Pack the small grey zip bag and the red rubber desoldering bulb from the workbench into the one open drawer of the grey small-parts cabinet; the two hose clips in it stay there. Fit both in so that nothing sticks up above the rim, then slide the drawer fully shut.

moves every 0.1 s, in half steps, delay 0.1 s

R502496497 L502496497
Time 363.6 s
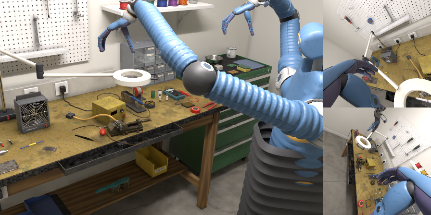C526 R599590671500600500401500511116t515473639i523611642m506611642r489611637e693582759 L453605615500600500599500489116t515527639i523389642m506389642r489389637e536597512

L497498483t500497501i500504500m500504500r500504500
L487502464502500501500t500494502i500507500m500507500r500507500
L466516441504502505500t500491502i500510500m500510500r500510500
L445534426503502510500t500490501i500510500m500510500r500510500
L430554426505502511500t500492503i500510500m500511500r500510500
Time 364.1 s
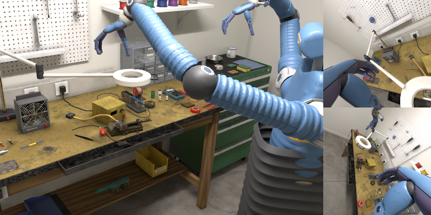C526 R599590671500600500401500511116t515473639i523611642m506611642r489611637e693582759 L448607607498600501599503489105t515519641i523399642m506398642r490398637e536599506

L420566436508504513500t500491501i500510500m500511500r500510500
L416578445507504515500t500489500i500511500m500511500r500511500
R503498500 L418584454507504515500t500495498i500511500m500510500r500511500
L420586460507506515500t500497499i500511500m500510500r500511500
L420588460507504515500t500495500i500510500m500510500r500510500
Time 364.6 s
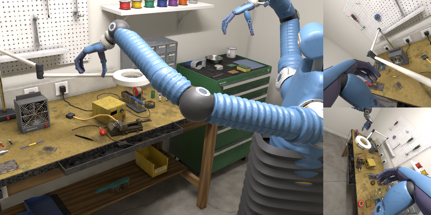C526 R599591671500600500401500511116t515473639i523611642m506611642r489611637e693583759 L426627592486599506598515486075t515506642i523416642m506416642r490415637e534613494

L419590465507504515500i500510500m500511500r500510500
L419592469507504515500t500492499i500510500m500511500r500510500
L418594474507504515500t500493501i500511500m500511500r500511500
L418592481506504516500t499493501i500511500m500510500r500511500
L417592490504506518500t499491501i500505500m500505500r500505500
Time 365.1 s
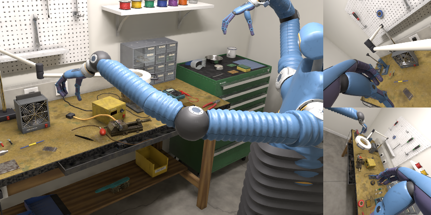C526 R599590670500600500401500511116t515473639i523611642m506611642r489611637e693583759 L404652584475596512595527483048t515497643i523433642m506433642r490432637e531629492

L415590499503506520500t500490501i500504500m500503500r500504500
L416582511502504521500t500489501
L418570532500502524500t500489500i500501500r500501500
L432546545498500523500t500493501i499505499m500503499
L448520549496498519500t500501500i500499500m500501500
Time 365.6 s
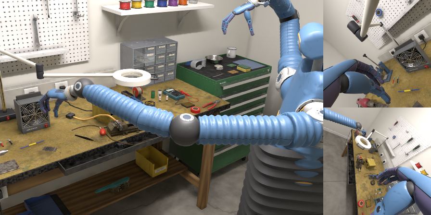C526 R599590671500600500401500511116t515473639i523611642m506611642r489611637e693583759 L380674588459590515588544479027t515481644i523439642m506438642r490438638e527643506

L463500538496498512500t500499500i500499500
L477496525497500508500
L487494511m500499500
L496496502500498503500
hold
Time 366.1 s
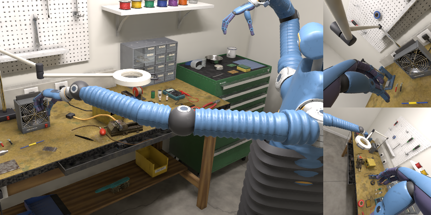C526 R599590671500600500401500511116t515473639i523611642m506611642r489611637e693582759 L371676595452587512584549478025t515479645i523439642m506439642r490438638e526645526

hold
hold
hold
hold
L506494495
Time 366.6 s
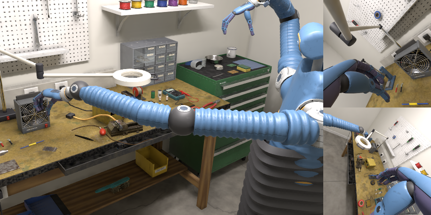C526 R599591671500600500401500511116t515473639i523611642m506611642r489611637e693583759 L371675595451587512584550479025t515479645i523439642m506438642r490438638e526645527

L507492493
L507492493
hold
hold
hold
R502498497 L504498498
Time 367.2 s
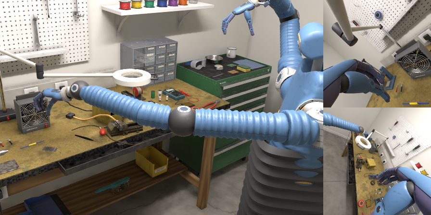C526 R599590670500600500401500511116t515473639i523611642m506611642r489611637e693582759 L372675594451587512584550479025t515479645i523439642m506438642r490438638e526645525

R502506497e500510500 L504506498e499512512
R502520497e504520498 L505522496e497522510
R502534497e504534498 L503538495e497534508
R500542497e500542500 L502544497e495540507
R500546497e497548500 L504548498e495544507
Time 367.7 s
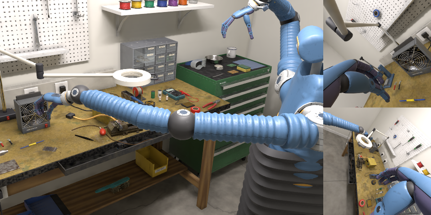C526 R599597671500600500401500511116t515473639i523611642m506611642r489611637e694586758 L372681594451587512584550479025t515479645i523439642m506438642r490438638e526648525

R501540498500500500500e497546500 L504542498e495542504
R502536497e494544501 L504534498e495540504
R503536495e494544501 L503536495501500498500e495542504
R502538497e494546501 L505538496e495544504
R502536497e493544503 L504536498e493542503
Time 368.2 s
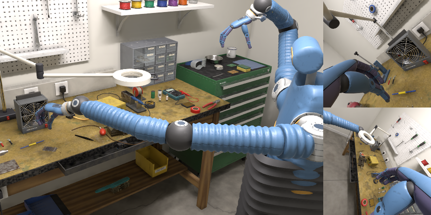C526 R598608671500600500401500511116t515473639i523611642m506611642r489611637e694597758 L372694594452587512584549479025t515479645i523439642m506438642r490438638e525659522

R502536497e492544504 L503534500e493540503
R502534497e492544501 L504534498e493538503
R502536497e492546501 L504536498e493542500
R502538497e492548501 L502534497e491542499
R504538498e490550503 L503538495e492544497
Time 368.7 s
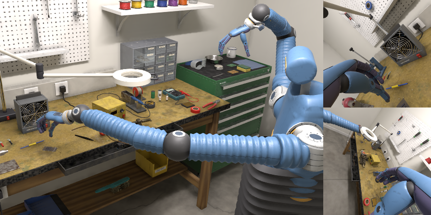C526 R598619671500600500401500511116t515473639i523611642m506611642r489611637e693609758 L372705595452587512584549479025t515479645i523439642m506438642r490438638e523668519

R504538498e492548504 L504534498e492542497
R505532496e493544503 L504524498e492536497
R505524496e494540498 L504516498e492532497
R507510497e497526498 L502502497499500502500
R505498496 L504492498
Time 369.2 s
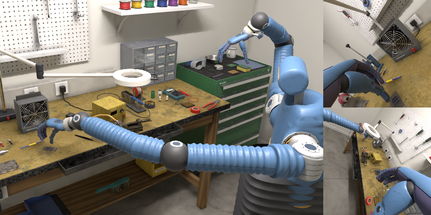C526 R598628671500600500401500511116t515473639i523611642m506611642r489611637e693620758 L372713594452587512584549479025t515479645i523439642m506438642r490438638e521678516

hold
L505498496
hold
hold
L489504502
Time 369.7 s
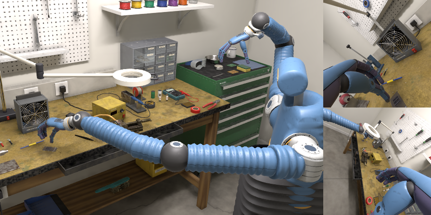C526 R599628671500600500401500511116t515473639i523611642m506611642r489611637e693621758 L372712594452587512584550479025t515479645i523439642m506438642r490438638e521678515

R502498497 L478508507502502501500
L476518510
L478526507
L488526504
L496518499
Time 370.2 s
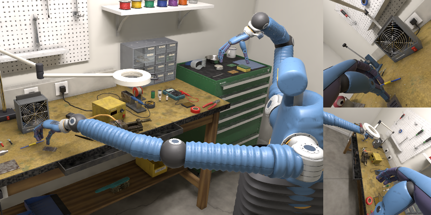C526 R599628671500600500401500511116t515473639i523611642m506611642r489611637e693621758 L366717596452587513584550478025t515479645i523439642m506438642r490438638e521681525

L501508498
hold
L505498496
hold
hold
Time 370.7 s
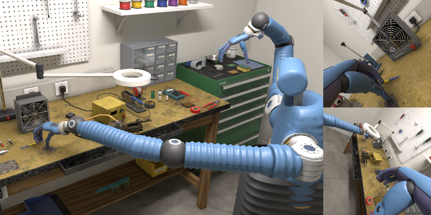C526 R599628671500600500401500511116t515473639i523611642m506611642r489611637e693621758 L366719596451586513584550478025t515479645i523439642m506438642r490438638e521682528

hold
L504496498
L504498498
hold
L504498498
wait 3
L505500496
L508502496501498498500
L508506496
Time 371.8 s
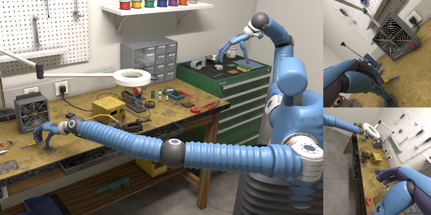C526 R599628671500600500401500511116t515473639i523611642m506611642r489611637e693621758 L366719597451586513584550478025t515479645i523439642m506438642r490438638e521683528

L505508496500500500500
L504510498
L504496498
Lt500502500
hold
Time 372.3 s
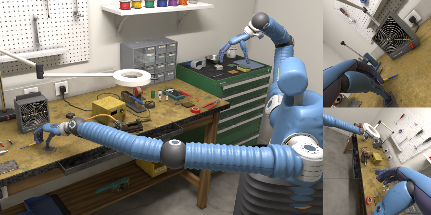C526 R599628670500600500401500511116t515473639i523611642m506611642r489611637e693621758 L366720596452587512584550479024t515477645i523439642m506438642r490438638e521683527

hold
hold
L504496498
hold
hold
L517498490
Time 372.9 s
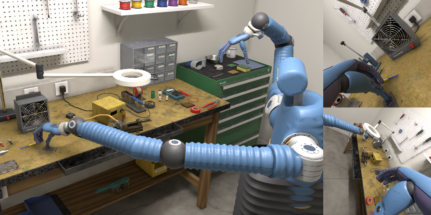C526 R599628671500600500401500511116t515473639i523611642m506611642r489611637e693621758 L366720596452587512584550479025t515478645i523439642m506438642r490438638e521683527

L541498477
L565498460
L585498450t500502500
L595498445
L597498446
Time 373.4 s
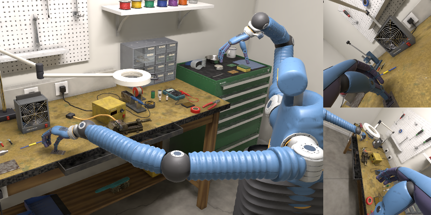C526 R599628670500600500401500511116t515473639i523611642m506611642r489611637e693621758 L380720588451586512584550479024t515478645i523439642m506438642r490438638e522681503

L576498458t499502499
L539498479
hold
Lt500501500
Lt500501500
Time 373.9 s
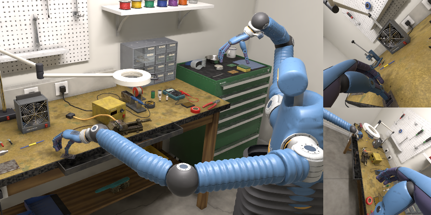C526 R599628671500600500401500511116t515473639i523611642m506611642r489611637e693622758 L393720582451587512584550479024t515478644i523439642m506438642r490438638e527681484

R503496495
Rt499507502i501513495m500510499r499510498 L502498494
Rt496505500
Rt493505501i501510497m500508500r499508498
Rt494507502m500506500r499505499
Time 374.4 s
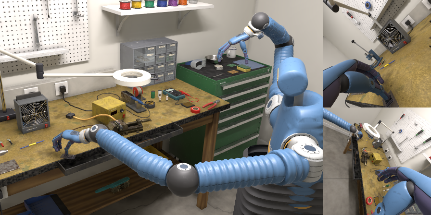C526 R599628670500600500401500511116t512479640i524623638m506620641r489621636e693622758 L393720582452587512584550479025t515478644i523439642m506438642r490438638e527681483

Rt498516505m500505500 Lt501501500
Rt500516505r500502500
Rt502517504 Lt501502500
Rt502517503
Rt502517502
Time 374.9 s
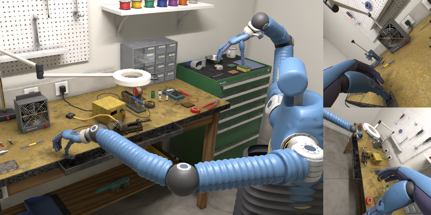C526 R599628671500600500401500511110t509499646i524624638m506626642r488625635e693622758 L393720582452587512584550479025t515478644i523439642m506438642r490438638e527680484

Rt502517502
Rt502516501
Rt502514500
Rt502511500 Lt500502500
Rt502511499
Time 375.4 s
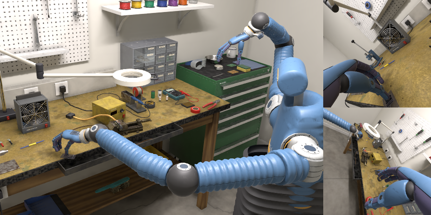C526 R599628671500600500401500511085t513525648i524624638m506626642r488625635e693622758 L393720582452587512584550479025t515478644i523439642m506438642r490438638e527680484

Rt502509499 L501498498
R503496495t502510499
R503494495 Lt500502500
R503494495t501507499
Rt502510498
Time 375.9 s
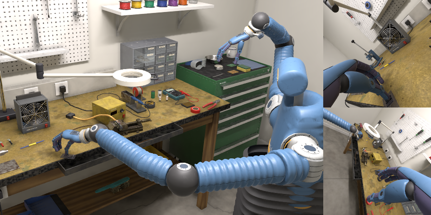C526 R599628670500600500401500511071t515539647i524624638m506626642r488625635e693621758 L393720582452587512584550479025t515478644i523439642m506438642r490438638e527680484

Rt502510498
Rt501508498
Rt501508498
Rt501508498
R501496498t501508498
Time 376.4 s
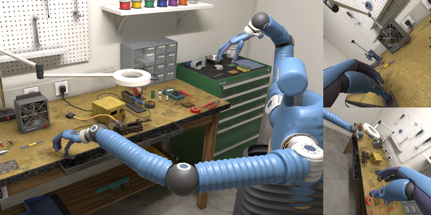C526 R599628670500600500401500511057t518553644i524624638m506626642r488625635e693621758 L393720582452587512584550479025t515479644i523439642m506438642r490438638e527680484

R502498501499502502500t502510497
R501498506497502500500t502512496
R501498508497502500500t502510496e503512507
R500500510496502502500e507512505 Lt499502500
R502500511496504502500e507516507
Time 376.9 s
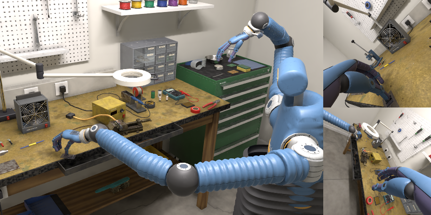C526 R599628672500600498401500512041t520568638i524624638m506626642r488625635e693623759 L393720582452587512584550479025t515479644i523439642m506438642r490438638e527680484

R500500514496504502500t501502499e503520510
R497502518493504503500t501503499e505526511
R496504519493504503500e504528512
R497504522493504503500t500501500e504530512
R498504523493506503500t499498501e504534515 Lt501502499
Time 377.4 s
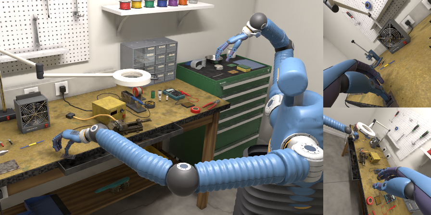C526 R598629677498600492401499516037t522572637i524624638m506626642r488625635e695629761 L393720582452587512584550479026t514479645i523439642m506438642r490438638e527680484

R497506525490506503500e503538517
R494508525490506503500e501538516
R491510526490504503500e501540516
R491512526490504503500e496544517 Lt499502500
R490512525490504503500t500501500e494546518
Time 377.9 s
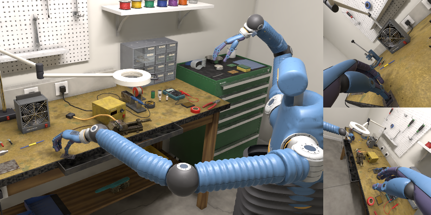C526 R595632683495599484402499520040t521570638i524624638m506626642r488625635e697639765 L393720582452587512584550479024t515477644i523439642m506438642r490438638e527681484

R488514524489504502500e492548519
R487516522488504504500e490550517
R485516521488504504500t500499500e486550517
R483518517489504502500t501500500e482550519 Lt500503500
R480520515489502502500t501501500e476550517
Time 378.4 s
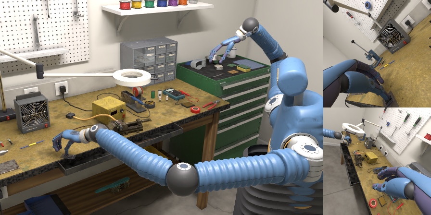C526 R591637690492596472403499524039t521571637i524624638m506626642r488625635e695652770 L393720582452587512584550479025t515478644i523439642m506438642r490438638e527680484

R476520513489502502500t501502499e474552519
R476522510489500502500t500501500e468552517
R474522506489500502500t499499500
R471522499490500500500e460546515
R468522497490498500500t500499500e454544514
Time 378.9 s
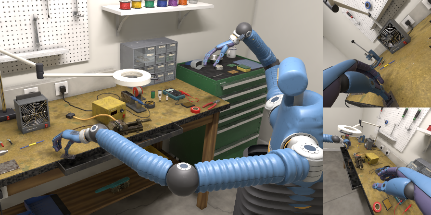C526 R584643692491592462403501525038t521571637i524624638m506626642r488625635e688665774 L393720582452587512584550479025t515479645i523439642m506438642r490438638e527680484

R465522490492498501500t501502499e452542512
R463518486492496501500t501503499e450534511
R464520482493496500500e447532509
R462516478493496500500t500501500e444528507
R461520472496496499500t500499501e443524504
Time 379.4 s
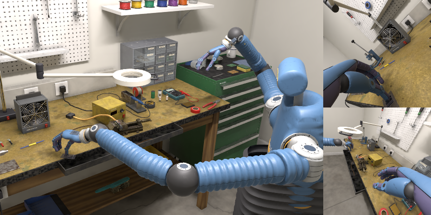C526 R574649689492589454402503522036t522573636i524624638m506626642r488625635e675675777 L393720582452587512584550479026t515479644i523439642m506438642r490438638e527680483

R460516467496494499500t499498501e442516503 Le497502508
R462514461497494500500t499497501e443510501 Lt500501499
R460512457498494499500t500498501e431506500 Le497506508
R458510453500494500500t500499500e430500499
R464514455501494498500t500502499e441496497 Lt500502500e497504508
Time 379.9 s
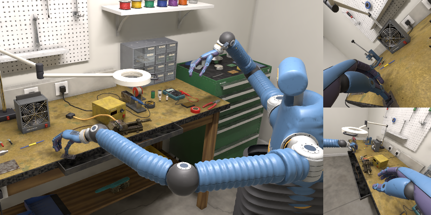C526 R564654680496587451402505517039t521570638i524624638m506626642r488625635e658679777 L393720582452587512584550479023t515477644i523439642m506438642r490438638e527680483

R466512451503494500500t500501499e441492497
R470508449503494500500t500502499e439488493 L504496498e497514508
R469506446503494500500e440480492 Lt500504500
R471510448504494501500e445478491 Lt500501500e497508508
R473508449507494500500e447476489
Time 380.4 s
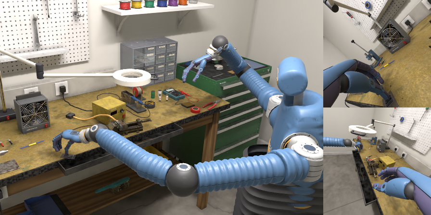C526 R555658668500588453401505511037t521573636i524624638m506626642r488625635e642676775 L393720582452587512584550479025t515478644i523439642m506438642r490438638e527681483

R476510451507494500500e449474486
R476504451507496500500e453466486
R479508453509496501500e454468485
R482506453510496500500e456464486
R484508457510498500500e461458482
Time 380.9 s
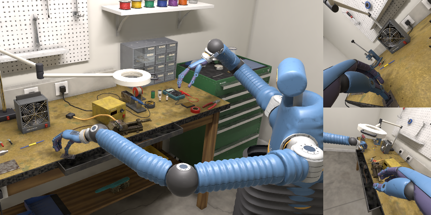C526 R549661656502592460400505507037t521573636i524624638m506626642r488625635e629667771 L393720582452587512584550479024t515478644i523439642m506438642r490438638e527680483

R485508460509498501500e467458481
R485508462510498503500e468462482
R487506466510498503500e470462481
R489508467510500500500e473462483
R491506471510500500500e476462483
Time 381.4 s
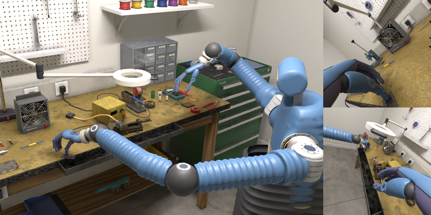C526 R544664647502595469400504505037t521573636i524624638m506626642r488625635e620656767 L393720582452587512584550479025t515478644i523439642m506438642r490438638e527680483

R491504474510500503500e478464482
R491504479510500503500e483464483
R492504480509500501500e481468482
R493504483509500501500e484470484
R494504484509500501500e487468484 Lt500502500
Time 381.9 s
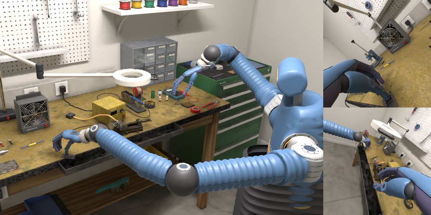C526 R542667641501597477400502506037t521573636i524624638m506626642r488625635e616646762 L393720582452587512584550479025t515478644i523439642m506438642r490438638e527680483

R496504488509500501500e490472486
R495502489506502502500e491478489
R497500490506502502500e491480489
R499500492e493484490
R497500493504500501500e493488493
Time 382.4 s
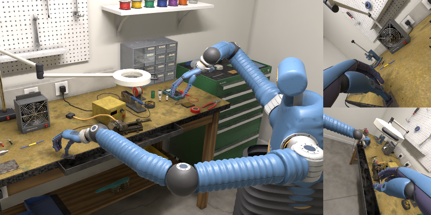C526 R540668639500599483400501507037t521573636i524624638m506626642r488625635e614638759 L393720582452587512584550479025t515479644i523439642m506438642r490438638e527680483

Re493492493
R499498494503500502500
R501498496502500501500
hold
hold
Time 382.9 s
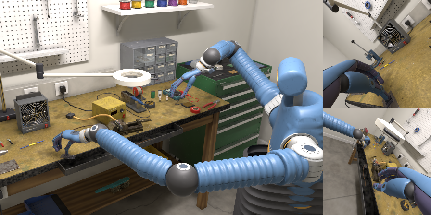C526 R539669639499599485400500507037t521573636i524624638m506626642r488625635e613635757 L393720582452587512584550479025t515478645i523439642m506438642r490438638e527680483

R494504488502502501500 L502484497
R480512476502506501500 L503468490
R462522461503510502500e447478465 L508440469t500500499
R444532448504514505500e428472449 L514422446500498500500t500499500
R430538436504516508500e412474435 L524416419500496500500
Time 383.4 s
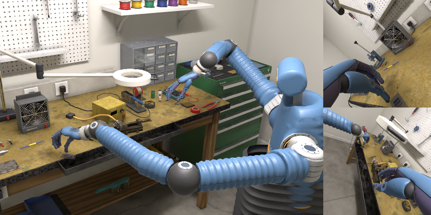C526 R533673634497599487401499512037t521573636i524624638m506626642r488625635e607633753 L394712578452587512584550479025t515478644i523439642m506438642r490438638e528677481

R419544430505518511500e401480425 L531426397500494497500
R415548430505520513500 L538440387500494497500
R413550433507518515500 L542446385500494497500
R412550437507518517500 L546454383500494497500
R411550439507516517500e407504407 L551456384501492496500
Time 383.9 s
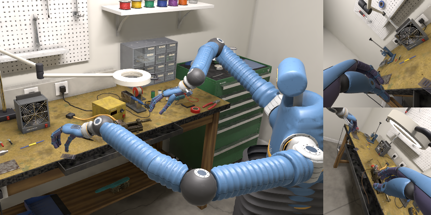C526 R511686616486599493405489527037t521573636i524624638m506626642r488625635e584627733 L403696551452587509586549483025t515479644i523439642m506438642r490438638e538668460

R410550441508514520500e414504404 L552460385499490494500
R409550442509514521500 L554460386498490496500
R407548444509512521500 L556464387498490496500
R406548446511510520500 L557468389499490494500
R404548449512510521500 L555468395499490494500
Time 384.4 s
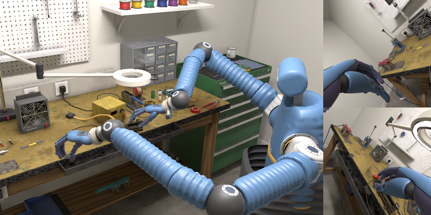C526 R485699600470595503412471537037t521573636i524624638m506626642r488625635e563628708 L417687520454589505588546491025t515479644i523439642m506438642r490438638e555665438

R403546450512508521500 L553470401501492496500
R402544452512506521500 L547472413500492497500
R399540453512504521500 L540478430500494497500
R398538454512502521500 L528484454498494496500
R396538456511502520500 L518488468e516498487
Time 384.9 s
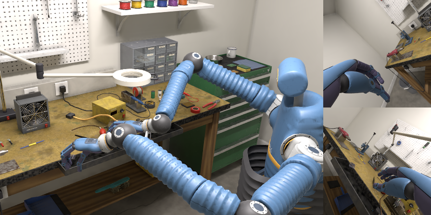C526 R458711586454588516421452538037t521573636i524624638m506626642r488625635e548636682 L430682497457590502590543497025t515479644i523439642m506438642r490438638e570665423

R394534459512500518500 L511492488e505498496
R394532459513498516500 Le500500500
R396526463511496515500 L503494502
R403524468510494514500
R420520478507494510500
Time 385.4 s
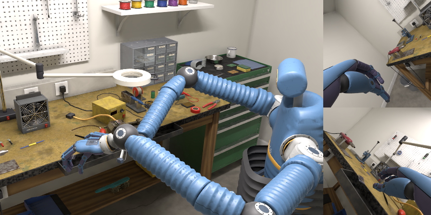C526 R430720575443579523428438531037t521573636i524624638m506626642r488625635e539648658 L431681494458591501591542498025t515479644i523439642m506438642r490438638e573664420

R442518485504496508500e484558454 L503496502e496504502
R463514496e488558479
R480512503500498503500e490550493
R492504504
R499496504
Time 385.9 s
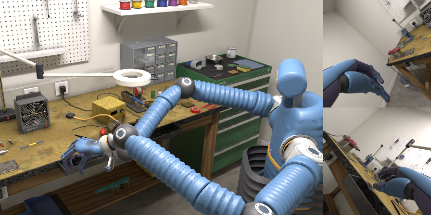C526 R418726571439576524429434527037t521573636i524624638m506626642r488625635e536659649 L431681494458591501591542498025t515479644i523439642m506438642r490438638e573665420

hold
hold
hold
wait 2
R503496507 L503494507
R501494508 L501494508
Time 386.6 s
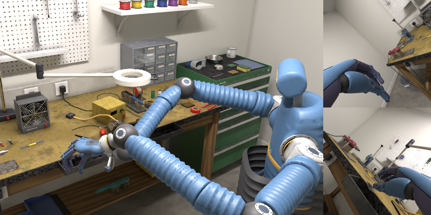C526 R418726571439575524430434527037t521573636i524624638m506626642r488625635e536660650 L431681493458591501591542498025t515479644i523439642m506438642r490438638e573665420

hold
hold
hold
R503514500500500503500e493540493
R500530500501500506500e489566495
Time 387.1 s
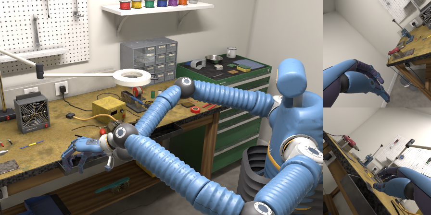C526 R418725572439575524430434527037t521573636i524624638m506626642r488625635e536660650 L431681494458591501591542498025t515479644i523439642m506438642r490438638e573665421

R498540503e490566493
R497538505500500503500e494550488
R497528505e496532485
R497518505
R494510508t501501500
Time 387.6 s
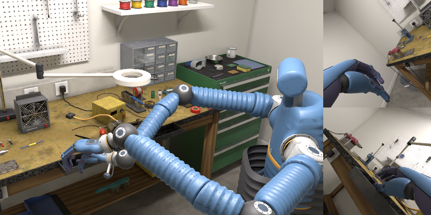C526 R417734573437573525432432527036t521573636i524624638m506626642r488625635e534670651 L431681494458591501591542498025t515479644i523439642m506438642r490438638e573664421

R490508510t501501500
R487506515t502503498 L500496503
R485502514t501503498
R485496514t501503498 L503494502
R488494514t500503498
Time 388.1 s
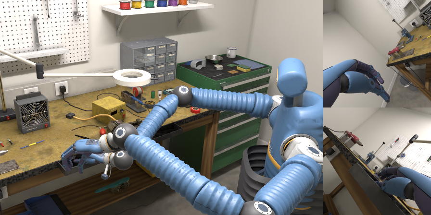C526 R413737575437573525432432527031t523579633i524624638m506626642r488625635e534672650 L431681494458591501591542498025t515479644i523439642m506438642r490438638e573664421

R491494513t499498502
R493496510t498495503
Rt499494504
Rt499495503
Rt499496502
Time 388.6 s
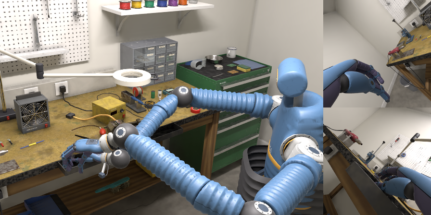C526 R410737577437573525432432527035t522575635i524624638m506626642r488625635e534673651 L431681494458591501591542498025t515479644i523439642m506438642r490438638e573664421

Rt499496501
hold
Rt501500500
Rt501505498
Rt501504499
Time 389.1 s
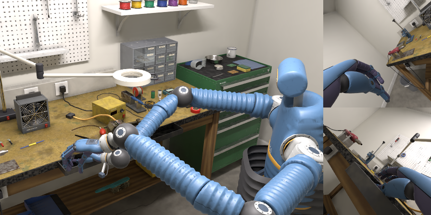C526 R410737577437573525432432527039t521571637i524624638m506626642r488625635e534672651 L431681494458591501591542498025t515479644i523439642m506438642r490438638e573664421

hold
Rt499498501
Rt499496502
Rt499497501
hold
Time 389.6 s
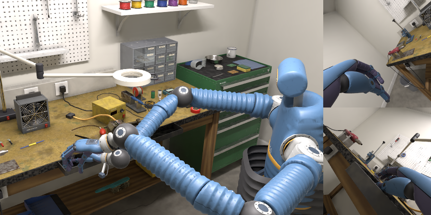C526 R411737577437573525432432527037t521572637i524624638m506626642r488625635e534672651 L431681494458591501591542498025t515479644i523439642m506438642r490438638e573664421

Ri499487504m500486503r501488503
R503496500t500502500i501486505m500485504r501486504
Ri502485504m501485502r501486504
Ri503485504m501485502r500489502
Rt500499500i504485503m501485501
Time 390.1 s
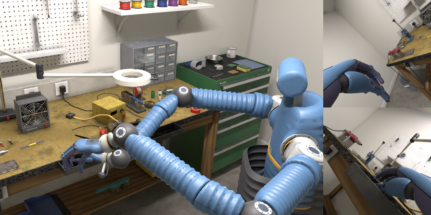C526 R411736577436573525432432527026t521572637i525613642m506613644r489611639e534672651 L431681494458591501591542498025t515479644i523439642m506438642r490438638e573664421

R502502501t500498501i503485503m501485501r500495499
Rt500499500i501485502m500485500r500496499
Rt500501500m500485500r500496499
Rm500485500r500496499
Rt501505497r500496499
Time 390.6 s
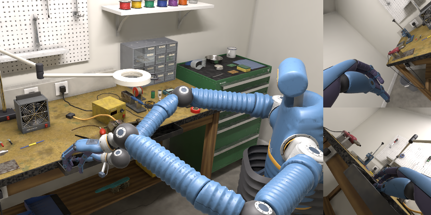C526 R410735577435572525433431526017t521571637i530606643m507602645r489600639e534672650 L431681494458591501591542498025t515479644i523439642m506438642r490438638e573664421

Rt502507496i498489502m499486500
hold
Rt501503498
Rt501503498
R503504502
R503500502
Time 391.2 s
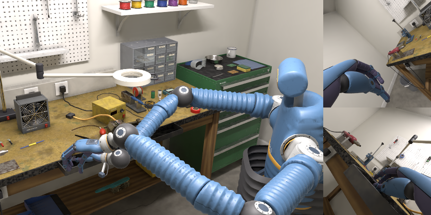C526 R410735577435572525433430526015t522573636i530605643m506601645r489597638e534672650 L431681494458591501591542498025t515479644i523439642m506438642r490438638e573664421

R504496501
R504494501
R503490502
R503488502
R503484502t499504499i499491501m501492500
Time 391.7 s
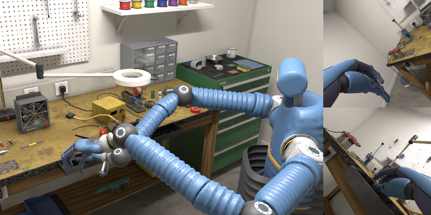C526 R410734577436572525433431526012t522571636i530602644m505595645r489597638e534671651 L431681494458591501591542498025t515479644i523439642m506438642r490438638e573664421

R500480503i499491501m500493500
R499476504t498504498i500490501m500498500
R499474504i500490501
R498470503t500503497i500491500m500492498
R498466503t502503498i499491500m500490498
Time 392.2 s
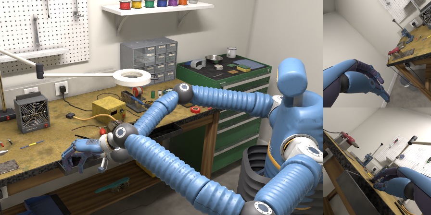C526 R410729577436573525432432527001t520575635i530594645m505587645r489597638e535668651 L431681494458591501591542498025t515479644i523439642m506438642r490438638e573664421

R498464503
R499460504
R500460503t502502500i499495500m500498500
R502464501t503503499i499493500
R503480500t502493502i499491500
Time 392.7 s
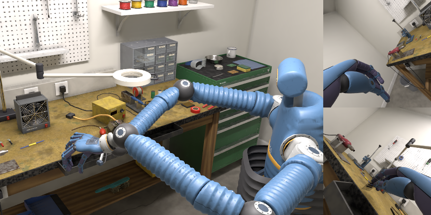C526 R409720578437573525432432526000t521576635i530587645m505576643r489597638e535663652 L431681494458591501591542498025t515479644i523439642m506438642r490438638e573664421

R502490501t501491503i499490499
Rt500489504i499491499
Rt497491503i499492499
R503496502
R504492505t498508497i499495499
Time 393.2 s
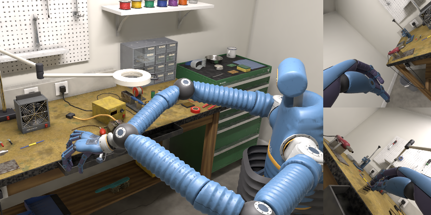C526 R408718577437573525432432527000t522563640i530576645m505576643r489597638e536662652 L431681494458591501591542498025t515479644i523439642m506438642r490438638e573664421

R506486509t500515495i499494499
R511480520t501518493i499493499
R517476534497498500500t503517492i499491498
R523472553t505513493i498490498
R530470568497498500500t507505497
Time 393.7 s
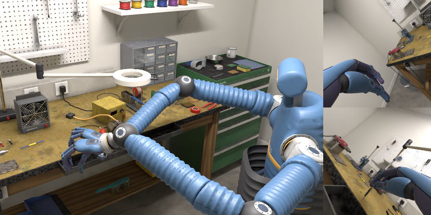C526 R410715581436573524432432527000t518575635i531572644m505576643r489597638e536659657 L431681494458591501591542498025t515479644i523439642m506438642r490438638e573664421

R535468582497498500500t508496502
R539464594497498500500t507492504
R543462602497498500500
R544456610t499488505
R547454617497500500500t499484507
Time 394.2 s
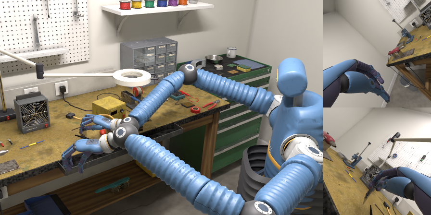C526 R419707603435573521432432527000t521574635i532568644m505576643r489597638e543650682 L431681494458591501591542498025t515479644i523439642m506438642r490438638e573664421

R549452618498502503500t499481507
R547452617498504503500t502487504
R547450614499504502500t505499499
R547448614499506502500t505513495
R548446615499506502500
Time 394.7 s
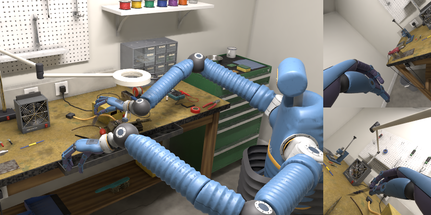C526 R430695633434572521434431529001t520554643i529565643m505576643r489597638e557643710 L431681494458591501591542498025t515479644i523439642m506438642r490438638e573664421

R547446614499508502500t499517494
R547444614500510503500t498522491
R545444613500512503500t499525489
R545444613502512501500t502519490e564486558
R543442612502512501500t502501500e563488552
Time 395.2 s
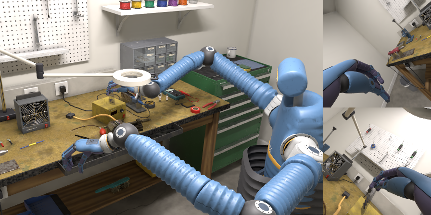C526 R441682663434570525438429534000t519578633i529565643m505576643r489597638e575639732 L431681494458591501591542498025t515479644i523439642m506438642r490438638e573664421

R544440610500514503500t502490505e563492550
R537452590502514501500t501488506e548496536
R521470547t501490504e520498514
Rt501493503e498500499
hold
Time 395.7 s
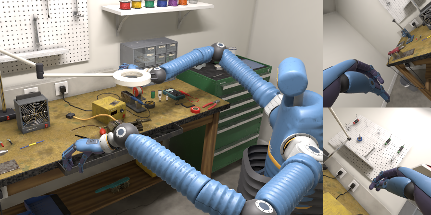C526 R450669687436569533443428539000t520575635i528562642m505576643r489597638e590636744 L431680494458591501591542498025t515479644i523439642m506438642r490438638e573664421

L502496501
hold
R503496502i498504500m501504499r500504500 L503494502
Ri498510500m501511500r500514498
Ri499515503m500514502r499514498
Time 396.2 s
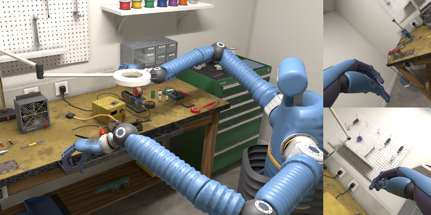C526 R450669687436569533443428539000t519574635i528563642m506578643r489599638e590636744 L431681494458591501591542498025t515479644i523439642m506438642r490438638e573664421

Ri499515503m500514502r499513498
Ri498515502m500514501r500508499
Ri498515502m500515500r500506500
Ri497515501m500515499r500505500
Ri497515501m500515498r500505500
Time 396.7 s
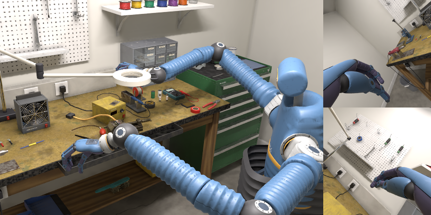C526 R450670687436569533443428539000t519577634i527573645m506603645r489618636e590636744 L431681494458591501591542498025t515479644i523439642m506438642r490438638e573664421

Rt502494503i496515500m500515498r500505500
Ri497515500m500513498r500505499
Ri498515498m500510498
Ri500515498m500506499r500501500
Ri501515497
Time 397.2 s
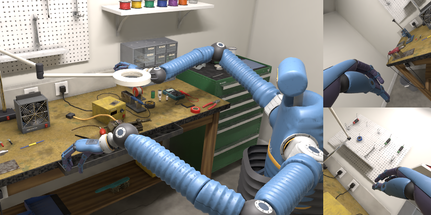C526 R450670687436569533443428539026t521569638i522598645m506623642r488624635e590636744 L431681494458591501591542498025t515479644i523439642m506438642r490438638e573664421

Ri501514496
R503498502500498500500t500502499i501514496
R500502500500488497500t501504498i501511496
R496506499498476496500
R494510498499464494500
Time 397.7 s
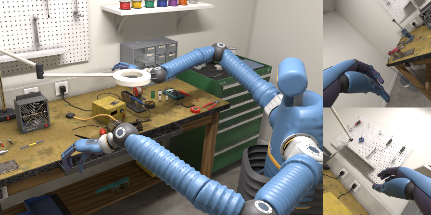C526 R449670687435570529439429536037t521572637i524623638m506626642r488624635e591637744 L431681494458591501591542498025t515479644i523439642m506438642r490438638e573664421

R491516499499454494500t500501500
R488520499500448493500t500501500
R488524504502444494500t499500500e531528529
R488528504502444497500t499498501e527522524
R488532506504444498500e518528520
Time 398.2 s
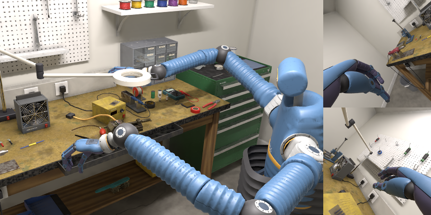C526 R446676684433574502426433505037t521573636i524624638m506626642r488624635e600643753 L431681495458591501591542498025t515479644i523439642m506438642r490438638e573664421

R487534508504444501500t500499500e503522510
R486534510504442501500t500499500
R486532510503442502500t501500500 L503496500
R487528508503444502500t501502499
R490530507502444501500
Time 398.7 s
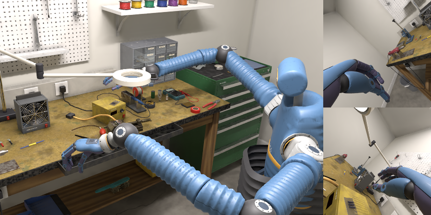C526 R442686684439574472434433466039t521571637i524624638m506626642r488624635e602642754 L431680495458591501591542498025t515479644i523439642m506438642r490438638e573664421

R491524506501444498500t500501500
R494524505501446496500t500501500
R496522502501452496500t500500501
R498520499499460494500t500498501
R501516498499468494500t499497501
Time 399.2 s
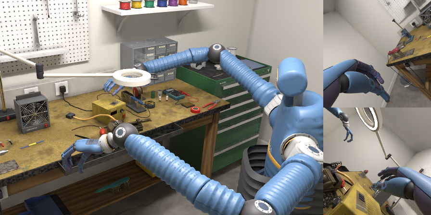C526 R441693684460576449456435438037t522573636i524624638m506626642r488624635e589638743 L431681495458591501591542498025t515479644i523439642m506438642r490438638e573664421

R504516498500478497500 L503494502
R504516498500488497500t499500500
R503508500498494499500t500502499 L503496502
R503500500500498500500
hold
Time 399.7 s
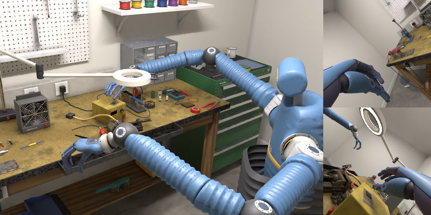C526 R441698683470576443464435433038t521572637i524624638m506626642r488624635e581642739 L431681495458591501591542498025t515479644i523439642m506438642r490438638e573664421

hold
L503496500
R502500501
R500504503
R498506503
R498506503
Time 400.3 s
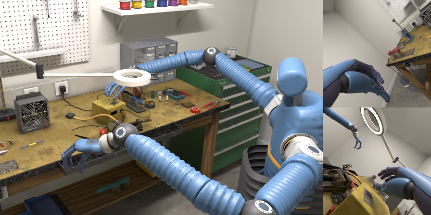C526 R441698683470577443464436432037t521573636i524624638m506626642r488624635e581642739 L431681494458591501591542498025t515479644i523439642m506438642r490438638e573664421

R499508502
R502508501
R503508500
R503508500
R503508500
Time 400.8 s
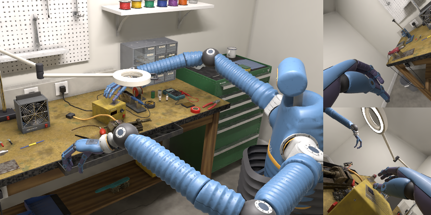C526 R440701684470577443464436432037t521573636i524624638m506626642r488624635e580644738 L431681495458591501591542498025t515479644i523439642m506438642r490438638e573664421

R503508502
R503506502
R502506501
R503508500t501502499
R503510500t502503498
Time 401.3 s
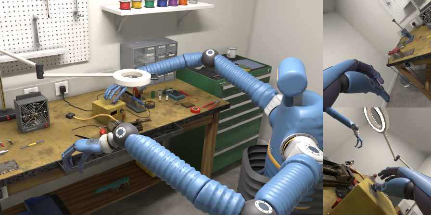C526 R440704684469577443464436432035t521575635i524624638m506626642r488624635e580645739 L431681494458591501591542498025t515479644i523439642m506438642r490438638e573664421

R502494501t502503498
Rt502503499
Rt501503499
Rt498495503
Rt497491504
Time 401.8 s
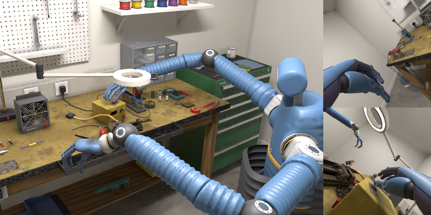C526 R440704684470577443464436432030t524580633i524624638m506626642r488624635e579646739 L431681495458591501591542498025t515479644i523439642m506438642r490438638e573664421

hold
R503498500t499497502
R503502500t500502499
Rt501504499
Rt501503498
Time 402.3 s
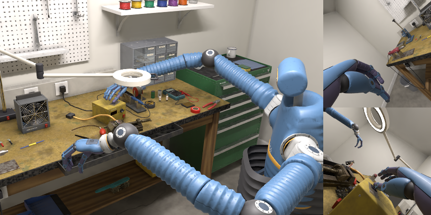C526 R440704684469577443464436432034t522576635i524624638m506626642r488624635e579646739 L431681494458591501591542498025t515479644i523439642m506438642r490438638e573664421

R502496501t501503498
Rt500500501
R505496503t499496503
R507498507t499495503
R510498514t499494503
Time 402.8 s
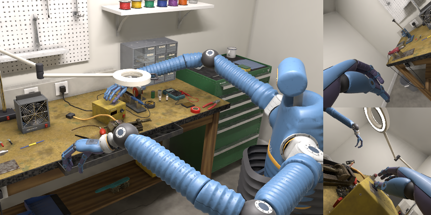C526 R440704684470577443464436432032t522578634i524624638m506626642r488624635e580646739 L431681494458591501591542498025t515479644i523439642m506438642r490438638e573664421

R512498521t499493503
R513498526t499497502
R515500528t501504498
R515500528t501503498
R513496524t501503498
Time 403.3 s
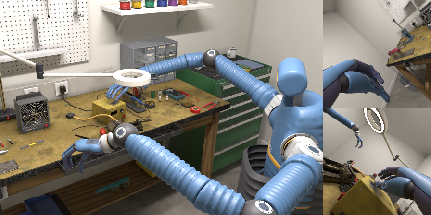C526 R443705690469577443464436433031t523578633i524624638m506626642r488624635e582646741 L431681494458591501591542498025t515479644i523439642m506438642r490438638e573664421

R510494517t499496502
R507496510t499495503
R505498506t499495503
Rt499497502
hold
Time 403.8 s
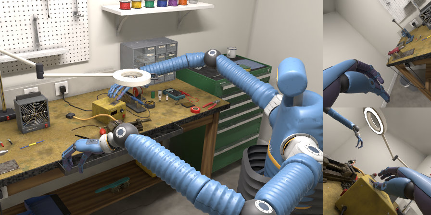C526 R444705693469577443464436432034t522576635i524624638m506626642r488624635e584647743 L431681495458591501591542498025t515479644i523439642m506438642r490438638e573664421

Rt499497501
Rt499495502
Rt500498500
Rt501503498
R503492500t501504499
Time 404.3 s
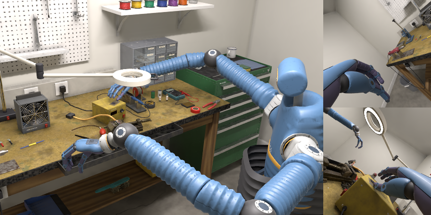C526 R444705693469577443464436433035t522575635i524624638m506626642r488624635e584647743 L431681495458591501591542498025t515479644i523439642m506438642r490438638e573664421

R506482502501500498500
R511474505504498498500t500498502
R518476516507498497500t499494503
R524482525509496494500t499493503
R527492531510496493500t499495502
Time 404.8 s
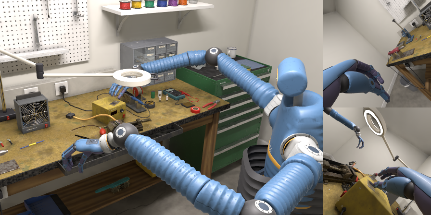C526 R446701695471578445464438430035t522575635i524624638m506626642r488624635e585644743 L431681495458591501591542498025t515479644i523439642m506438642r490438638e573664421

R523504526512498494500t500499500
R514514515511500495500t500502499
R506520502508500496500t500504499
R501520496507500497500
R498516496504500498500t500501500
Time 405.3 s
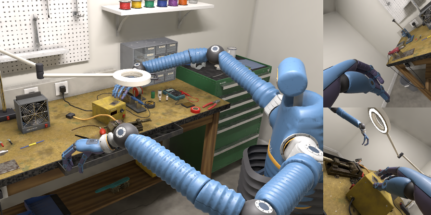C526 R450705700476585452462447425036t521574636i524624638m506626642r488624635e587640743 L431681495458591501591542498025t515479644i523439642m506438642r490438638e573664421

R500508497t500497501
R503504500501500498500
Rt500497501
hold
Rt500501500
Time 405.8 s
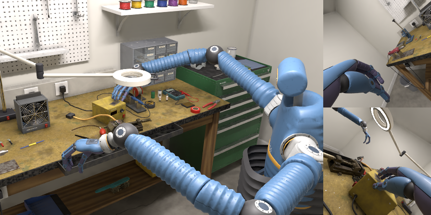C526 R450707700477586454461449424039t521571637i524624638m506626642r488624635e586640742 L431681495458591501591542498025t515479644i523439642m506438642r490438638e573664421

Rt500503499
Rt500502499
Rt500498501
Rt500498501
R501496498
Rt500499500
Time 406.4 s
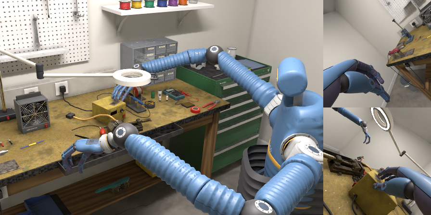C526 R450707700477586454461449424038t521572637i524624638m506626642r488624635e586640742 L431681495458591501591542498025t515479644i523439642m506438642r490438638e573664421

R503496500
Rt499500500
Rt500502499
Rt501504498i500507497m500508498r499508497
Rt501501500i501513493m499512496r497514494
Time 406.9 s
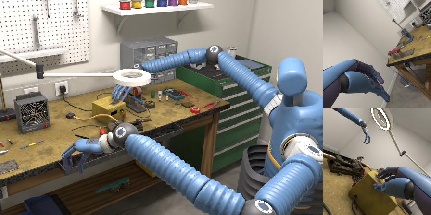C526 R450707699477586454461449424038t521571637i524624638m506626642r488624635e586640742 L431681495458591501591542498025t515479644i523439642m506438642r490438638e573664421

Rt500501500i501513493m499511496r497513494
Rt500499500i501509495m499508497r498509495
Rt499498501m500505499r499507497
Rt499497501m500505499r500505498
Rm500504499r500504498
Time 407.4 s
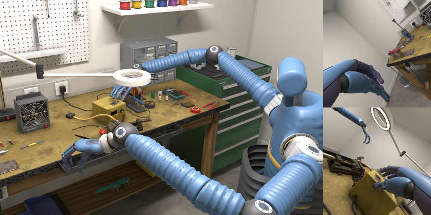C526 R450707699477586454461449424053t521572637i525640630m505641637r485642628e586640742 L431681495458591501591542498025t515479644i523439642m506438642r490438638e573664421

Rt500499500m500505499r500504498
Rt501503499m500504499
hold
Rt500502499
Rt500498501
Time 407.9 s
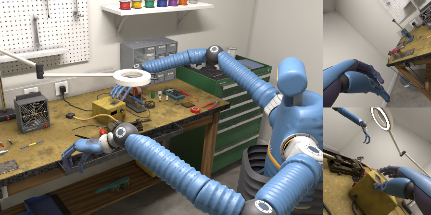C526 R450707699477586454461449424056t521572637i525640629m505648636r485648625e586640742 L431681495458591501591542498025t515479644i523439642m506438642r490438638e573664421

Rt500498501
Rt500499500
R503498500t500499500
R503502500t499500500
R504506498t500502500
R504508498
R504508498t500499500
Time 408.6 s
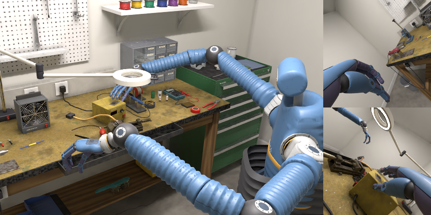C526 R450708699477586454461449424058t521571637i525640629m505648635r485648625e586641742 L431681495458591501591542498025t515479644i523439642m506438642r490438638e573664421

R503508500t500497501
R503508500
R503508500t500501500
R503508500t500502499
R502508501t500502499
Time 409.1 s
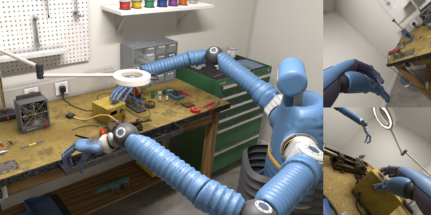C526 R450711699477586454461449424059t521570637i525640629m505648635r485648625e586642743 L431681495458591501591542498025t515479644i523439642m506438642r490438638e573664421

R502508501
R503508500t500501500
R504506501m500498501
R503504500t501500500i500499500m500495502
Rt500498500i500498501m500493503
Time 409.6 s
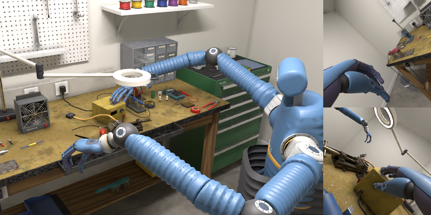C526 R451713699477585453461448424058t521573636i525641629m505651634r485648625e585644743 L431681495458591501591542498025t515479644i523439642m506438642r490438638e573664421

R502496501500500500500t500498501i499496502m501490505
Rt500501500i499496503m501489507
Ri499496503
Rt499500500i499498502m501492506
Rt499498501i500500501
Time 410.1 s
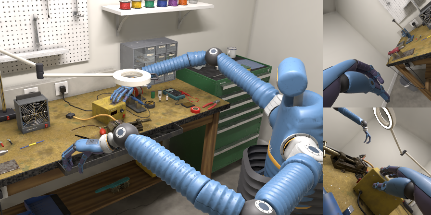C526 R450713699476585452461447425054t522573636i525638631m505647636r485648625e586644743 L431681494458591501591542498025t515479644i523439642m506438642r490438638e573664421

Ri500502499m501494504
R503502500504498498500i500503497m500495503
R505500503t500499500i500504496m500495502
R507498510i500501499m500495502
R512498518t500501500i500499501m501495502
R514498525t501503499
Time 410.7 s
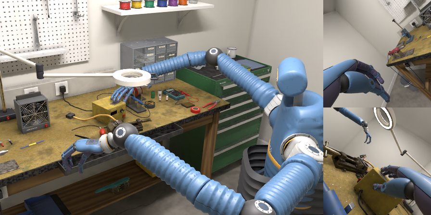C526 R451713700477585453462447424059t521571637i525642628m505648635r485648625e586644744 L431681495458591501591542498025t515479644i523439642m506438642r490438638e573664421

R516498529t501502499m500495502
R515498528t500499500
R514500522
R510500517t500501500m499497503
R509498511m499498503
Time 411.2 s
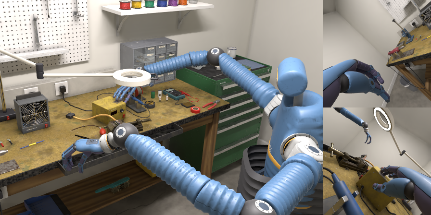C526 R454713707477585453462448424057t521571637i525640629m505647635r485648625e589644746 L431681495458591501591542498025t515479644i523439642m506438642r490438638e573664421

R505498506t500502499m499496504
Rt500498501m500496504
Rt500498501
Rt500499500m501494503
R502500501t500499500m501497500
R503496500500500500500t500501500m501501498
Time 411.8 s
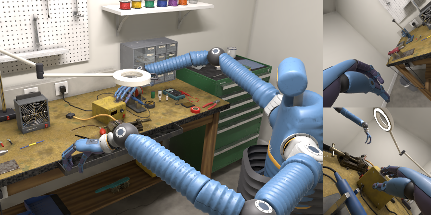C526 R455713708477585453462448424057t521572637i525640629m505649636r485648625e590645747 L431681495458591501591542498025t515479644i523439642m506438642r490438638e573664421

R503492500t500502499m501500498
R503488500503500500500m501499499
R499488494499500502500t500501500m500499501
R492488487494500505500t500501500
R487494481488498506500t500500501m499500501
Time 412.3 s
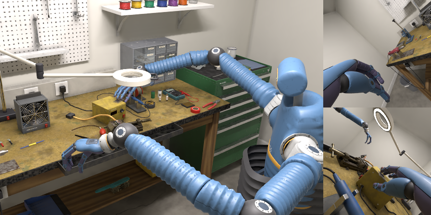C526 R455712708477585453462448424055t521573636i525640629m506648634r485648625e590644747 L431681495458591501591542498025t515479644i523439642m506438642r490438638e573664421

R483498476484498508500t500498500
R483502476484498508500t500497501
R485502477485498507500t500499500
R489498480488498506500t500502499
R494498488492500504500
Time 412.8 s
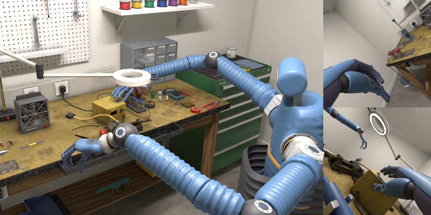C526 R450712701473577442467436430057t521571637i525640629m505648635r485648625e586651747 L431681495458591501591542498025t515479644i523439642m506438642r490438638e573664421

R497496493495500504500
Rt500501500
R501496498
hold
Rt500499501
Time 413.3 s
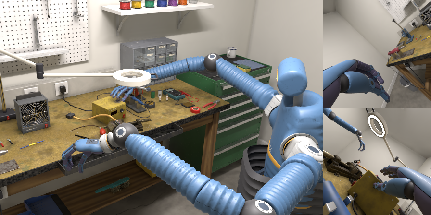C526 R448712699471574439469433433055t521574636i525640629m505648635r485648625e585654747 L431681495458591501591542498025t515479644i523439642m506438642r490438638e573664421

Rt500498501
Rt500498501
Rt500498501i499489507m500490505r502492505
Ri500489506m501488506r504489507
Ri502488506m501488506r503489507
Ri503488505m502487505r501488506
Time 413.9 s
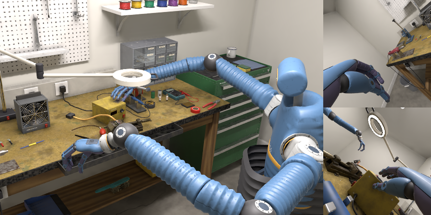C526 R448712699471574439469433433047t521571637i525630635m506638640r488639631e585654747 L431681495458591501591542498025t515479644i523439642m506438642r490438638e573664421

Ri502488505m501487505r500488506
Ri500488504m500487504r501488505
R503496500t500501500i500488504m500487504r501490504
Ri500488504m500487503r501493502
Ri500488503m500487503r500494501
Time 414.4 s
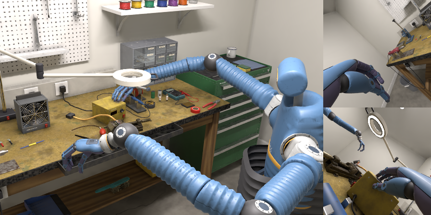C526 R448711699471573439469432433032t521571637i527616641m507620647r489621639e585654747 L431681494458591501591542498025t515479644i523439642m506438642r490438638e573664421

Rt500499500i499488503m500487502r500496500
Rt500499500i499488503m500487502r500496500
Rt500501500m500487502r500496500
Rt500503499m499487502r500495500
Rm499487502r500495500
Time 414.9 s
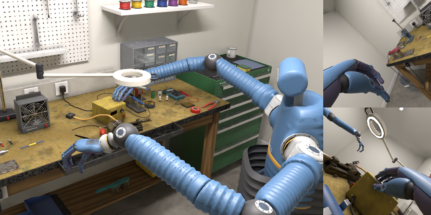C526 R448710699470573438469431434026t521571637i527610643m507613648r489613640e585654747 L431681494458591501591542498025t515479644i523439642m506438642r490438638e573664421

R504506501r500496500
R508504499t500501499r500496500
Rt500499500i500493501r500496499
Ri500492501m501489501r500496499
Rt500501500i500492501r500496499
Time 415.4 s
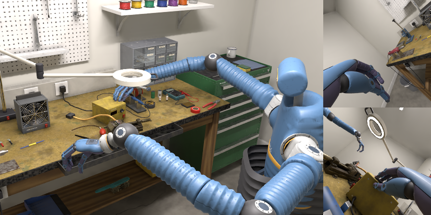C526 R449710699470573438469431434020t521574636i526607644m505611648r489606639e586654747 L431681494458591501591542498025t515479644i523439642m506438642r490438638e573664421

Rr500496499
R502498501500500500500t500501500r500496499
Rt500497501r500497499
R503500502
Rt500498501i499494501m500492501
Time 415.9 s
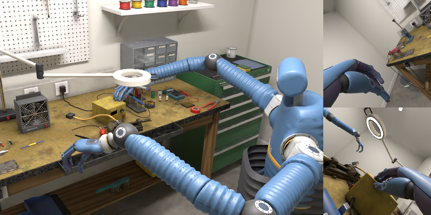C526 R449709698470572437469431435017t521573636i527603644m507608648r490600637e586654747 L431681494458591501591542498025t515479644i523439642m506438642r490438638e573664421

Rt500501500i499493501m500491501
Rt501504498i500501501m500503501r500507500
Rt498490504i501512497m499513498r499512498
Ri501512497m499513497r497512498
Rt498491504i501512497m498513497r497512497
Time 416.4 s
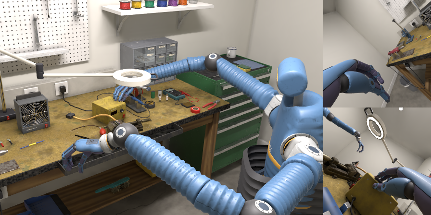C526 R449710699470572438469431435029t521568638i527610643m506615648r489609636e586654747 L431681495458591501591542498025t515479644i523439642m506438642r490438638e573664421

Ri499512496m499513496r498512497
Ri498512495m500513496r499512496
R503496500t500499500i498512495m500513495r499511496
Ri499512494m500512494r499509497
Rt500499500i500511494m500512494r499506498
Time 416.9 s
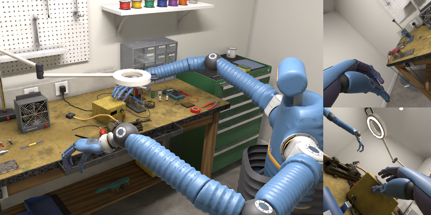C526 R449710699470573438469431434055t520563641i525630636m505636641r486628631e586654747 L431680495458591501591542498025t515479644i523439642m506438642r490438638e573664421

Rt500502499i500511493m500512493r500505499
Ri500511492m500510494r500504499
Rt500503500i500510493m500508496r500504499
Rt501502499i501508493m500505497r500504499
Rt501500500m500504498
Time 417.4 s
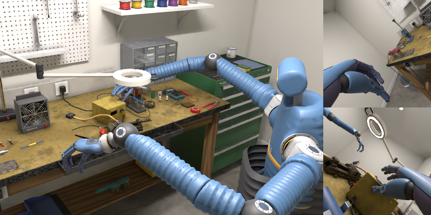C526 R449710699470573438469431434071t520564640i526647624m505654632r485636629e586654747 L431681495458591501591542498025t515479644i523439642m506438642r490438638e573664421

Rt500498501m500504498r500503499
Rt499500500r499503499
Rt499499500m500503498r499503499
Rr500503499
R503496500503500500500t500499500r500503499
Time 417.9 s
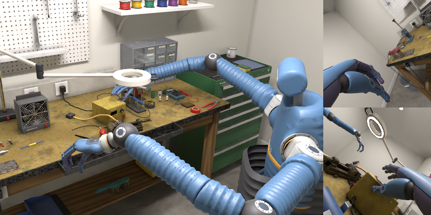C526 R449710699470573438469431434075t519564640i526650621m505659629r484641627e586654747 L431681495458591501591542498025t515479644i523439642m506438642r490438638e573664421

R501498498504500498500t501502500r500503499
R502498497508500496500t501503499r500503499
R501500496512500494500r500503499
R501498496515500493500t500498501r500503498
R501498496515500493500t500498501r500504498
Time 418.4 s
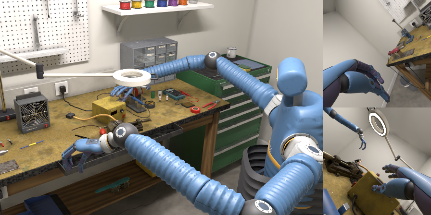C526 R449711699473578443467437430074t520566639i526650621m505660628r484646625e585651746 L431681495458591501591542498025t515479644i523439642m506438642r490438638e573664421

R502496497515500493500
R501498498512500494500t499498500r500503499
R501496498508500496500t499499500r499503498
Rt499500500
R503498500503500500500t501503499r500501499
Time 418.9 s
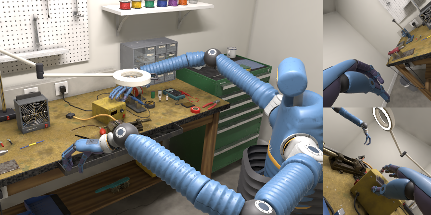C526 R449711698477584452464446424077t519563640i526650621m505660628r484652622e584645742 L431681495458591501591542498025t515479644i523439642m506438642r490438638e573664421

Rt501502499
Rt501500500
R502496501t500500501
Rt500501500
Rt499499500
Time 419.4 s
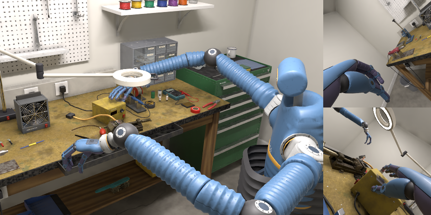C526 R449711698477585452464447423076t520564640i526650621m505660628r484652622e584645742 L431681495458591501591542498025t515479644i523439642m506438642r490438638e573664421

Rt499497501
Rt500498501
Rt500501500
Rt500501500
Rt500498500
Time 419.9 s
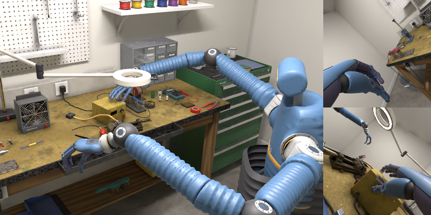C526 R449711698477585452464447423076t520564640i526650621m505660628r484652622e584645742 L431681495458591501591542498025t515479644i523439642m506438642r490438638e573664421

Rt501503498
Rt498488503
Rt499493503
Rt499496502
Rt500500501
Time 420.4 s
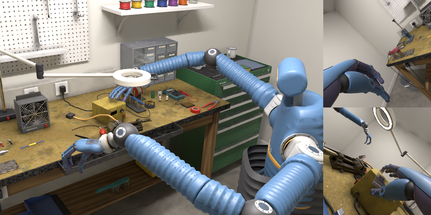C526 R449711698477585452464447423084t518556643i526650621m505660628r484652622e584645742 L431681495458591501591542498025t515479644i523439642m506438642r490438638e573664421

Rt499494501
Rt498491502
Rt498487502
hold
hold
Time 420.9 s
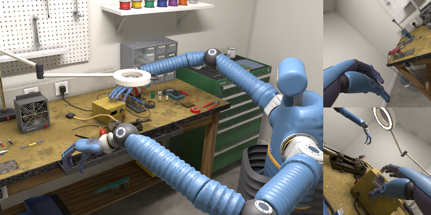C526 R449711698477585452464447423095t516545645i526650621m505660628r484652622e584645742 L431681495458591501591542498025t515479644i523439642m506438642r490438638e573664421

Rt499496499
hold
Rt499496499
Rt499495499
hold
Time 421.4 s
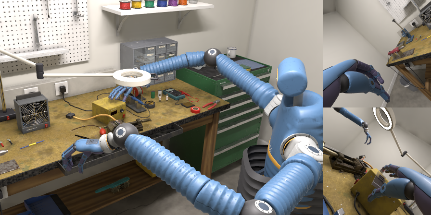C526 R449711698477585452464447423102t515537644i526650621m505660628r484652622e584645742 L431681495458591501591542498025t515479644i523439642m506438642r490438638e573664421

hold
hold
hold
hold
hold
R501492498
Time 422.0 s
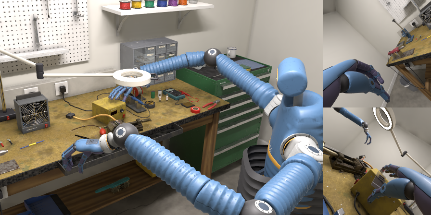C526 R449711698477585452464447423105t515534644i526650621m505660628r484652622e584645742 L431681495458591501591542498025t515479644i523439642m506438642r490438638e573664421

R502488497
R502484494
R502482494
R500480493
R500482493
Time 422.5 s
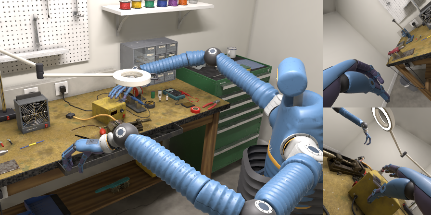C526 R448709697477585452464447423105t515534644i526650621m505660628r484652622e584644742 L431681495458591501591542498025t515479644i523439642m506438642r490438638e573664421

R500484493
R501488496
R502492497
hold
hold
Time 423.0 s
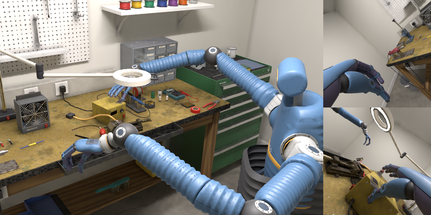C526 R448706696477585452464447423105t515534644i526650621m505660628r484652622e584642741 L431681495458591501591542498025t515479644i523439642m506438642r490438638e573664421

hold
R505498503497498500500
R509502509493498503500
R514508512489496505500
R515512513484494508500
R512514511481492509500
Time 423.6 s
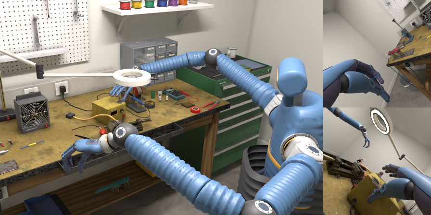C526 R450708697476582447467442426105t515534644i526650621m505660628r484652622e585645743 L431681494458591501591542498025t515479644i523439642m506438642r490438638e573664421

R509514509483492507500
R505508506487494505500
R505502503490498503500
R504498498
hold
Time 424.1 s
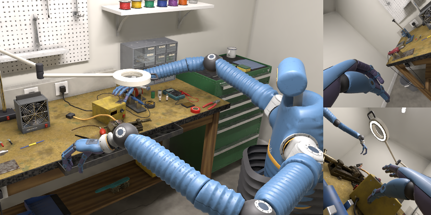C526 R451710698475573436473432432105t515534644i526650621m505660628r484652622e584654746 L431681495458591501591542498025t515479644i523439642m506438642r490438638e573664421

hold
hold
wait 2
Rt505526497i499490508m501489508r503489508
Rt505528496
Rt505526495i499489508m501488508r503489508
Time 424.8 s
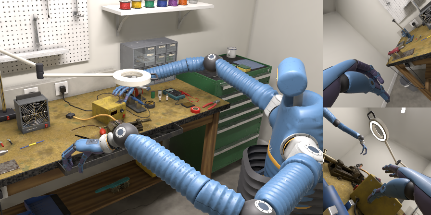C526 R451710698475573436473432432097t516540644i526648623m505657630r485650624e585655746 L431681495458591501591542498025t515479644i523439642m506438642r490438638e573664421

Rt502514496i499489507m500491505r501491505
Ri499489507m500493504
Ri499489506m500495502r500495502
Rt501502499i499492504m500496501r500496501
Rt501503499r500496501
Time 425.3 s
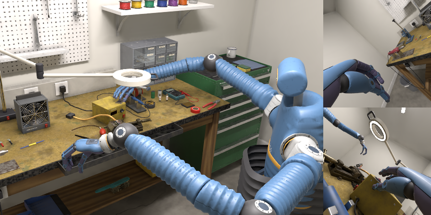C526 R451710698475573436473432432051t520569638i524629636m506641640r488634633e585655746 L431681495458591501591542498025t515479644i523439642m506438642r490438638e573664421

Rm500496501r500496501
Rt500503499m500496501r500496501
Rt500501500m500496501r500496501
Rt500499500m500496500r500496501
Rt500498501m500497500
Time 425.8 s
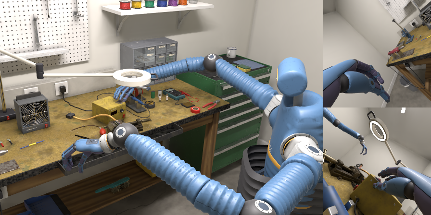C526 R451710698475573436473432432041t521573636i524624638m506634641r488627635e585655746 L431681495458591501591542498025t515479644i523439642m506438642r490438638e573664421

R504496501t500499500m500496500
R506496502t500501500m500496500
R506496502t500501500m500496500
Rt500501500m500497500
Rt500499500
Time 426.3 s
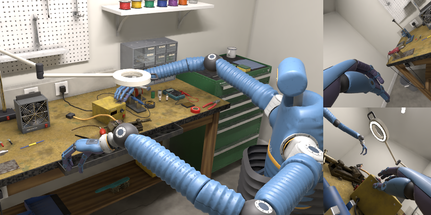C526 R451710698475573436473432432039t521572637i524624638m506627642r488625635e585655747 L431681495458591501591542498025t515479644i523439642m506438642r490438638e573664421

Rt500498501
Rt500499500
Rt500501499i500491503m500492501r501493502
Rt500501499i501488504m501487503r501488504
Rt500502500i503488504m501487503r501488504
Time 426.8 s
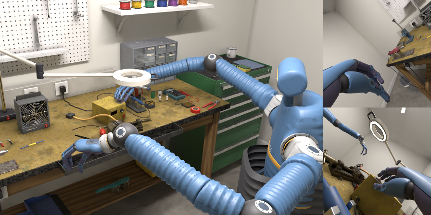C526 R451710698475573436473432432036t522572636i524622639m506624642r488623636e585655747 L431681495458591501591542498025t515479644i523439642m506438642r490438638e573664421

Rt500502500i502487503m501487502r501491502
Ri503487503m501487502r501495500
Rt500499500i503487502m500487501r500496500
Ri502487502m500487501r500496499
Rt501505498m498487501r500496499
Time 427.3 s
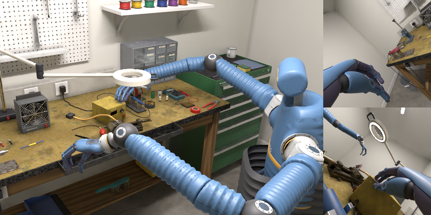C526 R451709698475572436473431433021t521572637i528608643m507609644r489608639e585655747 L431681494458591501591542498025t515479644i523439642m506438642r490438638e573664421

R503506500t501507497i499489502m499487501r500496499
Rt500503499r500496499
Rr500496499
Rt500503498r500496499
R503506500
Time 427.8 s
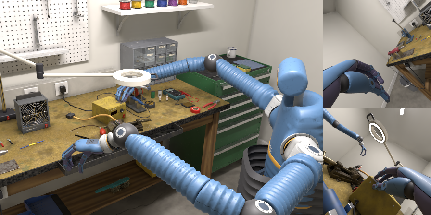C526 R452709698475572435474430433021t521570638i529606643m506607644r489601638e585655747 L431681495458591501591542498025t515479644i523439642m506438642r490438638e573664421

hold
R502506501t501506498
R502502501t501503499
R502498501
R503494500
R503490500t501503498
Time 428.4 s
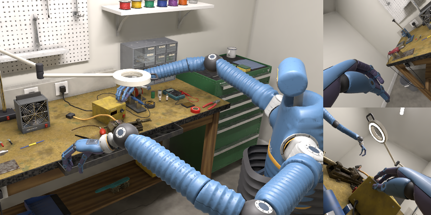C526 R451709698475572435474430433020t521570638i529605643m506605645r489599637e585655747 L431681494458591501591542498025t515479644i523439642m506438642r490438638e573664421

R503488500t500503498
R502484501
R503482500
R501478498t501504499i500494501m500495500
R501474496i500494501m500495500
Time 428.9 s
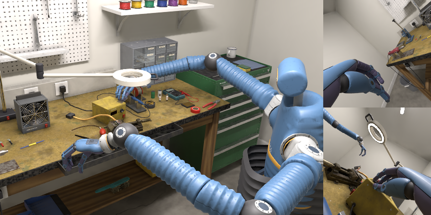C526 R451706698475573436473431433011t521572636i529599644m506597645r489599637e586653747 L431681495458591501591542498025t515479644i523439642m506438642r490438638e573664421

R501472496i500493501m500494500e488486486
R502468494t500503498i500493500
R501464496i500493500
R501462496t500503498i500494500
R501460498
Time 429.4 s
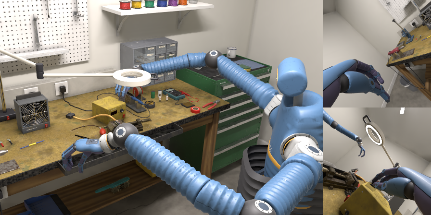C526 R451699697475573436473432432000t522575635i529590645m506590645r489599637e586648746 L431681495458591501591542498025t515479644i523439642m506438642r490438638e573664421

R501462498
R503472500t501500500i500496500m500498500
R503486500t501502499i500494500m500495499
Ri499492500m500493499
Ri499492500m500493499
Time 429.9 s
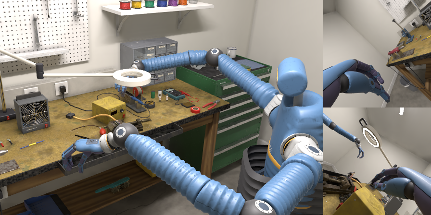C526 R451692696475573436473432432000t522574635i530587645m506589645r489599637e587645745 L431681495458591501591542498025t515479644i523439642m506438642r490438638e573664421

Ri499491499m500494499
R503494500t500503498m500494499
R504492498499514502500
R503488495502530501500
R505480493502546501500
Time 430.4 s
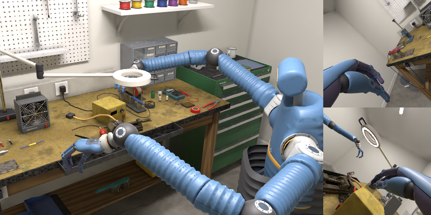C526 R451691696475573437472432432000t522572636i530584645m505585645r489599637e589645746 L431681495458591501591542498025t515479644i523439642m506438642r490438638e573664421

R504476488500556500500
R503476485501562498500
R500476483501564498500
R497474480502564501500
R496476478502564501500
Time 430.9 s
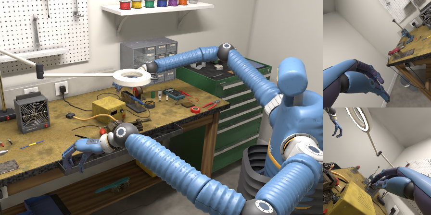C526 R449687694447574458442433455000t522572636i530583645m505584645r489599637e606639755 L431680495458591501591542498025t515479644i523439642m506438642r490438638e573664421

R496480478501560498500e499554519
R495482479501554496500e479566512
R496486485501544498500e467554501
R495484487502534501500e469526492
R499486492502520501500e477508491
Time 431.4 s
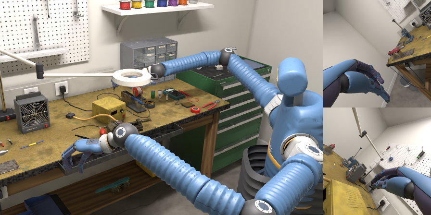C526 R447683691435576489425434488000t522572636i530583645m505584645r489599637e607649759 L431681495458591501591542498025t515479644i523439642m506438642r490438638e573664421

R501494496500508500500
L503496500
hold
R503496502
hold
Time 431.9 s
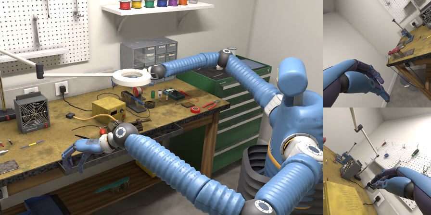C526 R446681690434575495425434495000t522572636i530583645m505584645r489599637e605650758 L431681495458591501591542498025t515479644i523439642m506438642r490438638e573664421

hold
hold
R503496502 L503496500
hold
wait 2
R509476511500502500500
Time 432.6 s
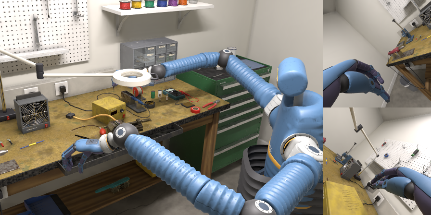C526 R447681690434575495425434495000t522572636i530583645m505584645r489599637e605650758 L431681494458591501591542498025t515479644i523439642m506438642r490438638e573664421

R516454526500508500500
R529440552500516500500
R542442576501522498500e542480513
R546444594501526498500e547488516 L503496502
R547444600501528498500e547492516
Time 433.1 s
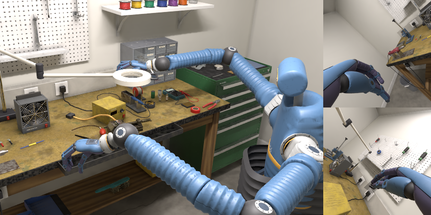C526 R453670704435576503425435504000t522572636i530583645m505584645r489599637e612647761 L431681494458591501591542498025t515479644i523439642m506438642r490438638e573664421

R547448600500528500500e547496516
R547446600500528500500
R547448600500530497500
R547446600500530497500
R547448600500530500500e529500508
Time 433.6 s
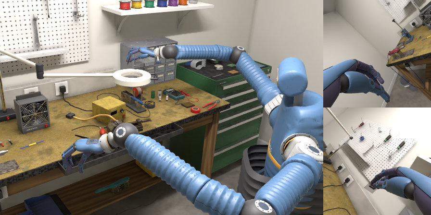C526 R464657731438576519427435524000t522572636i530583645m505584645r489599637e626646766 L431681495458591501591542498025t515479644i523439642m506438642r490438638e573664421

R549450601500530500500e530496506
R549452601500530497500
R546456601500530497500
R546464604500532497500
R543474605500532497500e510500503
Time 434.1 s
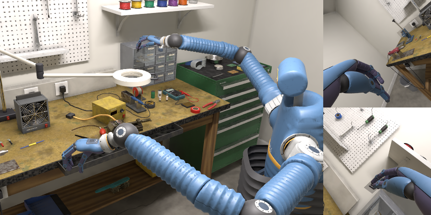C526 R476645759447577534436437543000t522572636i530583645m505584645r489599637e635647769 L431681495458591501591542498025t515479644i523439642m506438642r490438638e573665421

R533486605500528497500e509498501
R522496597501524498500
R506508578501516498500
R492512556501510498500
R487510535
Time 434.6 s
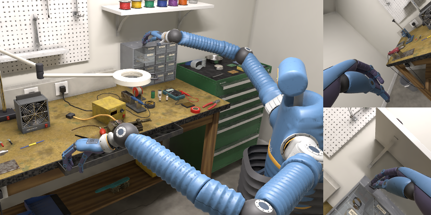C526 R481645784456579543445438556000t522572636i530583645m505584645r489599637e637648770 L431681495458591501591542498025t515479644i523439642m506438642r490438638e573664421

R491504520 L502496497
R497500508
hold
R502496497
L501498498
hold
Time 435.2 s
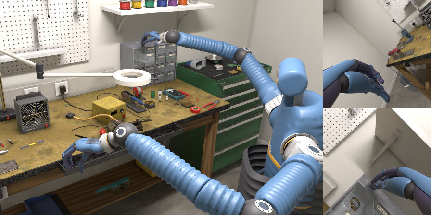C526 R479647788457579544445438557000t522572636i530583645m505584645r489599637e635648769 L431680495458591501591542498025t515479644i523439642m506438642r490438638e573664421

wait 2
R501494496
hold
R501496496
R502496497
hold
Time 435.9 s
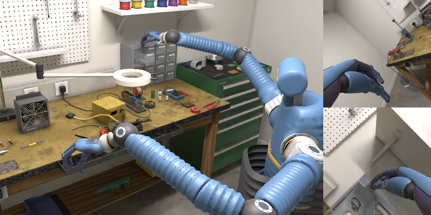C526 R479647788457579544445438557000t522572636i530583645m505584645r489599637e635648769 L431681495458591501591542498025t515479644i523439642m506438642r490438638e573664421

hold
R499504502500504500500
R495514507500508500500
R491528509500510500500
R491536509500510500500e479500495
R495542507500508500500e483498496
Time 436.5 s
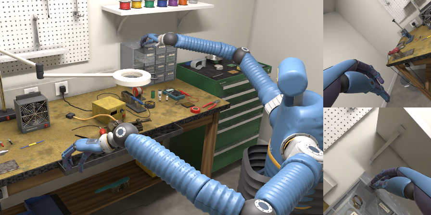C526 R478652790460579546448438560000t522572636i530583645m505584645r489599637e633649769 L431681495458591501591542498025t515479644i523439642m506438642r490438638e573664421

R498540503
R502534501500502500500
R502528501500502500500
R501518498
R501510498
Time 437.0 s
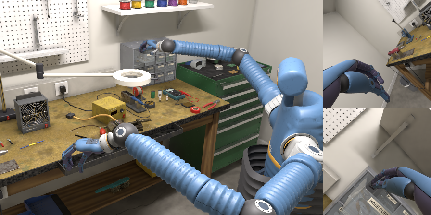C526 R477662791461579548451439561000t522572636i530583645m505584645r489599637e632650769 L431680495458591501591542498025t515479644i523439642m506438642r490438638e573664421

R502502497
hold
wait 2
R501492498t500498501i499497500m500498500
R501490498t500499500i500500499m500499500
R502486497i500501500m500501500r500501500
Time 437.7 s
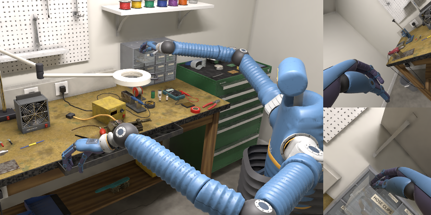C526 R477663791461579548450439561000t521571637i530583645m505584645r489599637e632651769 L431681495458591501591542498025t515479644i523439642m506438642r490438638e573664421

R505484496t500501500m500502500
R505480496t500501500i500501500m500502500r500502500
R505480496t500499501i500501500m500502500r500502500
R503478495t499493502i500504499m500505499r500505500
R503478495t496469507i496503498m500506498r500508500
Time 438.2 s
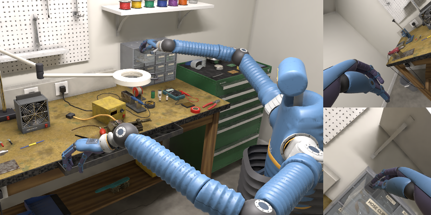C526 R477660791461579548450439561001t521570637i530586645m505587645r489601637e632650769 L431681495458591501591542498025t515479644i523439642m506438642r490438638e573664421

R505474493t495460507i495502498m500507498r500510500
R507472493t496462505i495499499
R509464491t498473501i497497499m501501499r500502500
R510458490t499480499i498496499m501498499r500499500
R511456488t499488499i499496500m500497500r500498500
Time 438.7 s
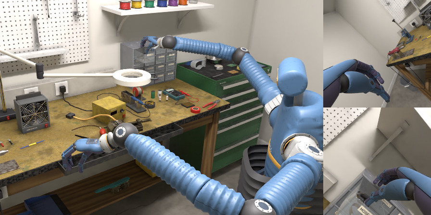C526 R478655789461579548450439561050t516526645i524588643m505595643r489612637e632648768 L431681495458591501591542498025t515479644i523439642m506438642r490438638e573664421

R511460488i500497500m500497500r500497500
R507474493t500497500i500497500m500497500r500497500e492486494
Ri500497500m500497500r500497500e493488495
Ri500497500m500497500r500497500
R502496497i500497500m500497500
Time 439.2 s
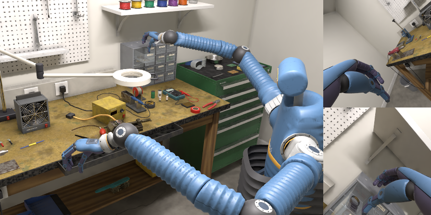C526 R480647787462579548450439561061t515510644i523582642m506590642r489608637e632646768 L431681495458591501591542498025t515479644i523439642m506438642r490438638e573664421

Ri500497500r500498500
Ri500497500m500498500r500497500
Ri500497500m500497500r500497500
Rm500497500r500497500
Ri500497500m500497500r500497500
Rm500497500
Ri500497500m500497500r500497500
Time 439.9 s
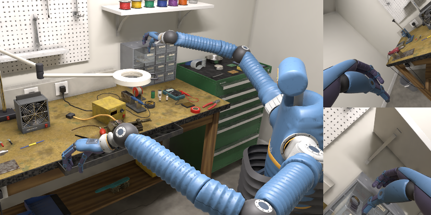C526 R480647787461579548450439561054t515510644i523574642m506583642r489601637e633646768 L431681495458591501591542498025t515479644i523439642m506438642r490438638e573664421

Rm500497500
Rm500497500r500497500
Rr500497500
Rm500497500r500497500
R505486493r500497500
R508476486m500497500
R507474466500500497500m500497500r500497500
R501480447498500496500m500497500
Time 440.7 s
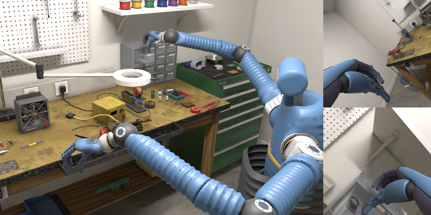C526 R480645786461579548451439561050t515509644i523573642m506577642r490595637e633645768 L431681495458591501591542498025t515479644i523439642m506438642r490438638e573664421

R488490430497500493500m500497500r500497500
R479500426497500490500r500497500
R468510421495498489500r500497500e449464471
R460516415494496488500r500497500
R450522405493494490500 L504496498
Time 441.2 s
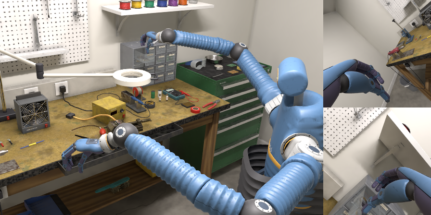C526 R476645769466583545446444563048t515509644i523573642m506573642r490590637e625639763 L431681495458591501591542498025t515479644i523439642m506438642r490438638e573664421

R443528398491490489500r500497500
R437530396489488487500r500497500
R432530395488488489500r500497500e419480452
R431532397490486490500r500497500e418482449
R430532399489484492500e418492449
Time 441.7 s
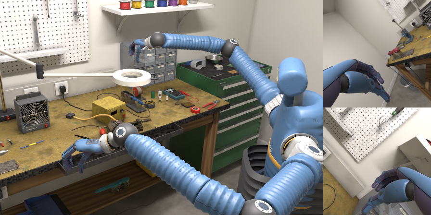C526 R461653742472589536436455562048t515509644i523573642m506573642r490586637e608632753 L431681495458591501591542498025t515479644i523439642m506438642r490438638e573664421

R429534400486482492500r500497500e419496448
R429536403486482492500e419504448
R429536403487482494500r500497500e422510447
R431540404487480494500r500497500e422516447
R431540404486478495500r500497500
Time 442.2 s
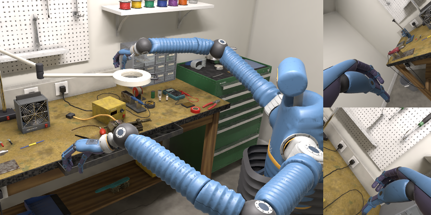C526 R442663715476595522423468555048t515509644i523573642m506573642r490582637e589631740 L431681494458591501591542498025t515479644i523439642m506438642r490438638e573664421

R431540404486478495500r500497500
R434544404485478494500r500497500
R435546405486476492500r500497500
R438548404486474492500
R442552402486472492500r500498500
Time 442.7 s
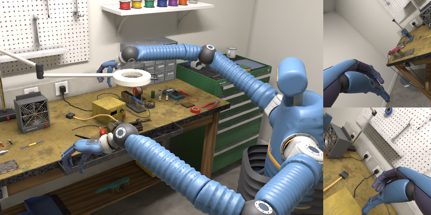C526 R424676688480598506411480542048t515509644i523573642m506573642r490577637e571637725 L431681494458591501591542498025t515479644i523439642m506438642r490438638e573664421

R450556401487470494500r500497500
R456558400489466492500
R467564398491462489500
R481570396495460487500e443556432
R506572399500456486500e455552446
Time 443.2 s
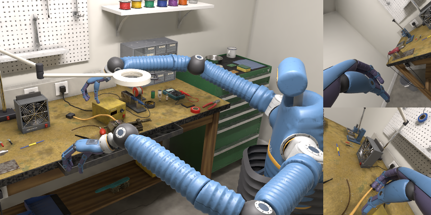C526 R412692659491599491401492515048t515509644i523573642m506573642r490573637e555650710 L431681494458591501591542498025t515479644i523439642m506438642r490438638e573664421

R531570404506452487500e467546464
R550560423511454488500
R561552442511462491500
R555532461511474495500
R546522474508484496500
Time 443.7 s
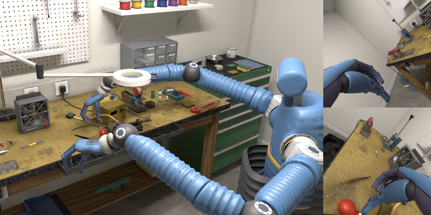C526 R421710637505600497403504476048t515509644i523573642m506573642r490573637e550658705 L431681494458591501591542498025t515479644i523439642m506438642r490438638e573664421

R534514483504490498500
R523508489
R513502495
hold
R503496502500500500500
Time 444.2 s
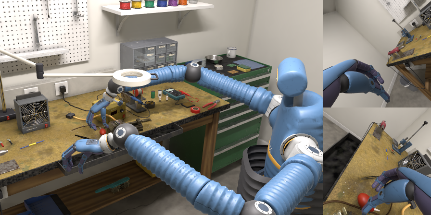C526 R429714632506600502406506468048t515509644i523573642m506573642r490573637e551659707 L431681494458591501591542498025t515479644i523439642m506438642r490438638e573664421

hold
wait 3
R502498504
R504498505
hold
hold
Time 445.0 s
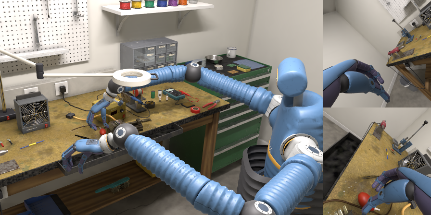C526 R429714633506600502406506468048t515509644i523573642m506573642r490573637e551659708 L431681494458591501591542498025t515479644i523439642m506438642r490438638e573664421

hold
R502508501501500498500
R500518500
R501526498
R503524500
R502518501
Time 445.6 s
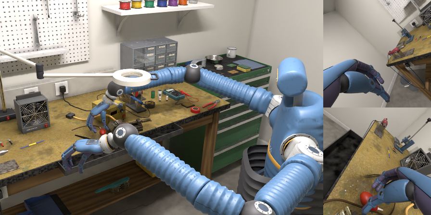C526 R429719633507600503406508468048t515509644i523573642m506573642r490573637e551660707 L431681494458591501591542498025t515479644i523439642m506438642r490438638e573664421

R502510501
hold
Rt499501500
Rt499502500
hold
hold
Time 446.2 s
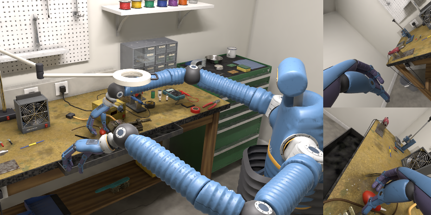C526 R428721632507600503406507468049t514508644i523573642m506573642r490573637e550662707 L431681494458591501591542498025t515479644i523439642m506438642r490438638e573664421

Rt500499500i500496500m500496500r500497500
Ri500495500m500495500r500495500
Ri500495500m500495500
Ri500494500m500495500r500495500
Ri500495500m500495500r500495500
Ri500494500m500495500r500495500
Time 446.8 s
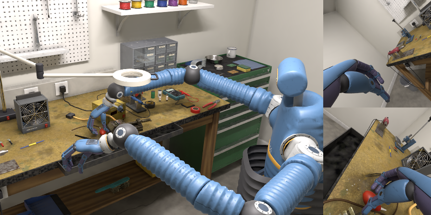C526 R428721632507600503406507468044t514508644i523566642m506567642r490568637e550662707 L431681494458591501591542498025t515479644i523439642m506438642r490438638e573664421

Ri500494500m500495500r500495500
Ri500494500m500495500r500495500
Ri500494500m500495500r500495500
Ri500499500m500495500r500495500
Ri500498499m500499499r500495500
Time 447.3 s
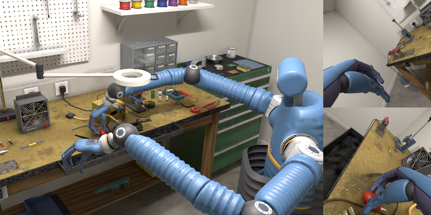C526 R428721632507600503406507468036t514507644i523558643m506559642r490559637e550662707 L431681494458591501591542498025t515479644i523439642m506438642r490438638e573664421

R503498502t501505501i499496498r500494500
Rt501509502i499494498m500499499
Rt501512502i499493498m500497499
Rt500510501
hold
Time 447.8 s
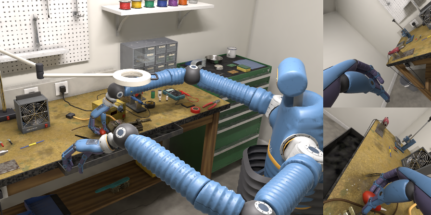C526 R428721632507600503406507468033t515510645i523557642m506558642r490552637e551662707 L431681494458591501591542498025t515479644i523439642m506438642r490438638e573664421

hold
hold
R495486504496500502500
R485476504492502504500
R473462510488506506500t501509501i498492498m500496499r500499500
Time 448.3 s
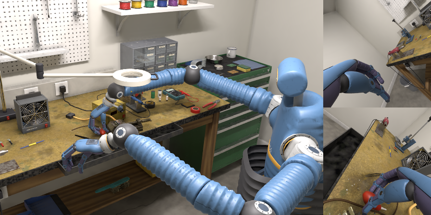C526 R428721633507600502406507468031t514511645i524556642m506557642r490552637e551662707 L431681494458591501591542498025t515479644i523439642m506438642r490438638e573664421

R464452516481508509500
R457436533474510516500
R455424549471512521500e507510517
R468412573474514523500e523498536
R486406586478516524500
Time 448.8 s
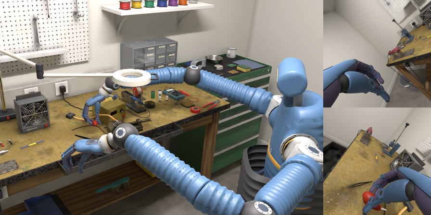C526 R417708638496598483403492475030t514511645i523556643m506556642r490551637e552663710 L431681494458591501591542498025t515479644i523439642m506438642r490438638e573664421

R509408595484516523500
R525414599489514519500
R537420603493514517500
R544426600495514514500
R551432600499514512500e560478560
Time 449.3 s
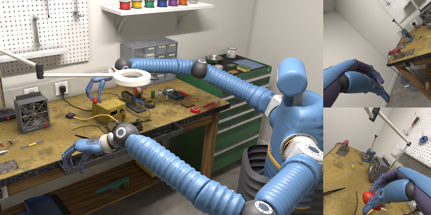C526 R417685661475593472405471491029t514511645i523555643m506556642r490551637e565659728 L431681494458591501591542498025t515479644i523439642m506438642r490438638e573664421

R556434601500512510500
R559438603501512508500
R562440603501512508500
R563442601503512507500
R563446601503512507500e566490545
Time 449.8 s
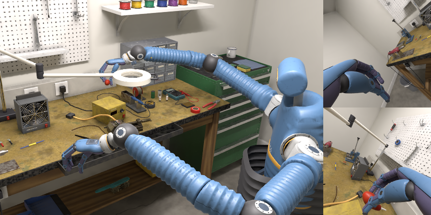C526 R430668688463590476407462502029t514511645i523555643m506556642r490551637e584654746 L431681494458591501591542498025t515479644i523439642m506438642r490438638e573664421

R565446602503512507500
R565448605503512507500
R565452605503512507500
R563454604503512507500
R563454604501512506500
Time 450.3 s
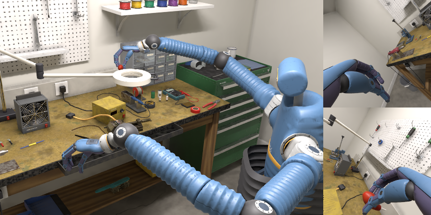C526 R445655716455587482411456511029t514511645i523555643m506556642r490551637e604654759 L431681495458591501591542498025t515479644i523439642m506438642r490438638e573664421

R564458607501512506500e561510528
R564460607501510508500e562508527
R564462607501510508500e561510524
R562466610501510508500
R559470611500510510500
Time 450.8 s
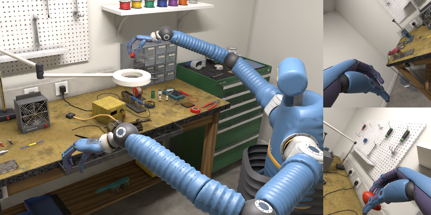C526 R461645745447584488416450520029t514511645i523555643m506556642r490551637e622657768 L431680495458591501591542498025t515479644i523439642m506438642r490438638e573664421

R556476611502510511500
R553482611502510511500
R545492603502510511500
R535500589500508510500e533514509
R522506569501504508500
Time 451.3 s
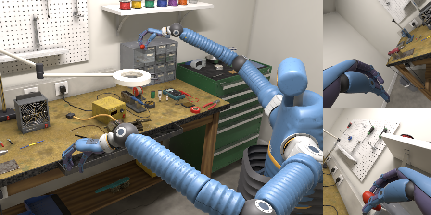C526 R473640775439579494423442526029t514511645i523555643m506556642r490551637e636663773 L431680495458591501591542498025t515479644i523439642m506438642r490438638e573665421

R513508551501502506500
R507512532500502503500
R503510520500502503500
hold
hold
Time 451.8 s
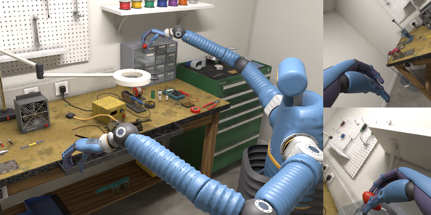C526 R476644788435576495426438528029t514511645i523555643m506556642r490551637e641666774 L431681495458591501591542498025t515479644i523439642m506438642r490438638e573665421

R502494497
hold
Ri500493497m500498500r500499500
hold
hold
R500494493t501509501m500496499r500499500
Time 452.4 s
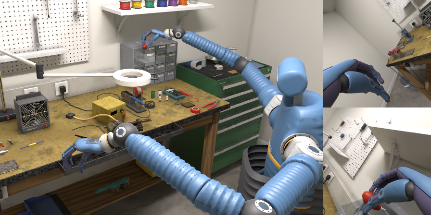C526 R476644789435576496427438528028t514512645i524555643m506556643r490550637e641666774 L431681495458591501591542498025t515479644i523439642m506438642r490438638e573665421

hold
R500494493
hold
hold
R504496498
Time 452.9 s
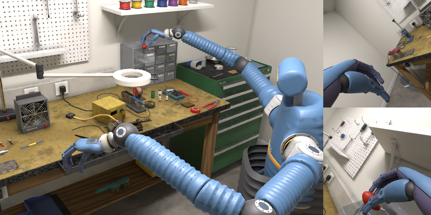C526 R476644788435576496427438528028t514512645i524555643m506556643r490549637e640666774 L431681495458591501591542498025t515479644i523439642m506438642r490438638e573665421

R503504500
R503514500
R500526500
R500534500
R503538500
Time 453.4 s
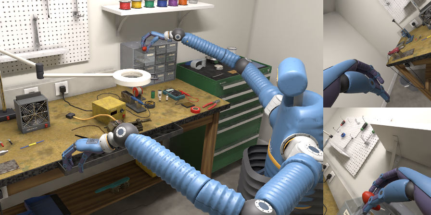C526 R475649788435576496427438528028t514512645i524555643m506556643r490549637e641667774 L431681495458591501591542498025t515479644i523439642m506438642r490438638e573665421

R504536498
R502530497
R501520496
R501510498
R501506498
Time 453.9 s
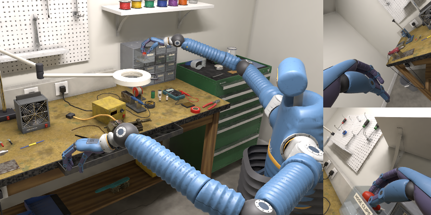C526 R475658789435576496427438528028t514512645i524555643m506555643r490549637e644670775 L431681495458591501591542498025t515479644i523439642m506438642r490438638e573665421

hold
hold
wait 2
R504494498t502509501
hold
hold
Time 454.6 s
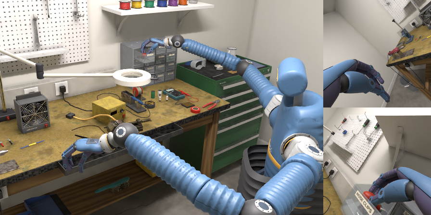C526 R475659789435576496427438528028t515512645i524555643m506555643r490549637e644671775 L431681495458591501591542498025t515479644i523439642m506438642r490438638e573665421

hold
Rt501504500i499497499m500498499
Rt499500500i500499500m500501500
Rt500499500i500501500r500501500
Rm500501500
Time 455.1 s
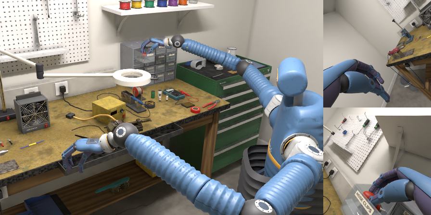C526 R475659789435576496427438528029t515511644i524555643m506556643r490549637e644671775 L431681495458591501591542498025t515479644i523439642m506438642r490438638e573665421

Rt500499500i500501500m500501500r500502500
Rt500499500i500501500m500501500r500502500
Rt500495500i500505500m500505500r500506500
Rt500491498i499510499m500510499r500510500
Rt500489498i499512499m500512499r500510500
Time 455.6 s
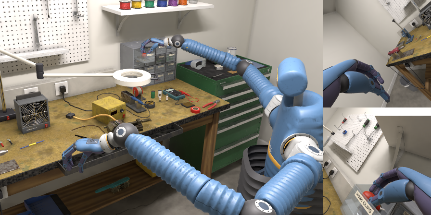C526 R475658789435576496427438528034t515509645i524558643m506559643r490553637e644671775 L431681495458591501591542498025t515479644i523439642m506438642r490438638e573665421

Rt500490497i499510499m500509499r500511500
Rt500491498i500505500r500512500
Rt499492498
Rt499492498
Rt498492498
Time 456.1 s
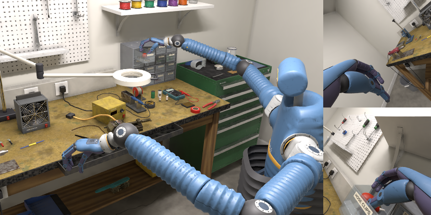C526 R475658789435576495427438528053t516503643i523571642m506571642r490572637e644671775 L431681495458591501591542498025t515479644i523439642m506438642r490438638e573665421

hold
hold
Rt498493498
hold
hold
Rt497494498
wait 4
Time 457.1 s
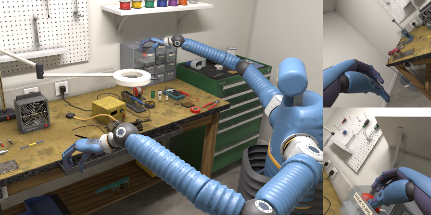C526 R475658788435576495427438529055t515501643i523571642m506571642r490572637e644671775 L431681495458591501591542498025t515479644i523439642m506438642r490438638e573665421

hold
hold
hold
hold
hold
Rt497495498
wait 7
Rt499496498
hold
hold
hold
Rt499495498
hold
hold
hold
hold
hold
Rt499495498
hold
hold
hold
hold
R501498498
R505496496
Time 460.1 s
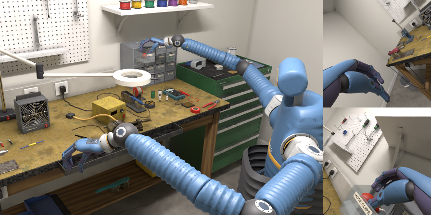C526 R476658789435576495426439528054t515502643i523571642m506571642r490572637e644671775 L431681495458591501591542498025t515479644i523439642m506438642r490438638e573665421

R508486496
R508472496
R506458495t500498499
R503446495t501502500e483480496
R502440497t501503500e482476494
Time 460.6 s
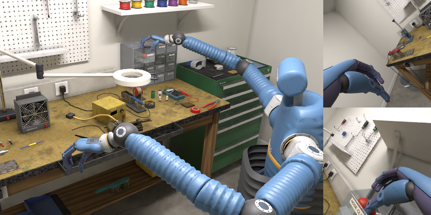C526 R477654788435576495427438528056t514500643i523571642m506571642r490572637e644670775 L431680495458591501591542498025t515479644i523439642m506438642r490438638e573665421

R502440497t500503500
R502458497t500502500
R501476498t500502500
Rt500502500
R502494497t500502500
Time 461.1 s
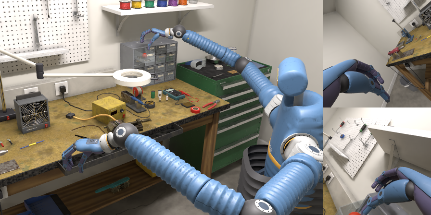C526 R477643788435576495427438528049t515507644i523571642m506571642r490572637e641666774 L431681495458591501591542498025t515479644i523439642m506438642r490438638e573664421

Rt500502500
R505494493i500498500m500498500r500499500
R515488479501502498500t499504500r500498500
R531482460501506496500m500499500
R548484436504518488500t500507501i499496499m500498499
R561496418507532483500t500501500i500499500m499500500
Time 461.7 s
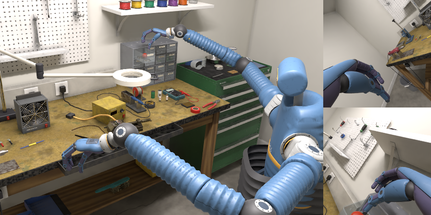C526 R479641785436577497426439530042t515513644i523569642m506570642r490571637e643666774 L431681495458591501591542498025t515479644i523439642m506438642r490438638e573664421

R561524411510542483500m500500501
R555558416510544483500m500500501
R546584425508544481500i500501500
R538596436507544483500e478498497
R522602455506546485500e460494494
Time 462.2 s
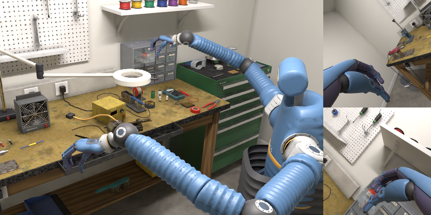C526 R495652766451584523432447550040t515514644i523568642m506569642r490570637e647667775 L431681495458591501591542498025t515479644i523439642m506438642r490438638e573664421

R505596476505544486500e445490491
R487568501503530490500e448488490
R477532523502516494500
R477508533
R478502531
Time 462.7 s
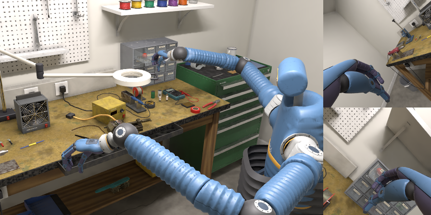C526 R496672763468586539446450568040t515514644i523569642m506569642r490570637e639666774 L431681495458591501591542498025t515479644i523439642m506438642r490438638e573664421

R477498533 L503496500
R473496535
R471496538
R469496540 L501498498
R471496541m500501499
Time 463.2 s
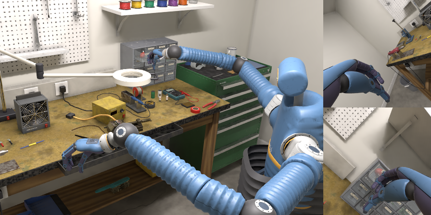C526 R488672773469587539446450568040t515514644i523569642m506568642r490570637e634665773 L431681495458591501591542498025t515479644i523439642m506438642r490438638e573664421

R471496541
R473496537
R473496535
R478496531m500501501
R481496526
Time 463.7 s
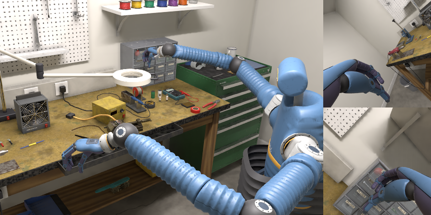C526 R480673783469587539446450568040t515514644i523569642m506569641r490570637e629664771 L431681495458591501591542498025t515479644i523439642m506438642r490438638e573664421

R486494520
R490494515
R494494508
hold
hold
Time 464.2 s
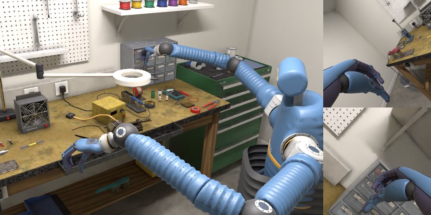C526 R476673788469587539446450568040t515514644i523569642m506569642r490570637e626664770 L431681495458591501591542498025t515479644i523439642m506438642r490438638e573664421

hold
hold
R502496501
R499496504
R497496505
R495496507
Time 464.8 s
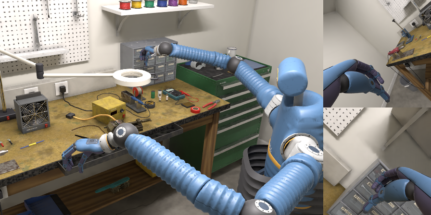C526 R476673789469587539446450568040t515514644i523569642m506570642r490570637e626664770 L431681495458591501591542498025t515479644i523439642m506438642r490438638e573664421

R495496507
R498496506
R497496505
R497494505
R495496507m500501500
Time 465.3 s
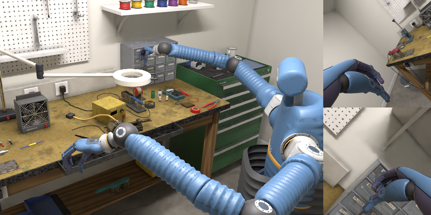C526 R474673791469587539446450568039t515514644i523569642m506568642r490570637e625664770 L431681495458591501591542498025t515479644i523439642m506438642r490438638e573664421

R502498497
Rm501506501
R504498498
hold
Rm500503501
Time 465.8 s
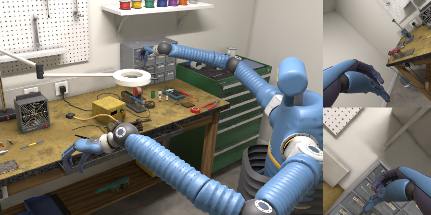C526 R474673791468586539446450568039t515514644i523569642m506568642r490570637e625664770 L431681495458591501591542498025t515479644i523439642m506438642r490438638e573665421

hold
R508490489t500496500i500503500m500507501r500503500
R522482472t500493499i500507500m500511500r500506500
R540472450t500491499i500509500m500510500r500509500
R554466435t500493499m500505500
R555464429m500501500
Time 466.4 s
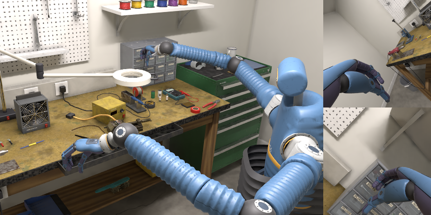C526 R477671787469587539446450568051t515509644i523574642m506577642r490575637e628664771 L431681495458591501591542498025t515479644i523439642m506438642r490438638e573664421

R551468435m500499500
R543472447
R533478457
R522484472
hold
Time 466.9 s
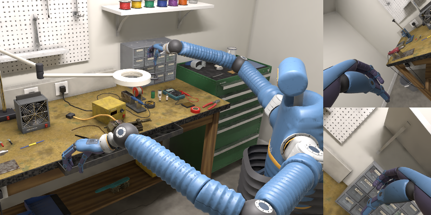C526 R490663771468586539446450567060t515504643i523579642m506579642r490580637e634664772 L431681495458591501591542498025t515479644i523439642m506438642r490438638e573664421

hold
hold
hold
hold
hold
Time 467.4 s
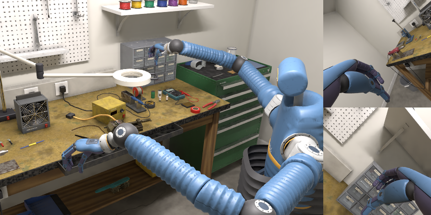C526 R491663769469587539446450568060t515504643i523579642m506579642r490580637e634664772 L431681495458591501591542498025t515479644i523439642m506438642r490438638e573665421

hold
hold
hold
hold
hold
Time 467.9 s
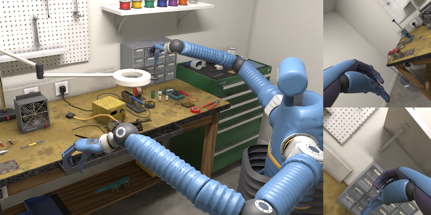C526 R491663769469587539446450568060t515504643i523579642m506579642r490580637e634664772 L431681495458591501591542498025t515479644i523439642m506438642r490438638e573664421

done
